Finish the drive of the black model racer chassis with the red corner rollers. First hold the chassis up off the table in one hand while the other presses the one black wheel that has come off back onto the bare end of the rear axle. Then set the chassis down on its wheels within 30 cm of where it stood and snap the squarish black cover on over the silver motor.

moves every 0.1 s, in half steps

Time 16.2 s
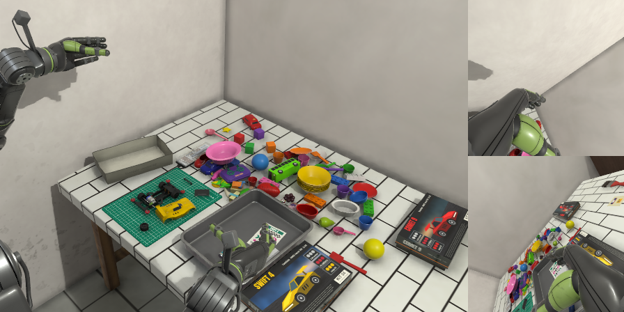C535 R511660411473518594594524523096t515488623i521606624m504606625r487607622l472604602e455682311 L421601509594508533534487407096t515512623i521394624m504394625r487393622l472396602e341655481

R500498500 L500498500
hold
Li501500500r500511501l500502501
Li502500500m501500500r500542494l502524507
Lm502500500r502564467l506554496
Li502500500r503552448l507562468
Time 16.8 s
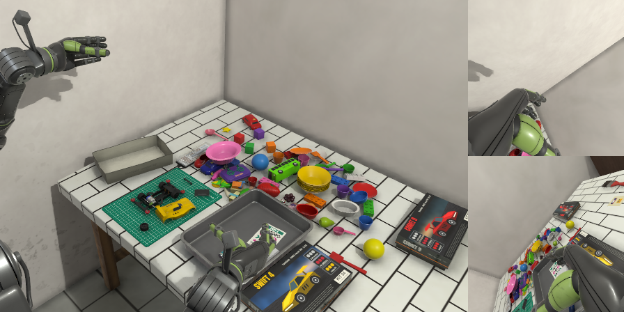C535 R511660411472518594594524523096t515488623i521606624m504606625r487607622l472604602e455682311 L422601509594508533534487407096t515512623i523395624m505394625r488435615l474421609e342655481

Lr502524454l504539454
Lr501504475l502513462
Ll500499485
Lr500500498l501500495
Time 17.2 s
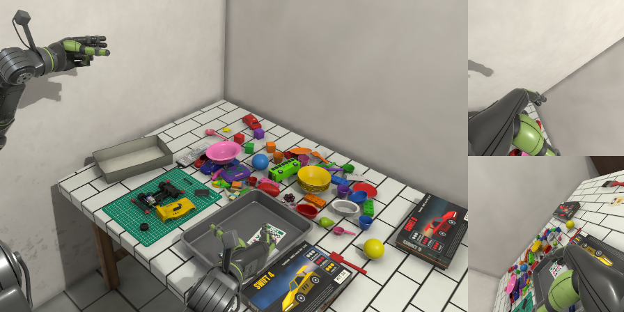C535 R511660411473518594594524523096t515488623i521606624m504606625r487607622l472604602e455682311 L422601509594508533534487407096t515512623i524395624m506394625r490460568l478461562e342655481

Rm500498500 Lr500500498
Ri498500500m500481499r500489501l500498501
Ri496500500m500456485r500458494l502476507 Ll500500499
Ri495500500m502444462r502436467l506446496
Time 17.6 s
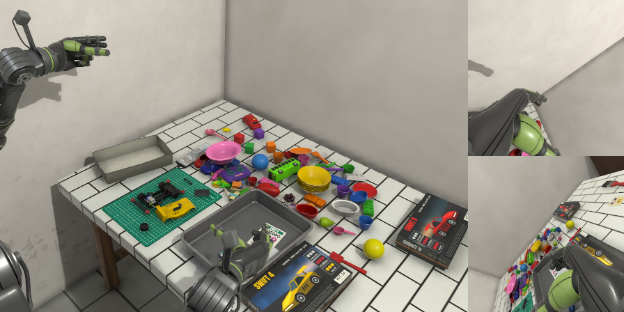C535 R511660411473518594594524523087t515488623i518605624m504574618r487579621l473591608e455682311 L422601509594508533534487407096t515512623i524395624m506394625r490460566l479461560e342655481

Rm502457456r503448447l507438468 Ll500500499
Ri498500500m502481468r502476454l504461454
Rr501496475l502487462
Rm500499494r500500493l500501483
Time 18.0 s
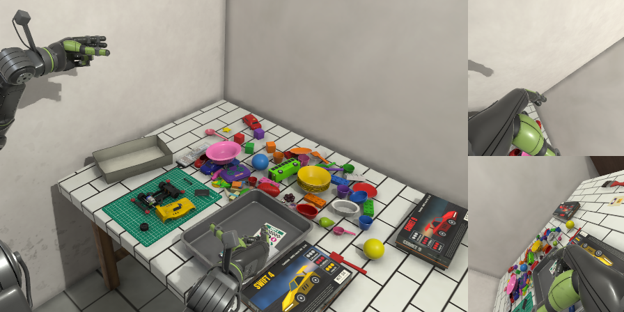C535 R511660411473518594594524523072t515488623i516605624m506544579r490540568l478539563e455682311 L422601509594508533534487407096t515512623i524395624m506394625r490460566l479461560e342655481

Rt500501500i499499500m500500495r500500497l501500495 Lt500499500i500501500m500501500
R494498503498498496500t500511501i499489501l501500498 L507506495499500504500t500488501i500515501m500512500
R488498508497494489500t500512501 L522520491495502512500
R479500516495488479500t500515501i500485501r500500499l500500499 L542534484490508523500t500486501i500513500m500512500
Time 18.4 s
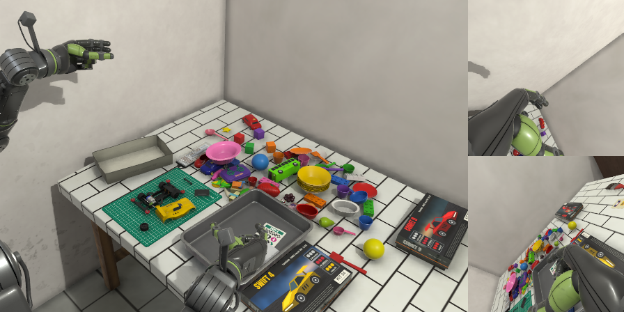C535 R509660413471521593595518526056t515498624i515595625m506544574r490540567l479539560e455682311 L425605507594515532534487407080t515501624i524409625m506405625r490460566l479461560e343655481

R469500525490482469500t500513500i500487500 L559548481489514536500t500488500i500511500m500512500
R462500533489478465500t500513500i500487500 L560552482492520544500t500487500i500512500m500512500
R458500537488478462500t500513500i500488500 L550548487498526547500t500489500i500505500m500512500
R455500537488478462500t500506500i501495500 L539542490500532544500t500495500i500505500m500505500
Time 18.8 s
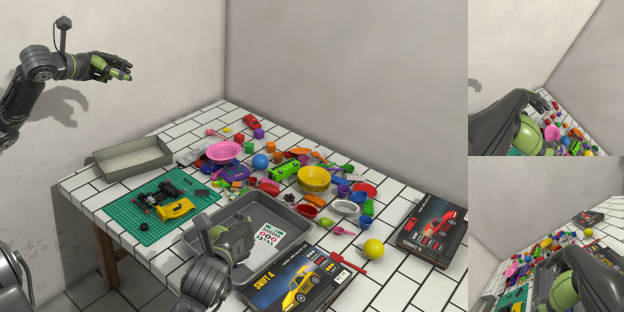C535 R500661420464538585592496540033t515514624i515579625m506544574r490540566l479539560e459680310 L437617503588546515521492403054t515488624i524419625m506418625r490460566l479461560e351651482

R452496537488478462500t501518498i502483498m500500497r500501498l500500498 L534538493502536542500t500497500i500502500m500504500e501468514
R451496539488478462500t500502500i500497500m501500500r500501500l501500500 L529534495505538542500t500497500i500504500
R451498542488478462500t499501500m500500501r500500501 L524532495507540539500t501488498i499507499m500507498r500499498l500499498
R451500542488478462500t499496501l500500501 L522532496507542536500t500496500i500503500m500503500r500499500l501500500
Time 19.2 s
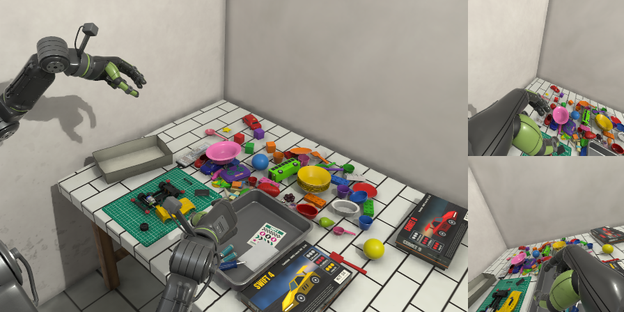C535 R490662428464555575579476556025t515519624i515574625m506544574r490540566l479539559e465678314 L443626501571570494493499400041t516480624i523425625m506423624r490460565l478461559e351645485

R449498540488478462500 L520530499509542535500t500502500i500498500m501500500
R447498540488478462500 L517530499510544534500r500500501l500500501
R447498540488478462500 L515528498510544531500
R447498540487478464500 L515528498510544528500m500499500
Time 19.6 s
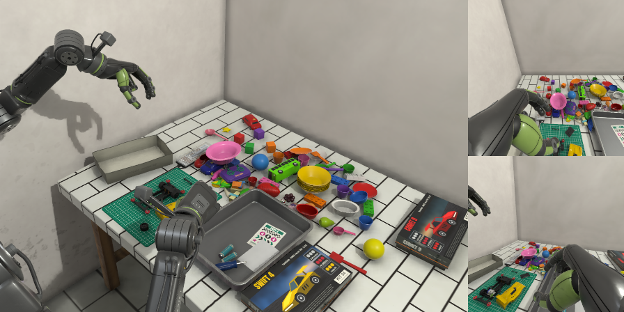C535 R479663437471571564559461571026t515519625i515575625m506544575r490540566l478539560e471676321 L446634500547586480461499408048t515485624i524421625m507422625r490459566l478461560e353640487

R448498539487478464500 L514528497511546526500
R448498539488478462500 L513528498512548525500
R448498539488478462500 L511530497512550525500
R449500538488478462500 L510528498512550522500
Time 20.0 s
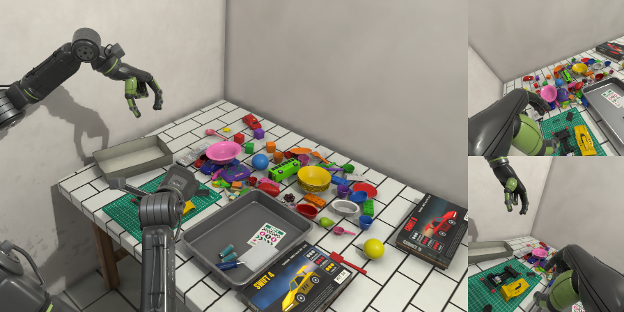C535 R468663445483583552534455582026t515519625i515575625m506544575r490540566l478539560e476674333 L448641499521594474431496428049t515485624i524421625m507421625r490459566l478461560e357636487

R452500537488478462500 L510530498512550519500
R451500536490478464500 L508530497512550516500
R452500535490478464500 L507530498513552515500
R455502532488478462500 L507530498513552512500
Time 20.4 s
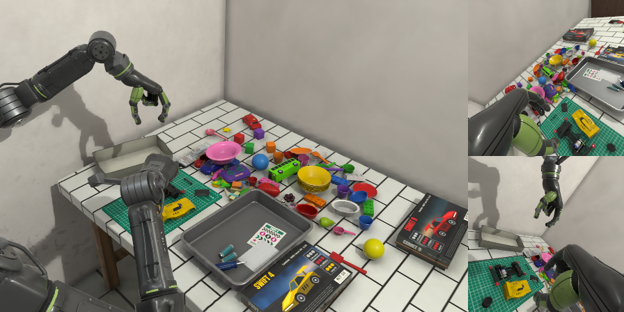C535 R459664453500590544507457590026t515519625i515575625m506544575r490540566l478539560e479671347 L449648499499598479409491459049t515485624i524421625m507421625r490459566l478461560e361634486

R459502530487478464500 L506532497512552511500
R460502529487478464500 L504532496510554507500
R460502526488478462500 L504532496511556502500
R463504523488476462500 L503534497513554498500
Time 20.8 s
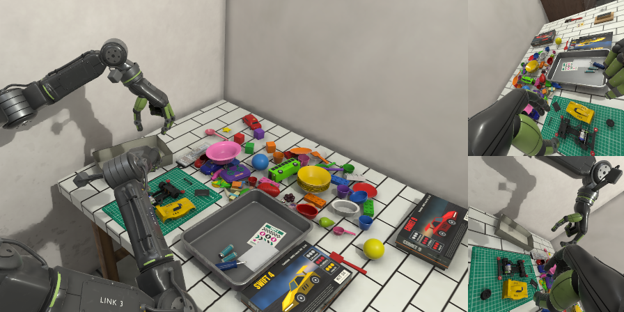C535 R451666459519591536481467592026t515519625i515575625m506544575r490540566l478539560e480666360 L450656499489599490401489498049t515485624i524421625m507421625r490459566l478461560e365634485

R467506521488476462500 L503534497513554495500
R471506520490478464500 L503534497514554494500
R474506517490478464500 L501534499515552489500
R478506512487478464500 L500532497515550484500
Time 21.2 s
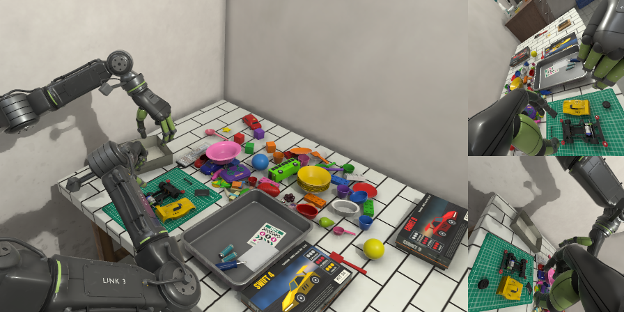C535 R446667463539586534458484589026t515519625i515575625m506544575r490540566l478539560e480660370 L451664500494600503407494536049t515485624i524421625m507421625r490459566l478461560e367637484

R481508509487478464500 L500532497515550481500
R486508506492482471500 L499526499512542484500
R492506503495488479500 L499520499509530487500
R496504499497494489500 L499508499505518491500
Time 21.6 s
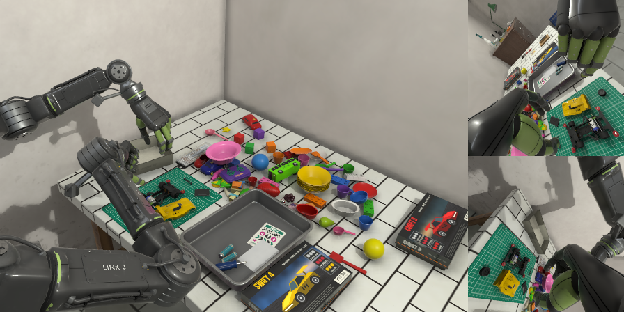C535 R444669465552579533446499584026t515519625i515575625m506544575r490540566l478539560e480656376 L451669500508599511420500560049t515485624i524421625m507421625r490459566l478461560e365641483

hold
hold
R500498500500500500500 L500498497
hold
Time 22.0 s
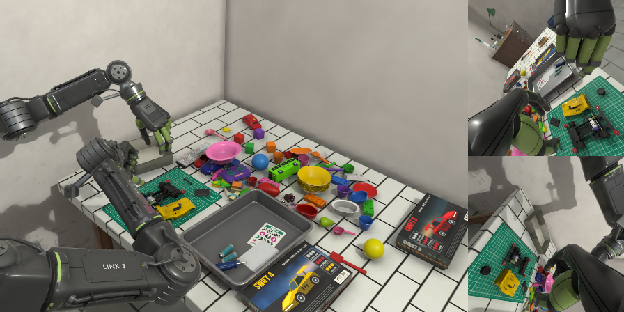C535 R444669465552579533446500584026t515519625i515575625m506544575r490540566l478539560e480655376 L451670500509599511421500561049t515485624i524421625m507421625r490459566l478461560e365642483

hold
L498496496
hold
L500496497
R500498497
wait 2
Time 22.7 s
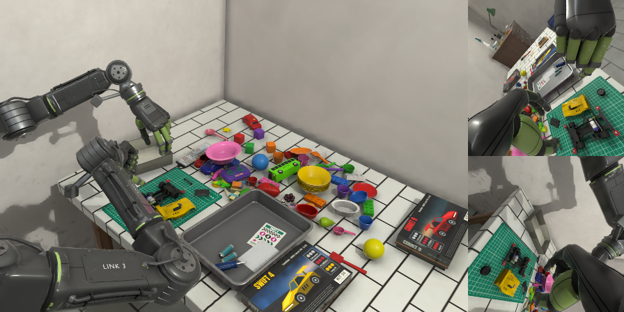C535 R444669465552579533446500584026t515519625i515575625m506544575r490540566l478539560e480655376 L451669500509599511421500561049t515485624i524421625m507421625r490459566l478461560e365642483

R500506497e500508500 L500506497e497502503
R500518497e500522500 L500518497e497516503
R499532499e500536500 L499532499e500532500
R499542499e499542499 L499542499e501542499
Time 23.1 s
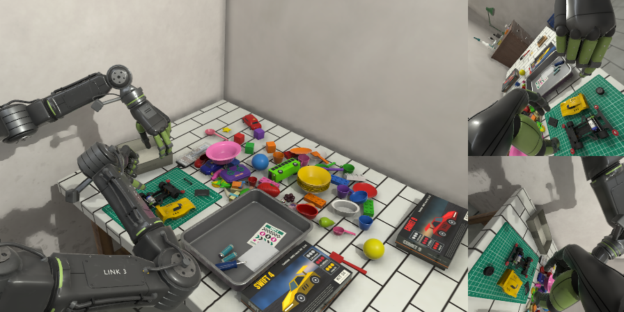C535 R444674465552579533446500584026t515519625i515575625m506544575r490540566l478539560e480660376 L451674499509599511421500561049t515485624i524421625m507421625r490459566l478461560e364645483

R499550499e498546496 L501550499e501546499
R501548499e501546496 L501548499e501544499
R501540499e501542499 L500540497e500542500
R500536497e500540500 L499536499e500542500
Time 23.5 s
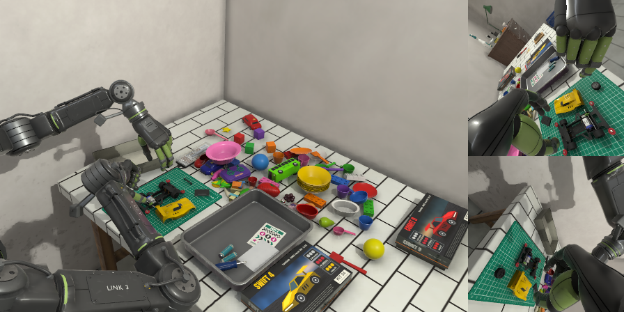C535 R444685465552579533446500584026t515519625i515575625m506544575r490540566l478539560e479669375 L451685499509599511421500561049t515485624i524421625m507421625r490459566l478461560e364655483

R499536499e500540500 L499536499e501540499
R500538500e500540500 L499538499e501540499
R500538500e500540500 L501536499e501538501
R500538497e500542500 L501538499e501540501
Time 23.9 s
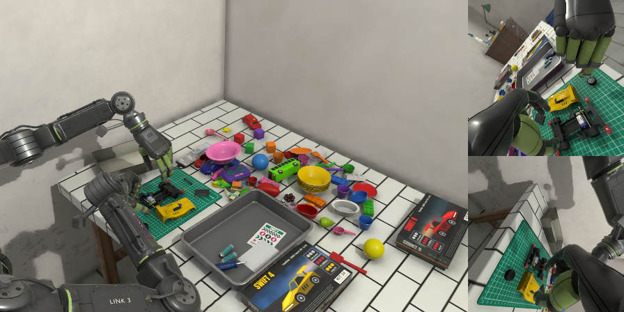C535 R444693465552579533446500584026t515519625i515575625m506544575r490540566l478539560e479678375 L451693499509599511421500561049t515485624i524421625m507421625r490459566l478461560e364664483

R500538497e500542500 L499538499e500542500
R499538499e500540500 L499538499e500542500
R500536500e500538500 L499536499e500540500
R500528500e501536501 L500528497e501536501
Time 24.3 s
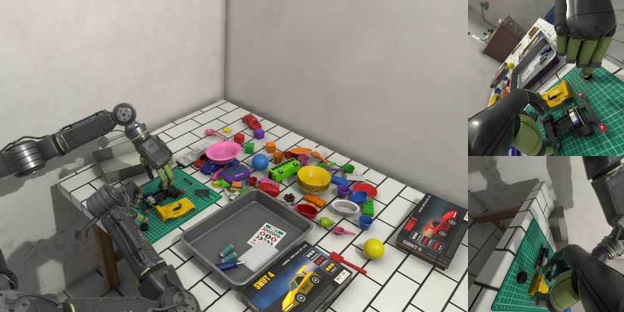C535 R444702465552579533446500584026t515519625i515575625m506544575r490540566l478539560e479687376 L451702500509599511421500561049t515485624i524421625m507421625r490459566l478461560e364673483

R500516497e502526504 L500516497e503526503
hold
hold
hold
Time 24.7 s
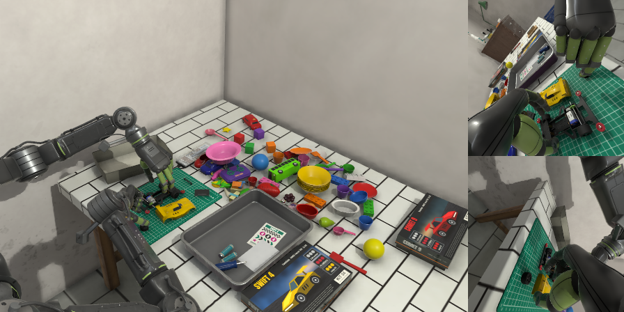C535 R444704465552579533446500584026t515519625i515575625m506544575r490540566l478539560e480690376 L451704499509599511421500561049t515485624i524421625m507421625r490459566l478461560e365676483

hold
hold
R501508499 L501508499
R501516499500498500500 L503516497
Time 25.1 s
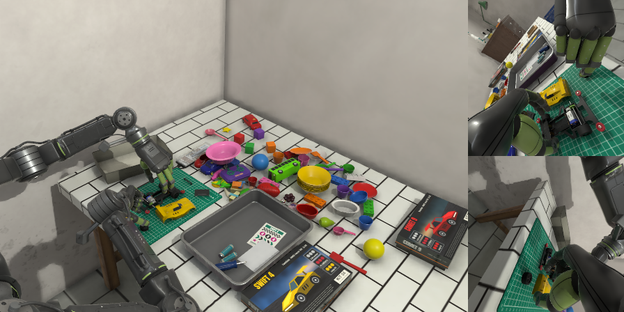C535 R444705465552579533446500584026t515519625i515575625m506544575r490540566l478539560e480691376 L451705499509599511421500561049t515485624i524421625m507421625r490459566l478461560e365676483

R501524499 L503526497500500503500
R501528499 L503532497
R503528497 L501530499
R501522499 L501522499
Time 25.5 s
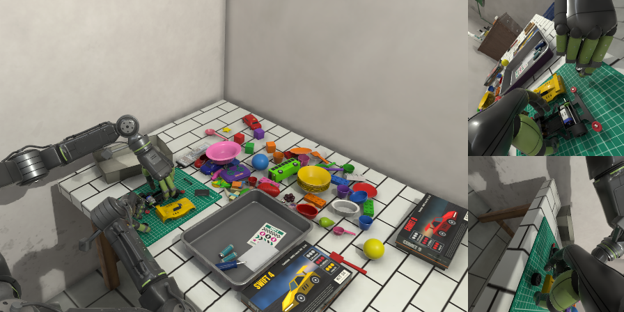C535 R444711465552579534445500583026t515519625i515575625m506544575r490540566l478539560e479694373 L451712499507599511421499561049t515485624i524421625m507421625r490459566l478461560e365679482

R501514499 L501514499500500500500
L500508497
R499502499
R499500499
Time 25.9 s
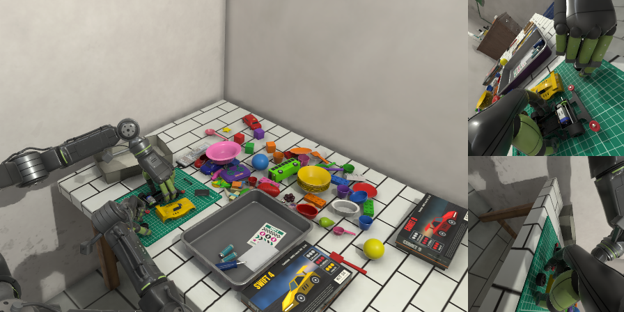C535 R444713465552579534445500583026t515519625i515575625m506544575r490540566l478539560e479695373 L452714499508599511421499561048t515485624i523422625m507421625r490459566l478461560e365680482

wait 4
R500496497
hold
hold
hold
Rt500507500i500495500 Lt500495500i501504500m500505500
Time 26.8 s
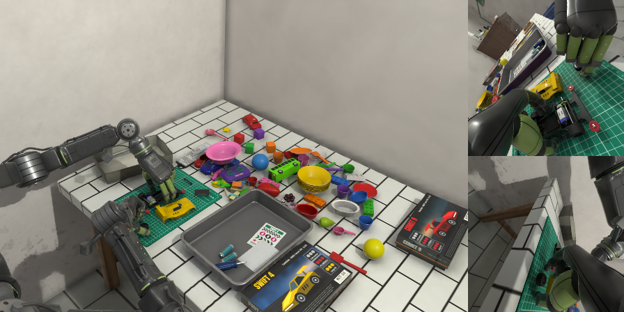C535 R444713464552579534445500583026t515519625i515575625m506544575r490540566l478539560e479695372 L451714499508599510421500561048t515485624i523422625m507421625r490459566l478461560e365680482

hold
Rt500507500i500495500 Lt500495500i500505500
Rt500505500i500495500 Lt500496500i500505500m500505500
Rt500505500i500495500 Lt500496500m500505500
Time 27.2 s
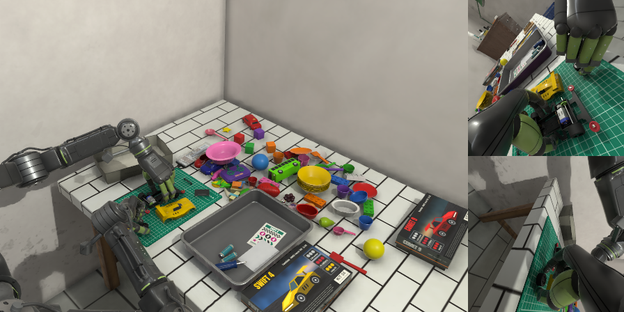C535 R444713464552579534445500583015t515526625i515570625m506544575r490540566l478539560e479695372 L452714499508599510421500561039t515480624i524425625m506427625r490459566l478461560e365680482

Rt500505500i500495500 Li500505500
Rt500505500i500495500 Lt500501500i500505500m499500500
Rt500500499i500497500 Lt499500500i499500500m500501500
R500498500499500501500t501506498i501494498m500500499r500500499l501500499 Lt500493499i499502500m500504499r500500499l501500499
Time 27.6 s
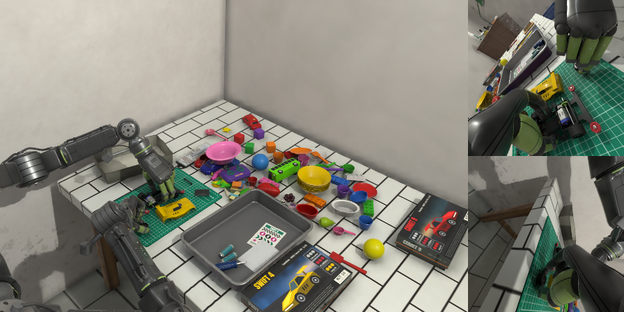C535 R444713464552579534445500583010t515530625i515566626m506544575r490540566l478539560e479695372 L452714499508599510421500561037t515480624i524428626m506429625r490459566l478461560e365680482

Rt501512496i501488496m500500497r500500497l501500497 Lt501485497i499505499m500507498r500500497l501500497
Rt502518494i502484494 Lt502482496i500507499m500508498
Ri502485495m500500497r500500497 Lt501484496i500508498m499509497r500500497
R500492497m500500497r500500497l501501497 L500494500t501484496i500509498m499510497r500500497l501500498
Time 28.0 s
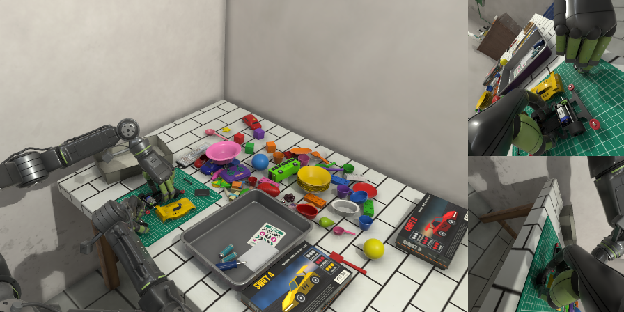C535 R444713465551579533445501583008t515531624i515564625m506544572r490540563l479539557e479694373 L452714499508599510421500561032t516476624i523428625m507429625r490460563l479461557e365680482

R500484497t501516495m500500497 L499486499l501500498
R500466497503500500500m500500497r500500497 L498470493499500499500i499507499r500500497l500500498
R498442496506500503500m500500497r500500497l500500498 L495450487494502495500m500510497r500500497l500500498
R498426493510500507500 L492446485488504489500
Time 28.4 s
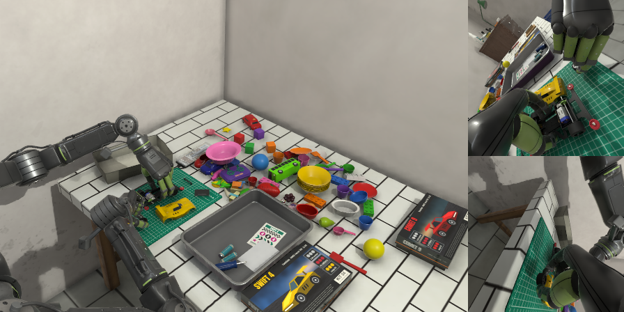C535 R444706464550579535445498583008t515531624i515564625m506544568r490540560l479540554e480692374 L451708498509599508421502562032t516477624i523429625m506430625r490460560l479461554e364679482

R500422492518500513500m500500497r500501497l500500498 L489454482480508484500t500484496r500499497l500499498
R501426490526500519500 L489464479474510478500
R500430492531500520500m500500497l500501498 L488468478472510477500
R500434492532500521500 L488470475472510477500r499499499l500499499
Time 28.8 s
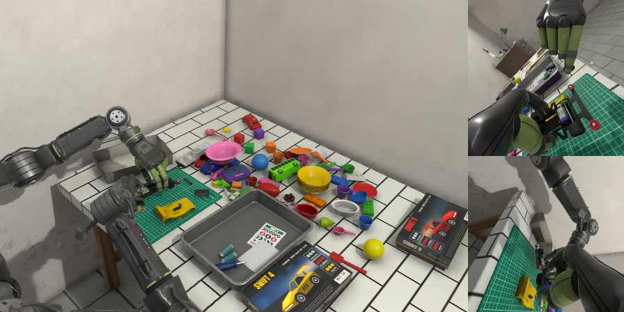C535 R444690463541577549446477581008t515531624i515564625m506544565r490541557l479540552e483691370 L449700493523597490427524564032t515477624i523429625m507430625r490459557l479460552e361681482

R497440492532500521500m500501498r499501499l500501499 L488472475472510477500
R497450494532500521500 L488474475472510477500
R496460499532500521500 L488474475472510477500i500507498r500499499l500499499
R494472503531502520500r500502499l500501500 L489474474472512477500
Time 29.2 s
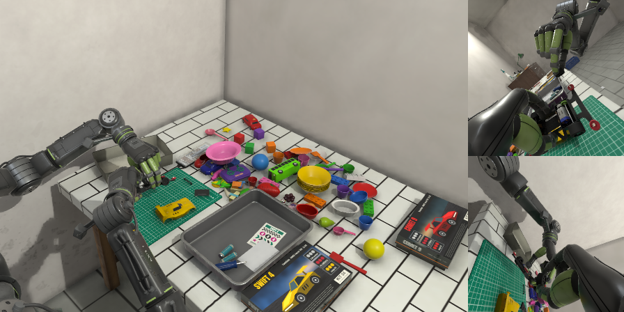C535 R443679463528569566452450572009t515531624i515564625m506545563r490542557l478541551e481697364 L447694487538587468438550561032t515477624i523429625m507430625r490458556l478459552e359687480

R493484505531502520500 L489476474472512477500
R492494506528500517500 L491478478475508480500
R493502505520500513500 L492482485481506485500
R496504504513500507500 L497488492490504491500
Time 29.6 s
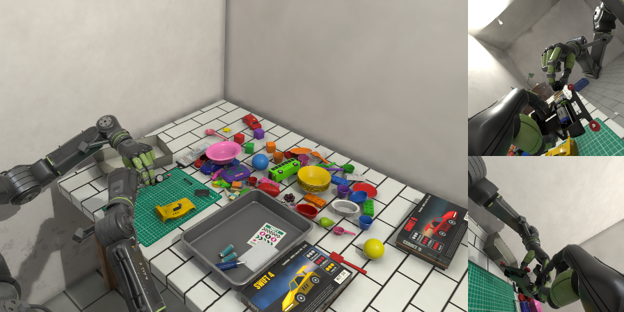C535 R441677465521558578461432561009t515531624i515564625m506545563r490543556l478542551e475706359 L445689482547573451451568554032t515477624i523430625m507430625r490458556l478458551e359692478

R499500501506500503500 L498494496
hold
hold
hold
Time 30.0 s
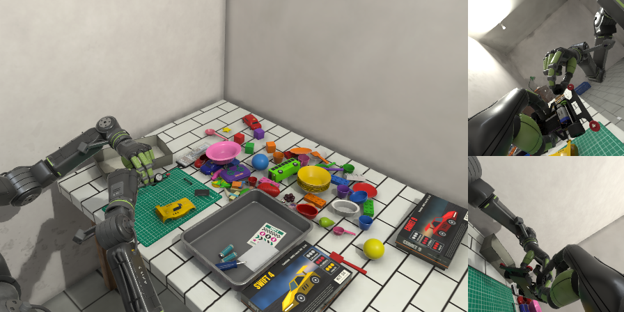C535 R441677465520557580461430560009t515531624i515564625m506545563r490543556l478542551e474707358 L445688482548571449453570553032t515477624i523430625m507430625r490458556l478458551e359692477

R497502500503502500500
R494504503504502498500
R492508506504502498500
R492510506504504498500 Li500506499r500499500
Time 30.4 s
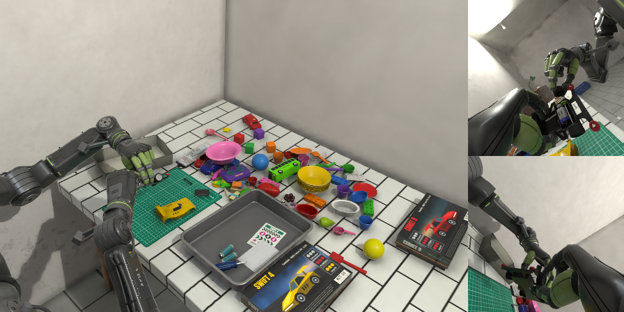C535 R439678466522554581462428558009t515531624i515564625m506545563r490543556l478542551e472709358 L445688482548571449452570553032t515477624i523430625m507430625r490458556l478458551e359692477

R493508505
R494504503
R497502503
R497502503
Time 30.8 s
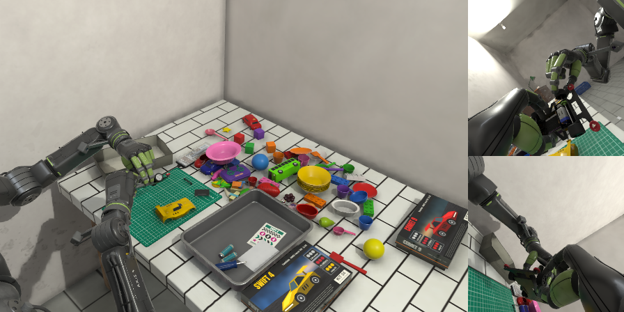C535 R439680468523554581462428558009t515531624i515564625m506545563r490543556l478542551e469711359 L445688482548571449452570553032t515477624i524430625m507430625r490457556l478458551e359692477

R497502500
R499500499
hold
hold
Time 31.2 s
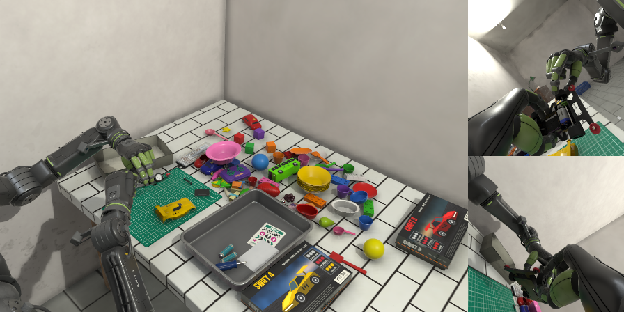C535 R438680468522554581462428558009t515531624i515564625m506545563r490543556l478542551e469712359 L445688482548571449452570553032t514477624i524430625m507430625r490457556l478458551e359692477

R499498499
R497498497
hold
R497498497
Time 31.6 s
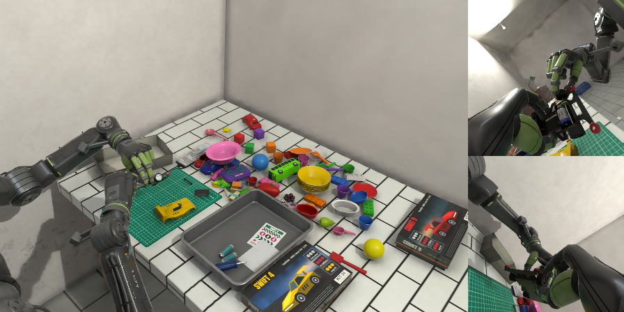C535 R438680468523554581462428558009t514531624i515564625m506545563r490543556l478542551e469712359 L445688482548571449453570553032t514477624i524430625m507430625r490457556l478458551e359692477

hold
R500498500 Lt503483496i500505499m499510497
hold
hold
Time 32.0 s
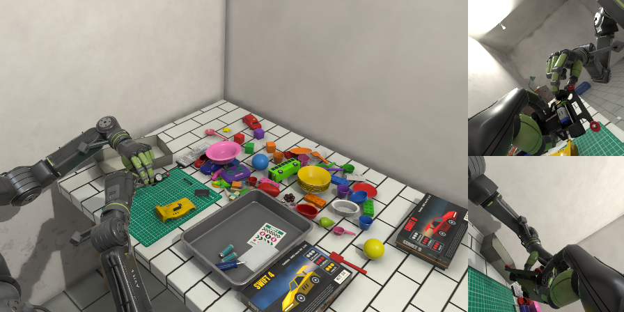C535 R438680468522554581462428558009t514531624i515564625m506545563r490543556l478542551e468712359 L445688482548571449452570553032t516477624i524430625m506430625r490457556l478458551e359692477

hold
R499500499t503516495
R497500500
R497502500
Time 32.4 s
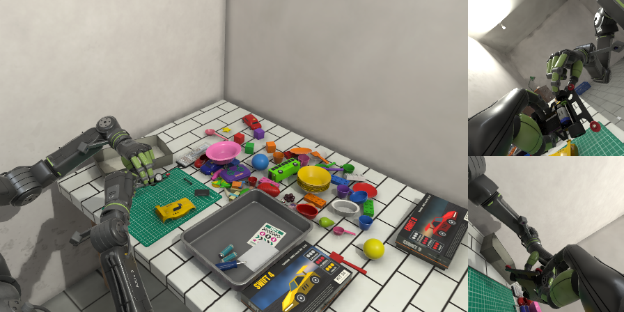C535 R438680468523554581462428558009t515531624i515564625m506545563r490543556l478542551e468712359 L445688482548571449453570553032t516477624i524430625m506430625r490457556l478458551e359692477

R497502500
hold
hold
hold
R500498500t501508498i501492498
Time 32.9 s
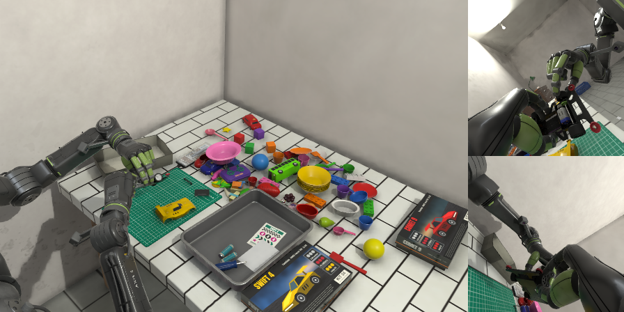C535 R437681468523554581462428558009t515531624i515564625m506545563r490543556l478542551e468712359 L445688482548571449453570553032t516477624i524430625m506430625r490457556l478458551e359692477

Rt501500500i500499500
Rt500498500i500502500
Rt500496500i500504500
Rt500489500i500511500m500500502r500499502l500499501
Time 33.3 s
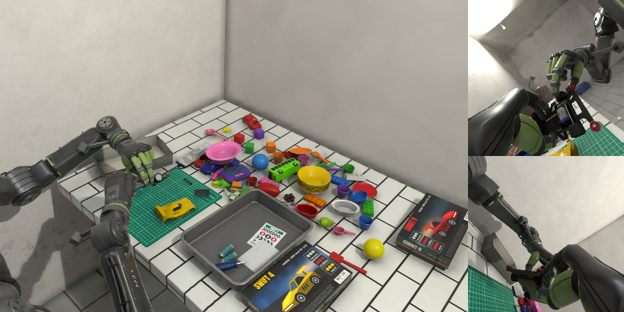C535 R437681468522554581462428558013t515528624i515567625m506545563r490543556l478542551e468712360 L445688482548571449453570553032t516477624i524430625m506430625r490457556l478458551e359692477

Rt500476500i500523500m500499507r500500504l500500503
Rt500467500i500531500m500498508r500499505l500499503
Ri500523500m500499507r500497505l501498506
Rt500486500m500500505r500497504
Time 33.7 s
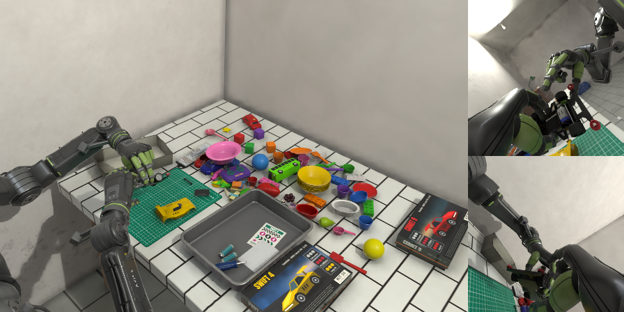C535 R437681468522554581462428558058t515498625i515598626m506543571r490542561l478541555e468712360 L445688482548571449452570553032t516477624i524430625m506430625r490457556l478458551e359692477

Rr500499504l500500503
Rr500500502l500500502 Lt500483496
Rm500500501r500500502
R500496494r500500502
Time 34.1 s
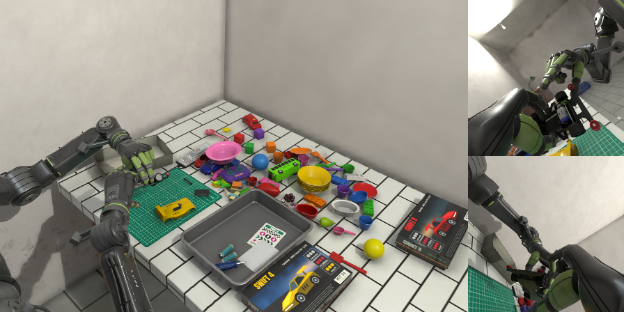C535 R437681468522554581462428558063t515494625i515600625m506544574r490540565l478540559e468712360 L445688482548571449452570553032t516477624i524430625m506430625r490457556l478458551e359692477

R501490490 L501498499503498503500
R501482484498500496500l501500501 L500496497506496505500e490492507
R501476479495500490500 L500496497510496507500
R495478479492498485500 L499496499512494508500
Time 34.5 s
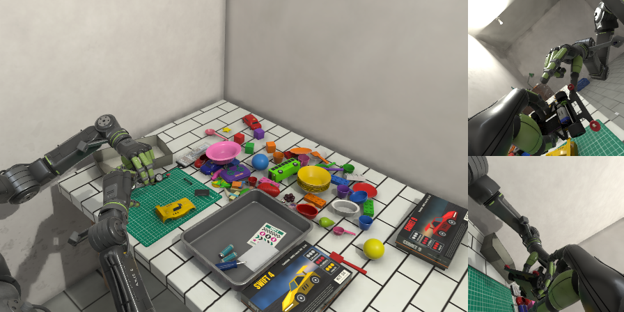C535 R438678465524554580460430559063t515494625i515600625m506544574r490540566l479539560e470710360 L445688482547575453449566555032t516477624i524430625m506430625r490457556l478458551e357691478

R489486485488498478500 L500496497512492508500
R487492491485498472500 L498496496512494508500
R483496495483498471500 L500496497512494508500
R481498497485498470500 L500494497512492508500
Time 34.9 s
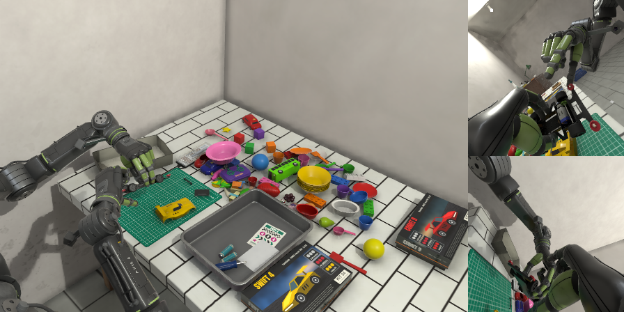C535 R435676463534557575447446565063t515494625i515600625m506544574r490540566l479539560e476703366 L445688482544582462442558558032t516477624i524430625m506430625r490457556l478458551e355690480

R480500495485498470500 L500494497512492508500
R480502498483498471500 L500496497512494508500
R480504501483498471500 L501496496512494508500
R482506502483498471500 L501496496512494508500
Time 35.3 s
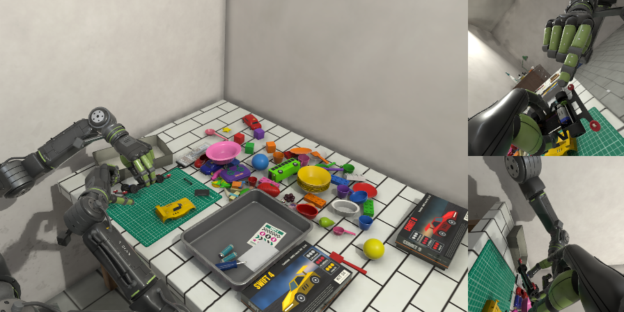C535 R432677463546557568436468570063t515494625i515600625m506544574r490540566l479539560e477695375 L445688482541587472436549559032t516477624i524430625m506430625r490457556l478458551e353688481

R482506502483498471500 L498496496512494508500
R483508504485496470500e499462540 L500496497512492508500
R485508505485496470500e497462538 L500496497512492508500
R489508506485498472500e493466537 L501496496513494509500
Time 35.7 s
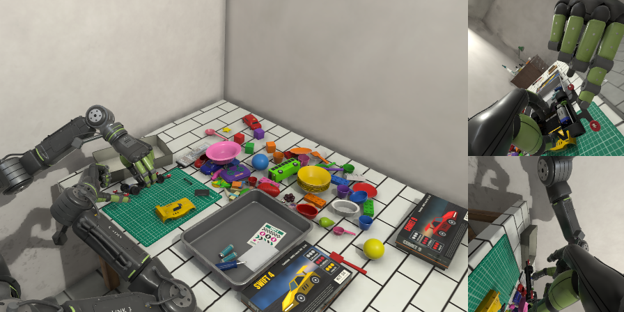C535 R429679464557553563430492571063t515494625i515600625m506544574r490540566l479539560e476687383 L445688482536592482430539560032t516477624i524430625m506430625r490457556l478458551e352686482

R490510507485498472500 L501496496513494509500
R493512507485498472500 L501496496510494509500
R498510509485498472500 L500496497512494508500
R503508508488498478500 L500496497510494507500
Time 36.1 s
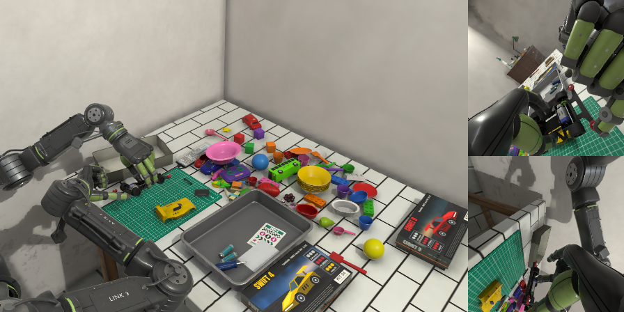C535 R428682466567546558430515569063t515494625i515600625m506544574r490540566l479539560e474681390 L445688482530595492425529559032t516477624i524430625m506430625r490457556l478458551e352683483

R505506507492498488500 L501498496506496505500
R504504504495500493500 L501496496504498504500
hold
hold
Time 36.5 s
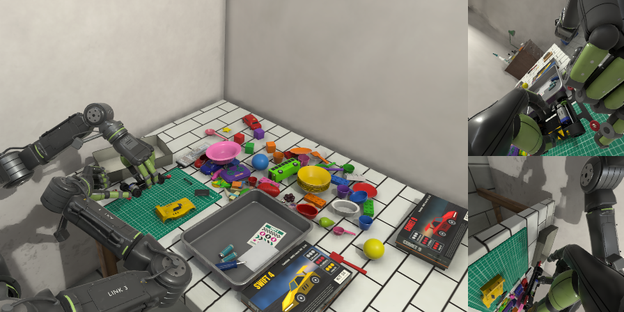C535 R429683467570544556431523568063t515494625i515600625m506544574r490540566l479539560e474679392 L445688482528596496423524559032t516477624i524430625m506430625r490457556l478458551e353682484

hold
R504500501500498500500
R512506505500496500500
R519510509499494499500
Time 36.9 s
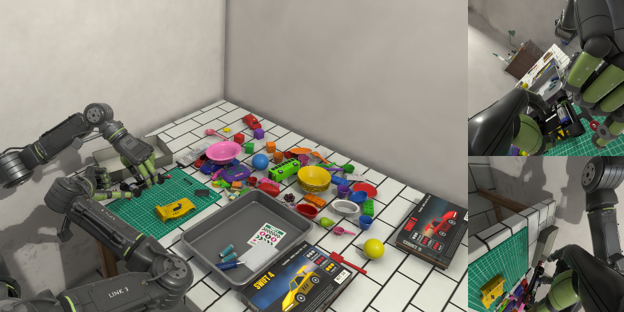C535 R430684468569544557429524567063t515494625i515600625m506544574r490540566l479539560e475679391 L445688482528596496423525559032t516477624i524430625m506430625r490457556l478458551e353682484

R523514513499494499500
R522512515
R519510512
R512506508
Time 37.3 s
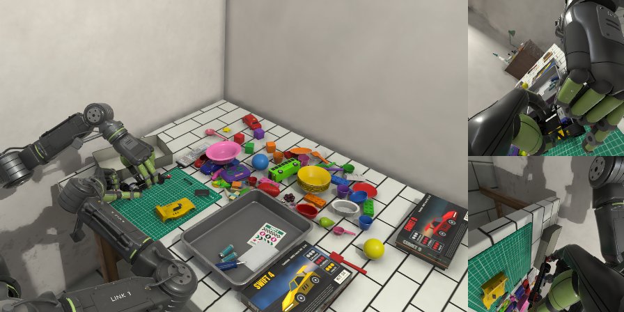C535 R434687472568544558428525565063t515494625i515600625m506544574r490540566l479539560e477680388 L445688482528596496423525559032t516477624i524430625m506430625r490457556l478458551e353682484

R507502504
hold
hold
hold
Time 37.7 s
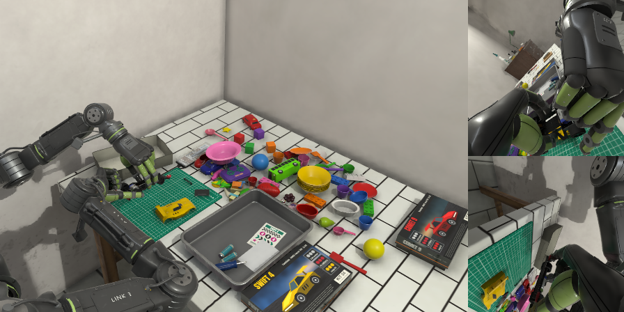C535 R435687472568544559428524565063t515494625i515600625m506544574r490540566l479539560e477680387 L445688482528596496423525559032t516477624i524430625m506430625r490457556l478458551e353682484

Rt500510500i500488500
hold
R500498497499500499500t500509499i500490499
Rt500502500i500502500
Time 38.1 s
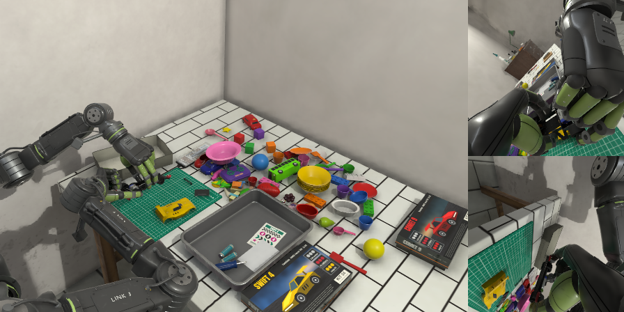C535 R435687472568544558428525565050t515502624i515590625m506544574r490540566l479539560e477680387 L445688482528596496423525559032t516477624i524430625m506430625r490457556l478458551e353682484

Rt501510501i501488501m500500499r500500498l500500499
Rt501525500i502473499m500500497r500500497l500500497 L500498500
Rt502536497i503461495
Ri503463494m500500497r500500497l501500497
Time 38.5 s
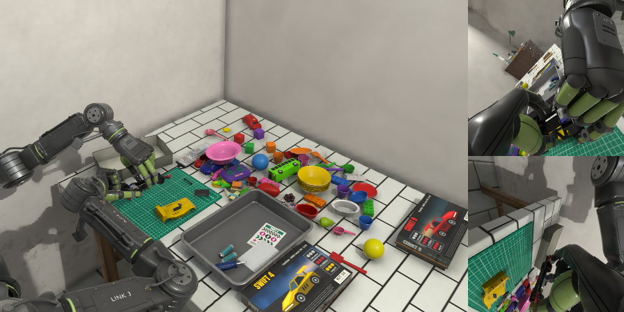C535 R435687472568544558428525565047t515504625i515588626m506544572r490540564l479540557e477680388 L445688482528596496423525559032t516477624i524430625m506430625r490457556l478458551e352682484

Rt502537495i503462493m500500497r500500497l501501498
Rm500500497l501501498
Rm500500497r500500497l500500498
Rm500500497l500500498
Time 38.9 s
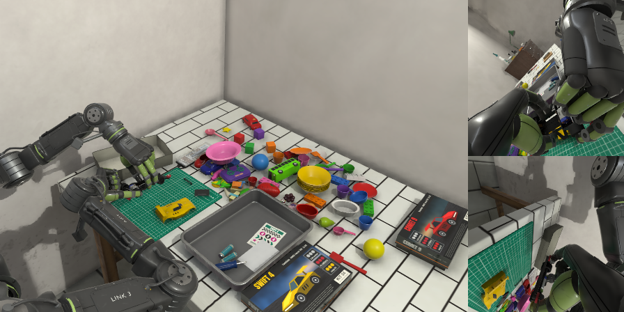C535 R435687472568544558428525565046t514504625i515588626m506544568r490540560l479540554e477680388 L445688482528596496423525559032t516477624i524430625m506430625r490457556l478458551e352682484

hold
Rt503536495m500500497r500501497l500501498
hold
Rt503531498i503466495m500500498
Rt502521500i501481500m500500501l500500499
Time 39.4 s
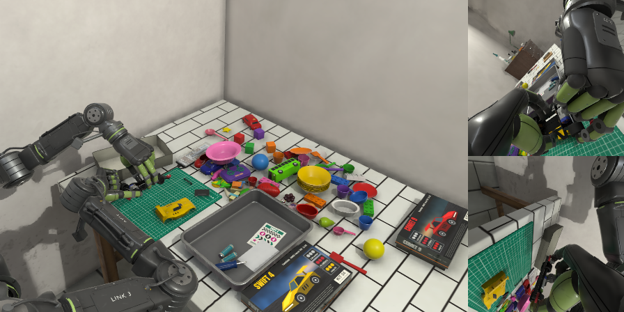C535 R435687472568544558428525565047t515504625i515588626m506544565r490541557l479541552e477680388 L445688482528596496423525559032t516477624i524430625m506430625r490457556l478458551e352682484

Rt501506502i500498502m500500504r500499502l501499501
Rt501492500i500510500m500499507r500499506l500500502
Rt500485498i500514498m500499507l500499503
Rt500485497m500500506l500499506
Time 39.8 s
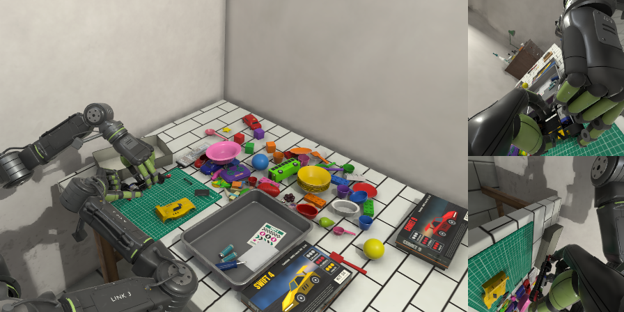C535 R435687472568544558428525565057t516498626i515597626m506543571r490540562l478541554e477680388 L445688482528596496423525559032t516477624i524430625m506430625r490457556l478458551e352682484

Ri500509497r500500502
Rt500496499r500500502
Rr500500502l500500502
hold
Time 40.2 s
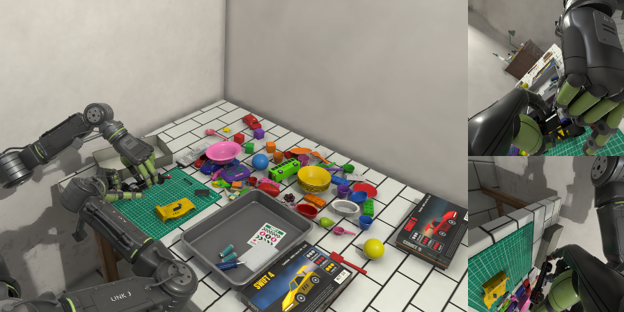C535 R435687472568544558428525565071t515488623i515605623m506543574r490540565l479539559e477680388 L445688482528596496423525559032t516477624i524430625m506430625r490457556l478458551e352682484

Rr500501501
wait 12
Lt499483496i500505499m499510496
hold
hold
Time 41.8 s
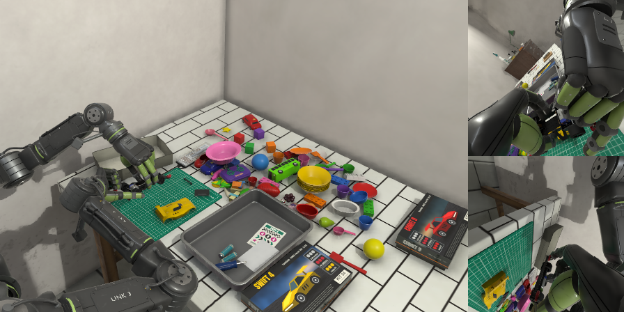C535 R435687472568544558428525565071t515488623i515605623m506543574r490540566l478539560e477680388 L445688482528596496423525559032t515477624i524430625m506430625r490457556l478458551e353682484

hold
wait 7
Lt502483496
hold
hold
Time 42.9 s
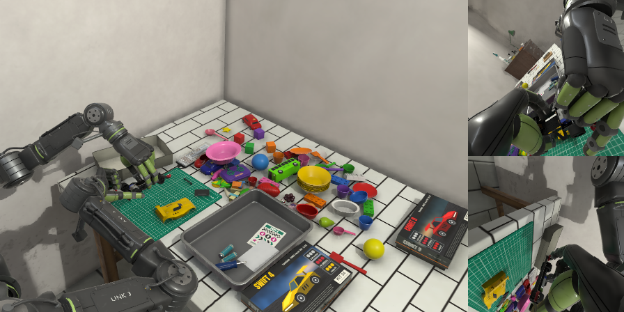C535 R435687472568544558428525565071t515488623i515605623m506543574r490540566l478539560e477680388 L445688482528596496423525559032t515477624i524429625m506430625r490457556l478458551e353682484

hold
hold
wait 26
R494488495t500503501i500494502
R489476485t500511501i500481497
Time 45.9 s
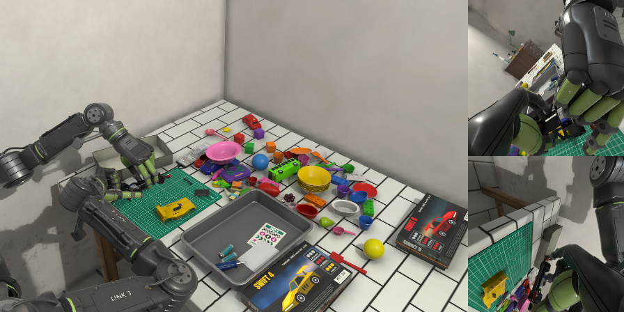C535 R434686471568544558428525565068t515490624i515602624m506543574r490540566l478539560e477680388 L445688482528596496423525559032t515477624i524429625m506430625r490457556l478458551e353682484

R494464468500502503500
R509458451500504506500t500512500i500486491
R529462448499510513500t500509496i501488485 L497498500503506500500
R545472454497516519500t500511490 L493500502504514501500
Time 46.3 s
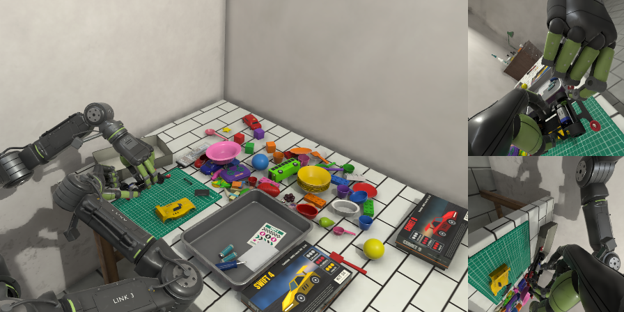C535 R438678462568549555430521568041t516505623i515579612m506543574r490541566l478539560e480677386 L445688482528596496425524562032t515477624i524429625m506430625r490457556l478458551e353682484

R554484465495522523500t500512483i500497492 L489502506506522503500
R561490475497524524500t500510485i500499498 L483506509507530504500
R566494487497524527500t499501499i500498499 L482510508509534502500
R568500500497524527500t499502503i501493499m500500498r500500498l500500498 L483510506509536502500
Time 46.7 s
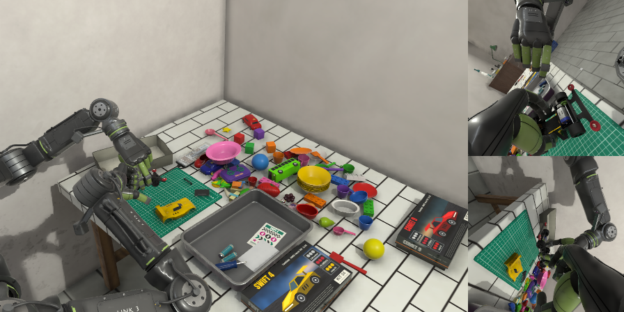C535 R451677457565564541440510579030t516515611i516576607m506543574r490541566l478539560e485679379 L441690484525597495441519578032t515477624i524429625m506430625r490457556l478458551e355680484

R567506516495524526500t500500499i500499500m500501500r500500501l501500500 L482512505509536502500
R568510530495522526500t501506495i501498500m500500499r500500499l500500499 L480514504510534504500
R566514544498522526500t501501495i500503501m500500501r500500501l500500501 L482518502510534504500
R563520555498524526500t500498500i500501500 L483518501509536502500
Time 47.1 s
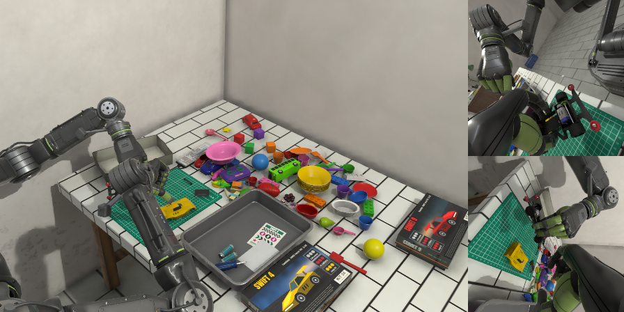C535 R465681464557577528453502589026t516518607i517574607m506544574r490540565l478539559e485680376 L437694485522597496463512592032t515477624i524429625m506430625r490457556l478458551e358678484

R557526566498522526500t500500499i499502500 L483520498507536504500e514484502
R553530573497522524500 L483522498509534505500e509478505
R546534580497520524500 L484524499510534504500e507480504
R539536582498520523500 L486524498509536502500e507480504
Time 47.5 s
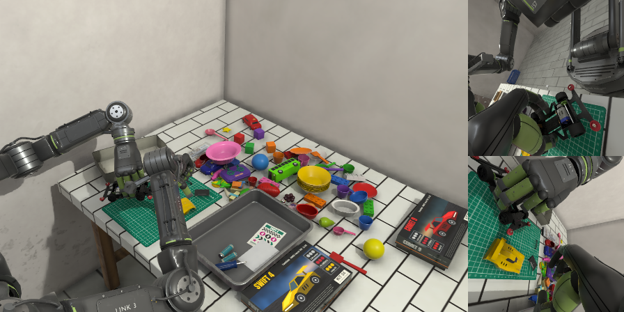C535 R476689481545588517469498595026t516518607i516576607m506543574r490540566l478539560e481680384 L433700485519598496489506599032t515477624i524429625m506430625r490457556l478458551e361674485

R533540582499520521500 L487526496509536502500e510480504
R528544582499520521500 L487528496510532504500e509484502
R522550580499518521500 L490534496509526502500e504490501
R516554574499516518500e450464554 L491538495504518501500t500483496m500509498
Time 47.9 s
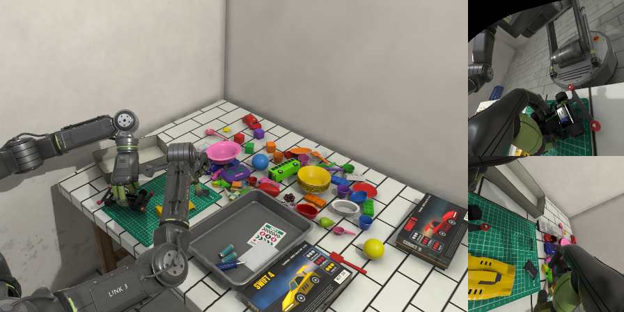C535 R482701498531595509484496599026t516518607i516576607m506544574r490540566l478539560e471675396 L431707485516599498512500599032t515477624i524429625m506430625r490457556l478458551e362671486

R510558560499512513500e455458549 L493536496501510501500
R506554544502508507500e462466538 L496532496
R504540525503504503500e473478527 L497520497
R502524513 L499508499
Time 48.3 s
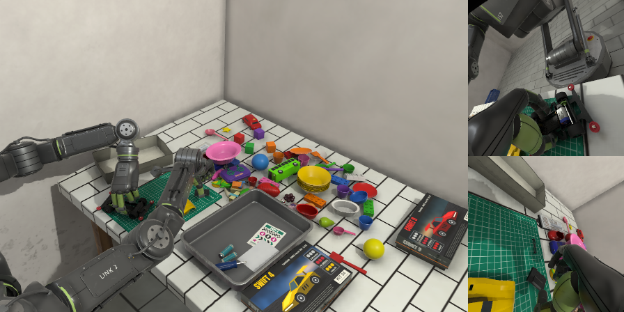C535 R483711506526596507490496599026t516518607i516576607m506544574r490540566l478539560e463668404 L430713484516599498515500599032t515477624i524429625m506430625r490457556l478458551e361674485

R500508506 L501502499m499511496
R499502501501500499500
hold
R500498497
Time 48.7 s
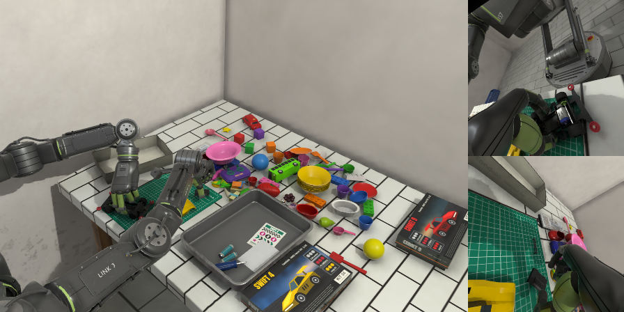C535 R483712507526596507489495599026t516518607i516576607m506544574r490540566l478539560e461667405 L430714484516599498515500599032t515477624i524430625m506430625r490457556l478458551e362674485

hold
hold
hold
R501502499
R504506498
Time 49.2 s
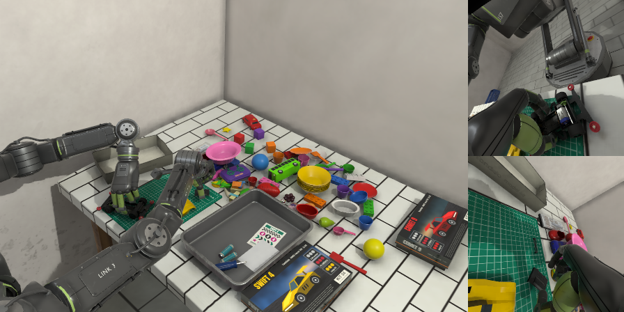C535 R484713507527596507489495599026t516518607i516576607m506544574r490540566l478539560e462668405 L430714484516599498515500599032t515477624i524429625m506430625r490457556l478458551e362674485

R504508498
R504506498e499492501
R503506500e499490501
R504508498
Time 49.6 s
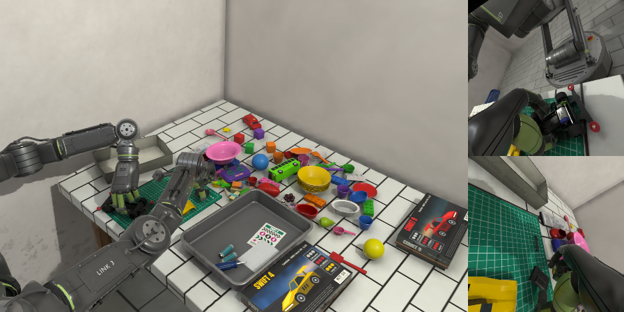C535 R485715507527596507489495599026t516518607i516576607m506544574r490540566l478539560e461666406 L430714484516599498515500599032t515477624i524430625m506430625r490457556l478458551e362674485

R501510499
R499508499 Lt502483496m499510497
R500508497
R500506497
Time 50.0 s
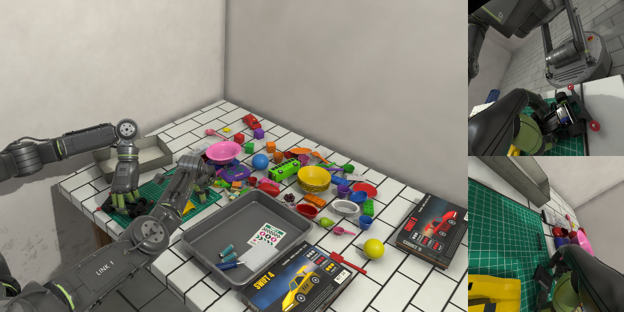C535 R485717507527596507489495599026t516518607i516576607m506544574r490540566l478539560e460667406 L430714484516599498515500599032t515477624i524429625m506430625r490457556l478458551e362674485

R499506499e499496499
R499508499e499496499
R503498497e497504500 L501498499500500500500
hold
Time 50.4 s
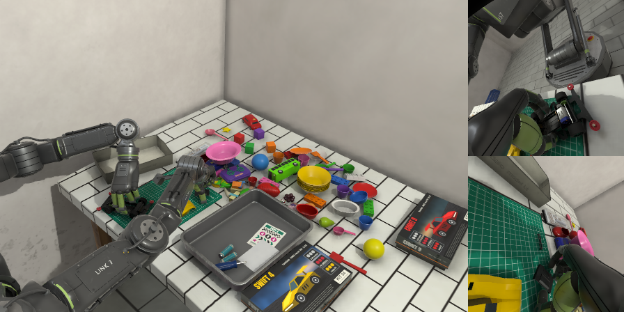C535 R485718507526596507489495599026t516519606i516576607m506544574r490540566l478539560e460667406 L430714484515599497515500599032t516477624i524429625m506430625r490457556l478458551e362674485

Rt501499500
R500498497t501499500 L500498497
hold
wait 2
Rt501504500i501495500
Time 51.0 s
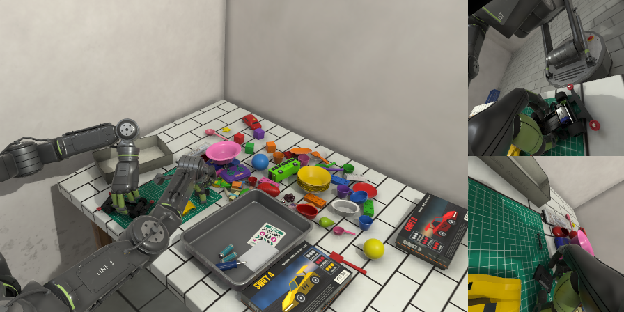C535 R485718507527596507489495599027t516518606i516576607m506544574r490540566l478539560e460667406 L430714484516599498515500599032t516477624i524429625m506430625r490457556l478458551e362674485

hold
R499498499t500504500
Rt500503500i500495500
hold
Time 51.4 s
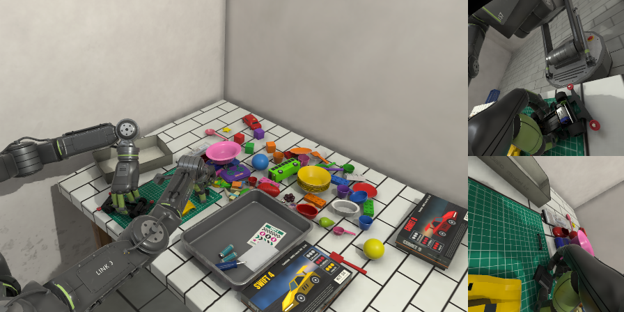C535 R485718507527596507489495599019t516522606i517569607m506544574r490540566l478539560e460667406 L430714484516599497515500599032t516477624i524429625m506430625r490457556l478458551e362674485

Rt500500501i500495500
Rt500496500i501495500
hold
Ri501495500
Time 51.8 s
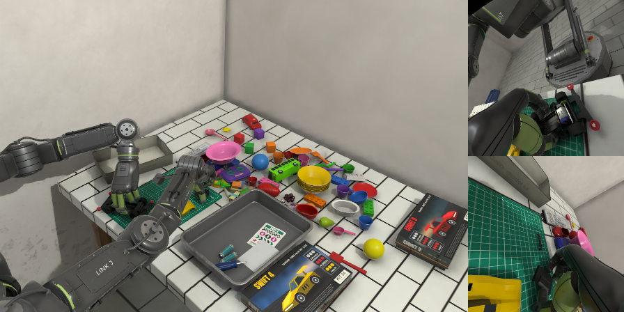C535 R485718507527596507489495599019t516520606i518564607m506543574r490540566l478539560e460667406 L430714484516599497515500599032t516477624i524429625m506430625r490457556l478458551e362674485

Ri500495500
hold
R500500497i499500500
R501502496t500503500i500499499m500500499r500500499l501500499
Rt500504500i500498499m500500497r500500497l501500497
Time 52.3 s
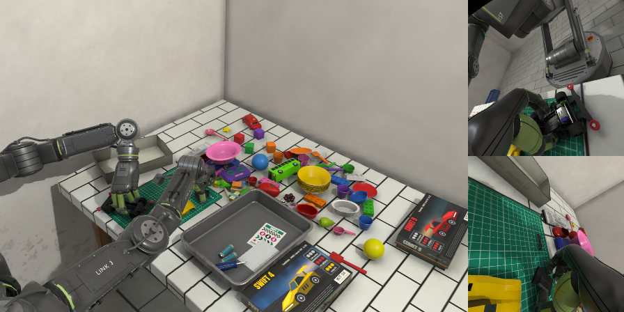C535 R485718507527596507489495599018t516519606i518561608m506543574r490540565l479539559e460667406 L430713484516599498515500599032t516477624i524429625m505430625r490457556l478458551e362674485

R501502499 Lt500483496
Rt500503500i501495499m500500497r500500497
Ri501495498m500500497r499500497l500500498
Rm500500497l500500498
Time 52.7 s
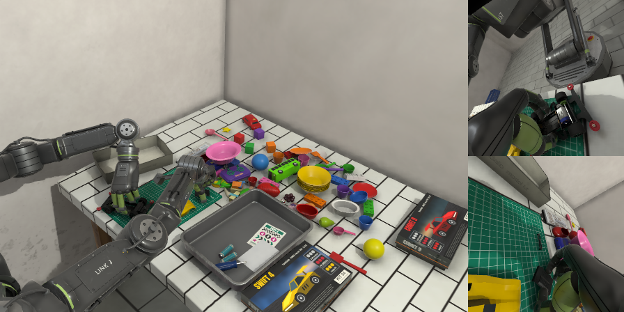C535 R485717507527596507489495599016t516522606i518562608m506544570r490540562l479539556e459667407 L430714484516599498515500599032t515477624i524429625m505430625r490457556l478458551e362674485

R501504496m500500497r500500497l500500498
Rm500500497l500501498
hold
Rm500501498r500501498l500501498 Lt500490498i500503499m500505498
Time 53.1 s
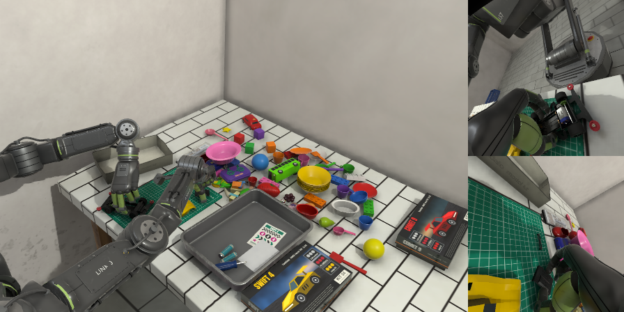C535 R485717507527596508489495599016t516522606i518562608m506544566r490540559l478540554e460667406 L430714484516599497515500599032t515477624i524429625m506430625r490457556l478458551e362674485

Lt500499500i500501500m500501500
R500504497 Lt500502500i500498500m500498500
Rm500500499r499502499 Lt500504500i500496500m500496500
Lt500504500i500495500m500495500
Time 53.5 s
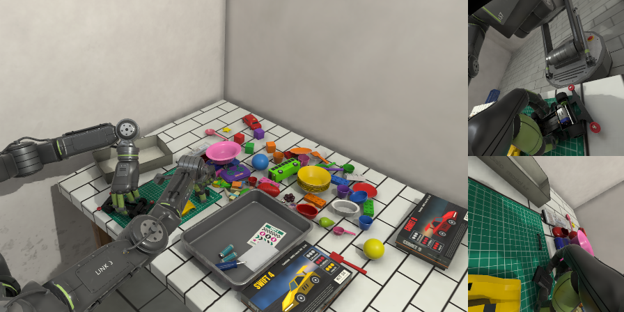C535 R485717507527596508489495599016t516522606i518562608m506545565r490542557l478541552e460667407 L430714484516599498515500599038t515480624i524427625m506427625r490457556l478458551e362674485

Li500496500
Li500497500
Li500498500
R500502497 L500492500i500498500
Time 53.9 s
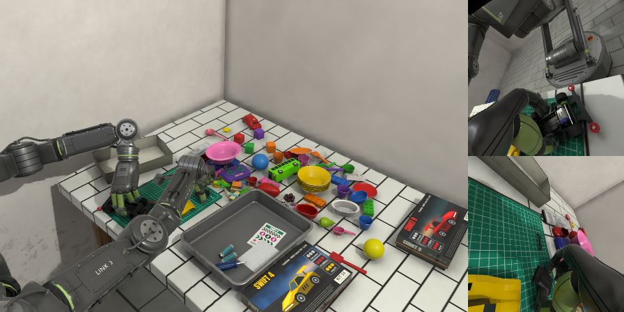C535 R485717507527596508489495599016t516522606i518562608m506544565r490543557l478541552e460667407 L430713484516599498515500599043t515483624i524423625m506424625r490457556l478458551e362674485

R500498497 L500478503
R496488499 L500460511501498499500i500501500m500499500r500501502l500501501e498468509
R490476499e513488495 L500440524501494496500r500500504l501502505e492456512
R480468501501494499500e515484495 L497430538504486490500r500501504l500501503e485460513
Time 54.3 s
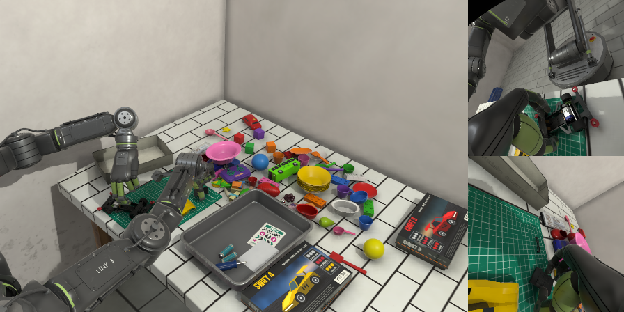C535 R483715507527596508489495599015t517522607i518561608m506544565r490543557l478541552e461666406 L430704489518598499511499599044t515483624i524424625m506424625r490457559l478460554e361668487

R472468501501484499500e510484498 L498436550506478484500i500500501r500503504l501502506e475472515
R465470503500476500500t500501499e503484500 L497446562508472480500r500503504
R462476503500470500500t500500499i501497499m500500501r500499501e500484500 L497454571506468479500r500502504
R458482502501468501500m500500502r500499502l501500501e501488501 L500456576506468479500r500500502l500500502
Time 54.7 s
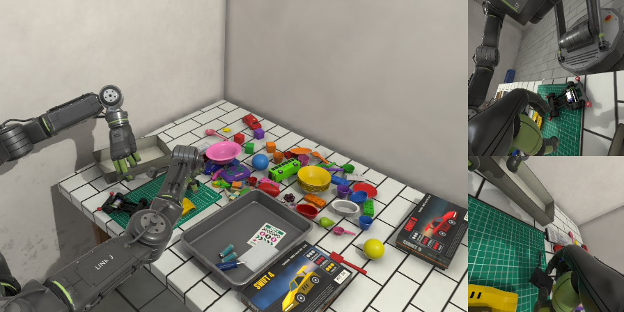C535 R475710509525596513470495595016t517522607i518560608m506544565r490542558l478541552e463662406 L430693504531595509489494599044t515483624i524423626m506424625r490460564l479461558e355663489

R455484499501468501500l501500502e501490501 L503460582509470478500r500500502
R452484496500468500500i500498499m500500502r500500502e499492501 L508464583509470478500r500500502
R449488494500468500500e499494501 L508466583509468478500
R444490490499468501500e500492500 L510470580509468478500
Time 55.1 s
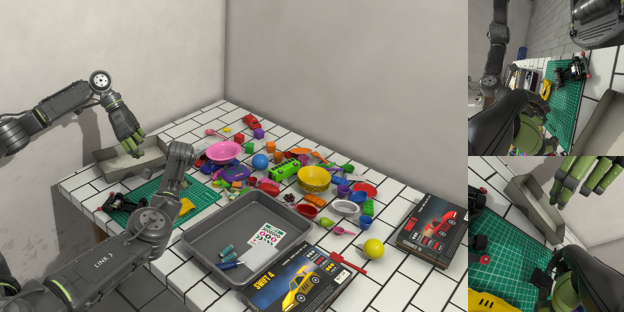C535 R464707509522596518448495585016t517521606i518560608m506544567r490542560l479541554e463661406 L432685523542588523465493593044t515483624i524424626m506424625r490460566l478461559e353659490

R443488488500468503500e503488500 L516470577509470478500
R441488487501468501500e504490498 L520472570509470478500
R441488484500468500500e500492500 L524470560509468478500
R440490480499468501500e499494501 L529470548509468478500
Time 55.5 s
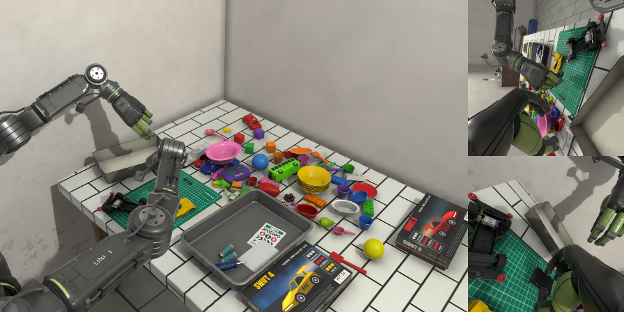C535 R451705506516596523429495570016t517521606i518560608m506544567r490542560l479541554e465659405 L437679538548579538443495582044t515483624i524424626m506424625r490460566l478461559e354657490

R438490479499468501500e497496500 L533470535509470478500
R440490477500468500500 L532472521508474480500
R438488473501468501500 L526478510506480484500
R439488471501468501500e501494501 L518486501504486490500
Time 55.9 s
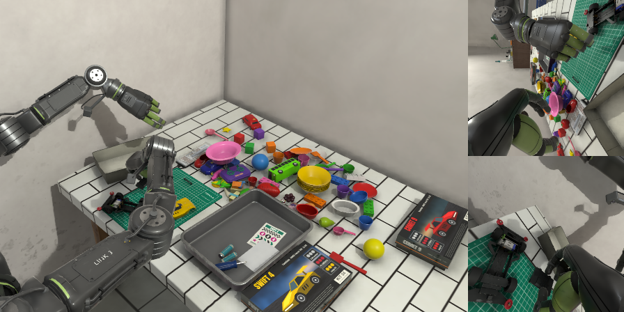C535 R437704501510596526414495551016t517521606i518560608m506544567r490542560l479541554e465658405 L443674544550570550429500571044t515483624i524424626m506424625r490460566l478461559e353658490

R441490473499468501500e493490505
R442492474499468501500e488496508
R441494473500468500500 L500498497
R451494477500474500500
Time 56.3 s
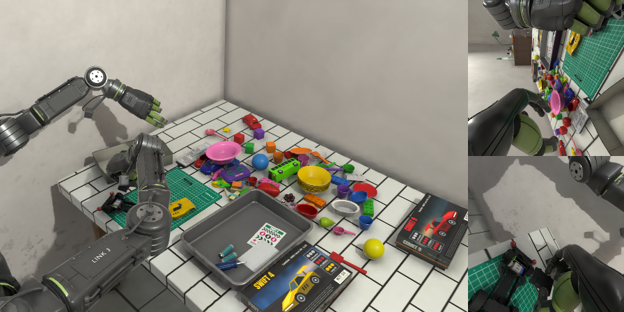C535 R425702496504596528405495530016t517521606i518560608m506544567r490542560l479541554e464657406 L444674544550570551428500570044t515483624i524424626m506424625r490460566l478461559e352659490

R465496482499480501500
R480498490499488501500
hold
hold
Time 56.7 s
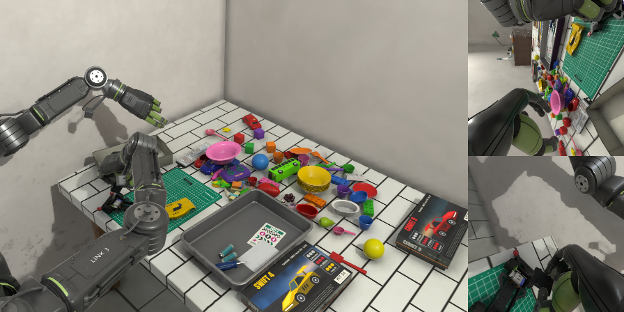C535 R421702495501596527403495523016t517521606i518560608m506544567r490542560l479541554e462658407 L444674543550570551428500570044t515483624i524424626m506423625r490460566l478461559e352659490

hold
R498500493496500499500
R497506489490500499500
R494510486482500499500
R492516482476500500500
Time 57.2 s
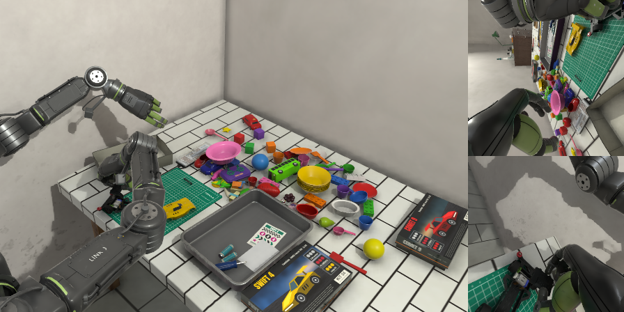C535 R420704493501598520403497523016t517521606i518560608m506544567r490542560l479541554e460658408 L444674543550570551428500570044t515483624i524424626m506424625r490460566l478461559e352659490

R491518483477500501500
R494522486484500499500
R497520489490500499500
R498516493
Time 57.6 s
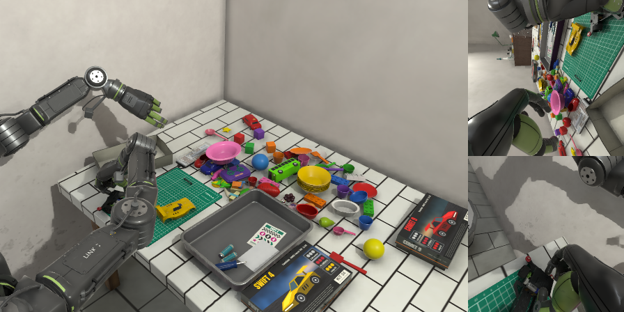C535 R419709489501600507403500523016t517521606i518560608m506544567r490542560l479541554e455659411 L444674543550570551428500570044t515483624i524424626m506424625r490460566l478461559e352659490

R498512496
R498506496
hold
R501498499
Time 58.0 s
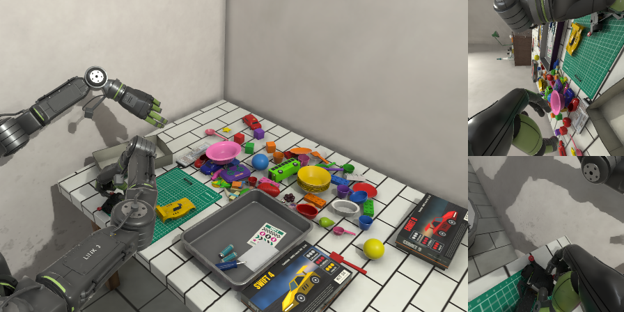C535 R418711489502600506403500523016t517521606i518560608m506544567r490542560l479541554e455660410 L444674543550570551428500570044t515483624i524424626m506423625r490460566l478461559e352659490

hold
hold
R499498499503502500500
R499500499503504500500
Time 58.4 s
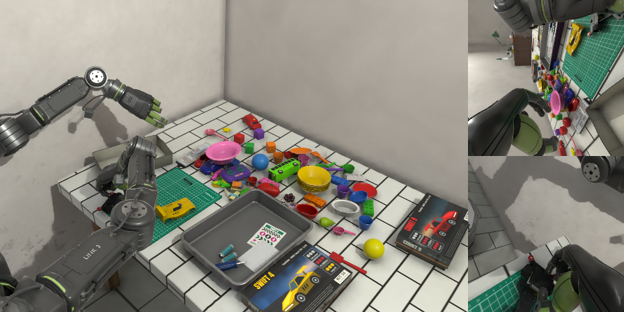C535 R418711489502600507403500524016t517521606i518560608m506544567r490542560l479541554e455660410 L444674543550570551428500570044t515483624i524424626m506424625r490460566l478461559e352659490

R501504499
R499506499
R499504499
R500502497
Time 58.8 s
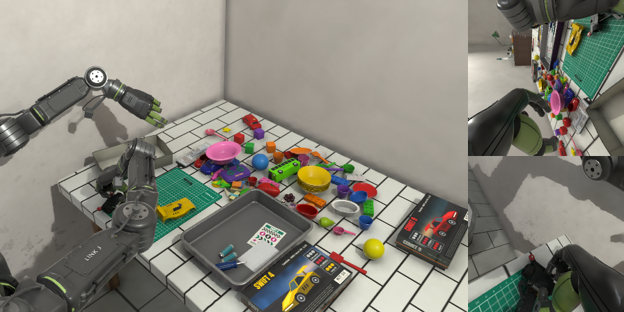C535 R418712490502600507403500525016t517521606i518560608m506544567r490542560l479541554e455661410 L444674543550570551428500570044t515483624i524424626m506423625r490460566l478461559e352659490

R500502497
R500502497
hold
hold
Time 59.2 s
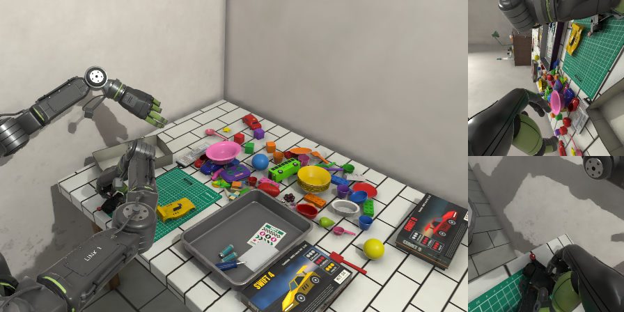C535 R418713489502600507403500525016t517521606i518560608m506544567r490542560l479541554e455661410 L444674543550570551428500570044t515483624i524424626m506423625r490460566l478461559e352659490

Ri500499500
Ri500499500
Rt500498500i500502500
Rt499495501i500504500
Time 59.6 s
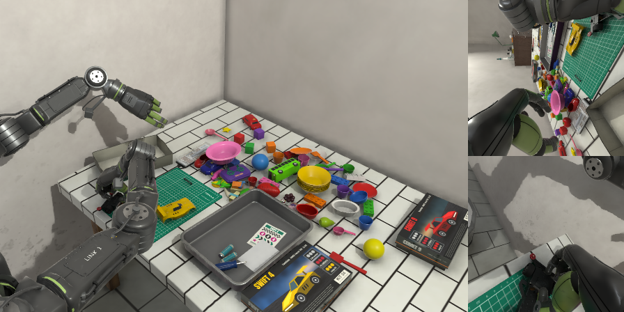C535 R418713489502600507403500525017t517521606i518561608m506544567r490542560l479541554e455661410 L444674543550570551428500570044t515483624i524424626m506424625r490460566l478461559e352659490

Rt498491504i498515499m500500502r500499502l500499501
Rt498491504m500499504r500498503
Rt500498500i499509500m500499505r500499504l500500502
Rt501504497m500500504r500499503l500500502
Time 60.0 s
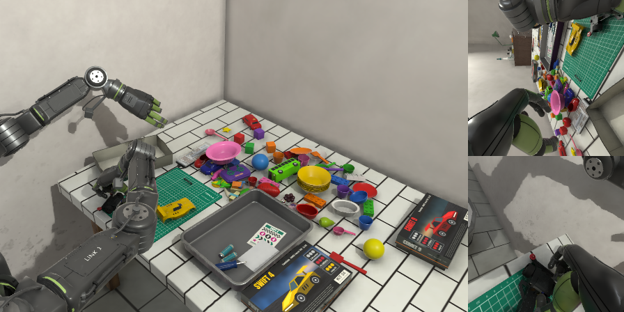C535 R418713489502600507403500525031t515513609i517575608m506543572r490540563l478540556e455661410 L444674543550570551428500570044t515483624i524424626m506424625r490460566l478461559e352659490

R501496499t501507497m500500503
R503492497r500500502l500500502
R500486497i499500500
R494482497
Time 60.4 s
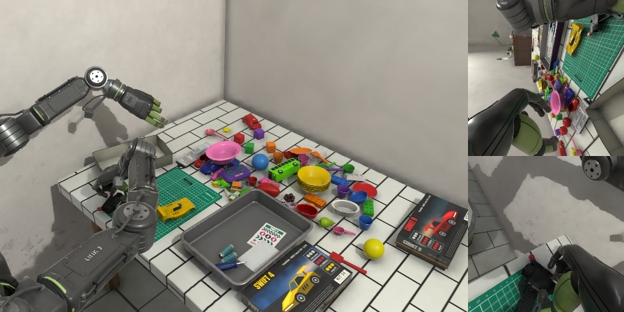C535 R419712489502600507403500525025t516519606i516575608m506543574r490540565l478540558e456661410 L444674543550570551428500570044t515483624i524424626m506423625r490460566l478461559e352659490

R486484498
R477492498l501499501
R479498499
R486502498
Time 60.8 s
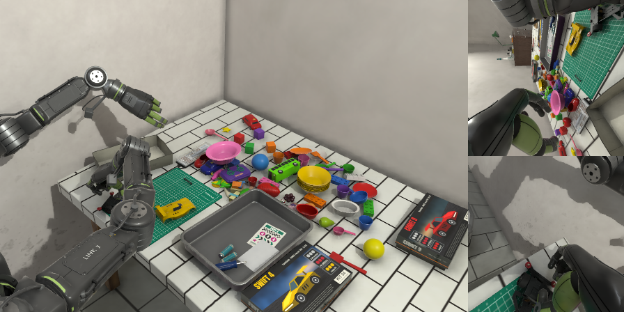C535 R414710490502600507403500525025t516519606i516575608m506543574r490540566l479539559e454660410 L444674543550570551428500570044t515483624i524424626m506423625r490460566l478461559e352659490

R493502499
hold
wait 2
R500498497
R500500497
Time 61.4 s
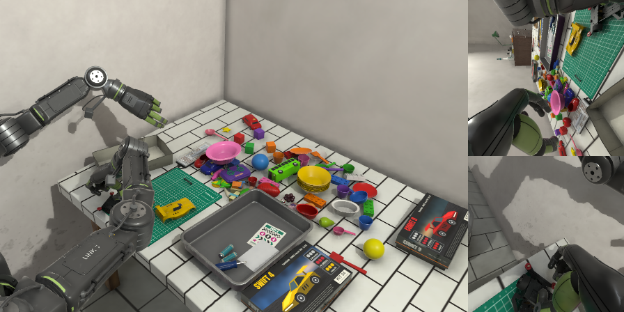C535 R414711490502600507403500525025t516519606i516575608m506543574r490540566l479539559e454660411 L444674543550570551428500570044t515483624i524424626m506424625r490460566l478461559e352659490

R500502497
R500504497
R500506497
R500506497
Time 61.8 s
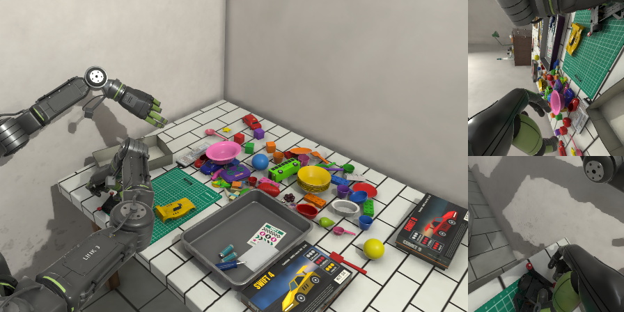C535 R414712490502600507403500525025t516520606i516575608m506543574r490540566l479539559e454661411 L444674543550570551428500570044t515483624i524424626m506423625r490460566l478461559e352659490

R500508497e497496503
R500510497t501499501e496500504
R501514499
R500516497
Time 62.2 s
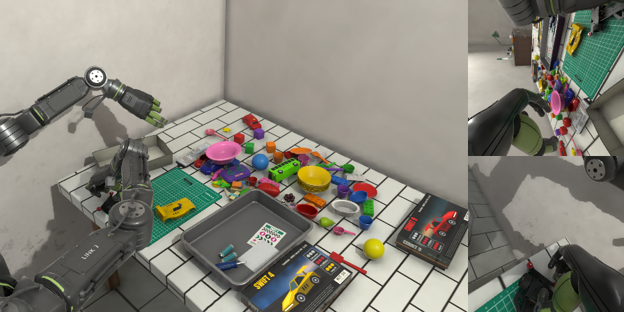C535 R414713490502600508403500525024t516520606i516575608m506543574r490540566l479539559e454660411 L444674543550570551428500570044t515483624i524424626m506423625r490460566l478461559e352659490

R500518497t501498502
R503498497t501497502
R503498497
hold
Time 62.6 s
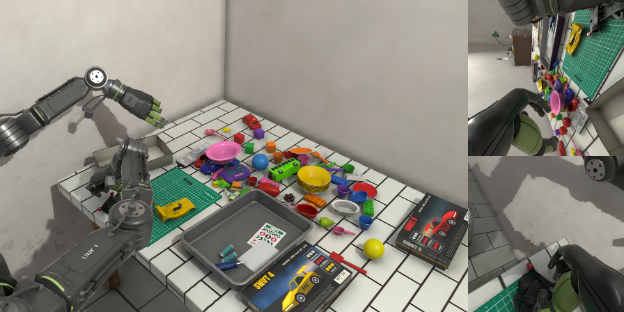C535 R414712490502600507403501525025t516519607i516575608m506543574r490540566l479539559e454660411 L444674544550570551428500570044t515483624i524424626m506424625r490460566l478461559e352659490

hold
hold
Rt501499501
R500498497
R500492497
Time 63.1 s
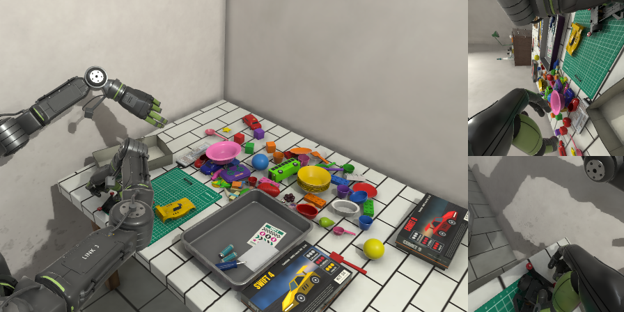C535 R414712490502600507403500525026t516518607i516575608m506543574r490540566l479539559e454660411 L444674543550570551428500570044t515483624i524424626m506424625r490460566l478461559e352659490

R500484497
R500474497t500501500
R500476497
Rt499501499
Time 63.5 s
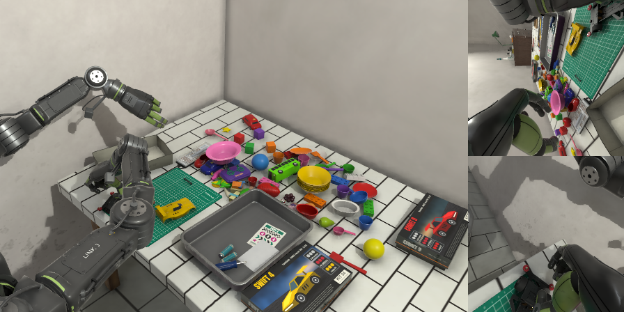C535 R414708489502600507403500525026t517518607i516575608m506543574r490540566l479539559e455659411 L444674543550570551428500570044t515483624i524424626m506423625r490460566l478461559e352659490

hold
hold
R503484497t499493507i499511510
R504470496501500501500t500487515i499521518
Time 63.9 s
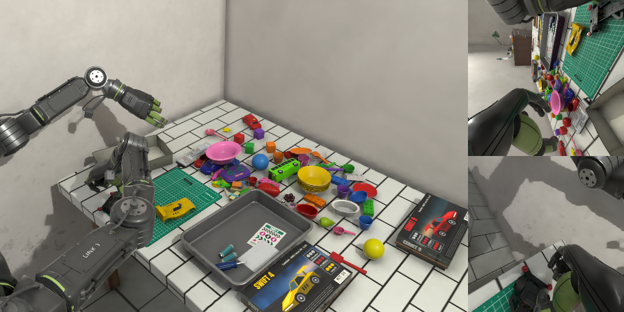C535 R414706489502600507403500525032t516515610i515581614m506543574r490540566l479539559e455658411 L444674544550570551428500570044t515483624i524424626m506424625r490460566l478461559e352659490

R511452491508504500500t498481516i499519515
R519442485517506499500t502486510
R529442478524508500500t500492504e579474453
R536450473528512502500t501497501e583480446
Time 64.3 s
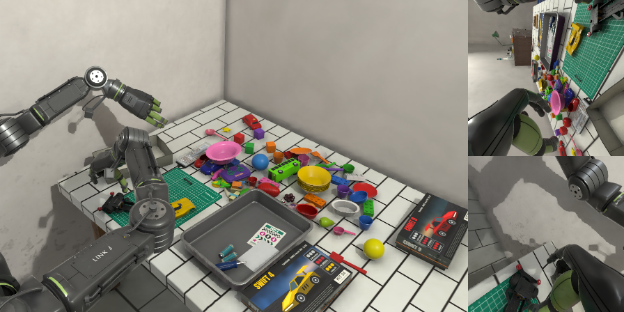C535 R419695487503598521405496530056t516499624i515596625m506543574r490540566l479539559e467653404 L444674543550570551428500570044t515483624i524424626m506424625r490460566l478461559e352659490

R543458468531512502500t499499500
R547462467531512502500t499499500
R551466462531512502500
R552470461531512502500
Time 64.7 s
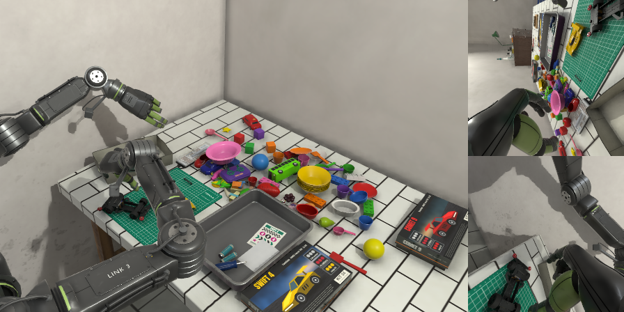C535 R429687480505590544408487537057t515498624i515596625m506543574r490540566l479539559e483652389 L444674543550570551428500570044t515483624i524424626m506424625r490460566l478461559e352659490

R555472461531512502500
R556472462530512500500e549500420
R552470464530512500500
R547470467530512500500
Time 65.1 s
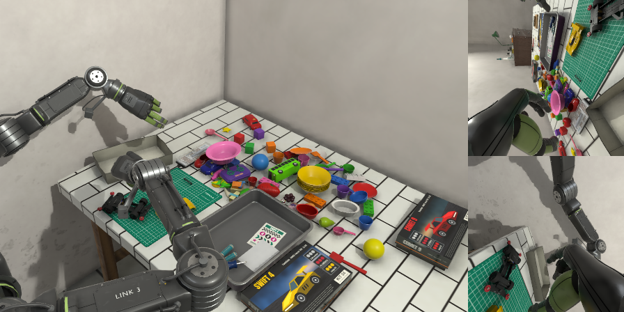C535 R441681473510577563412478541057t515498624i515596625m506543574r490540566l479539559e494653371 L444674543550570551428500570044t515483624i524424626m506423625r490460566l478461559e352659490

R536476473524510500500
R525484482516506501500
R512492492
R503496497
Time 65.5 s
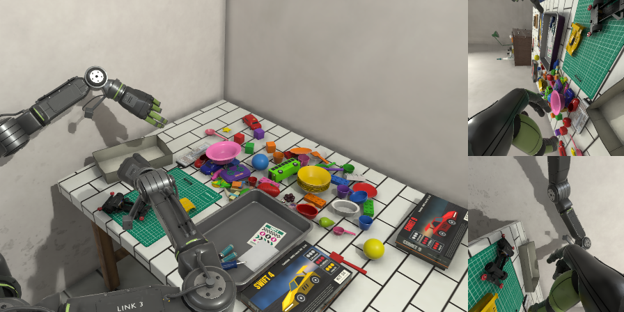C535 R446678470512571569413473542057t515498624i515596625m506543574r490540566l479539559e498655362 L444674543550570551428500570044t515483624i524424626m506423625r490460566l478461559e352659490

hold
hold
hold
hold
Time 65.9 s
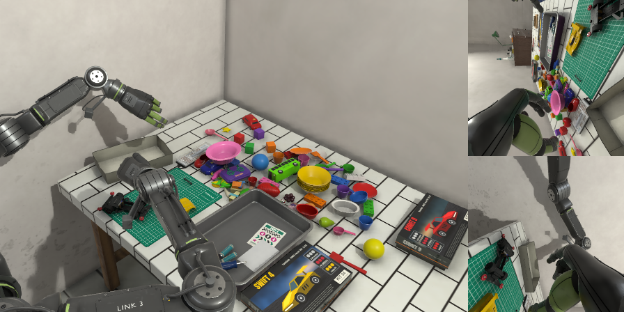C535 R446678470512571569413473542057t515498624i515596625m506543574r490540566l479539559e498654363 L444674543550570551428500570044t515483624i524424626m506424625r490460566l478461559e352659490

hold
hold
hold
hold
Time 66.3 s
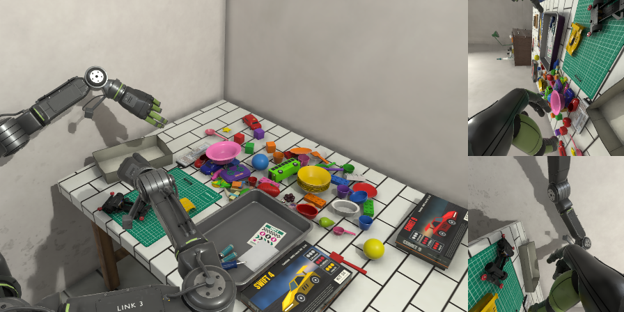C535 R446678470512571569413473542057t515498624i515596625m506543574r490540566l479539559e498654363 L444674543550570551428500570044t515483624i524424626m506423625r490460566l478461559e352659490

done
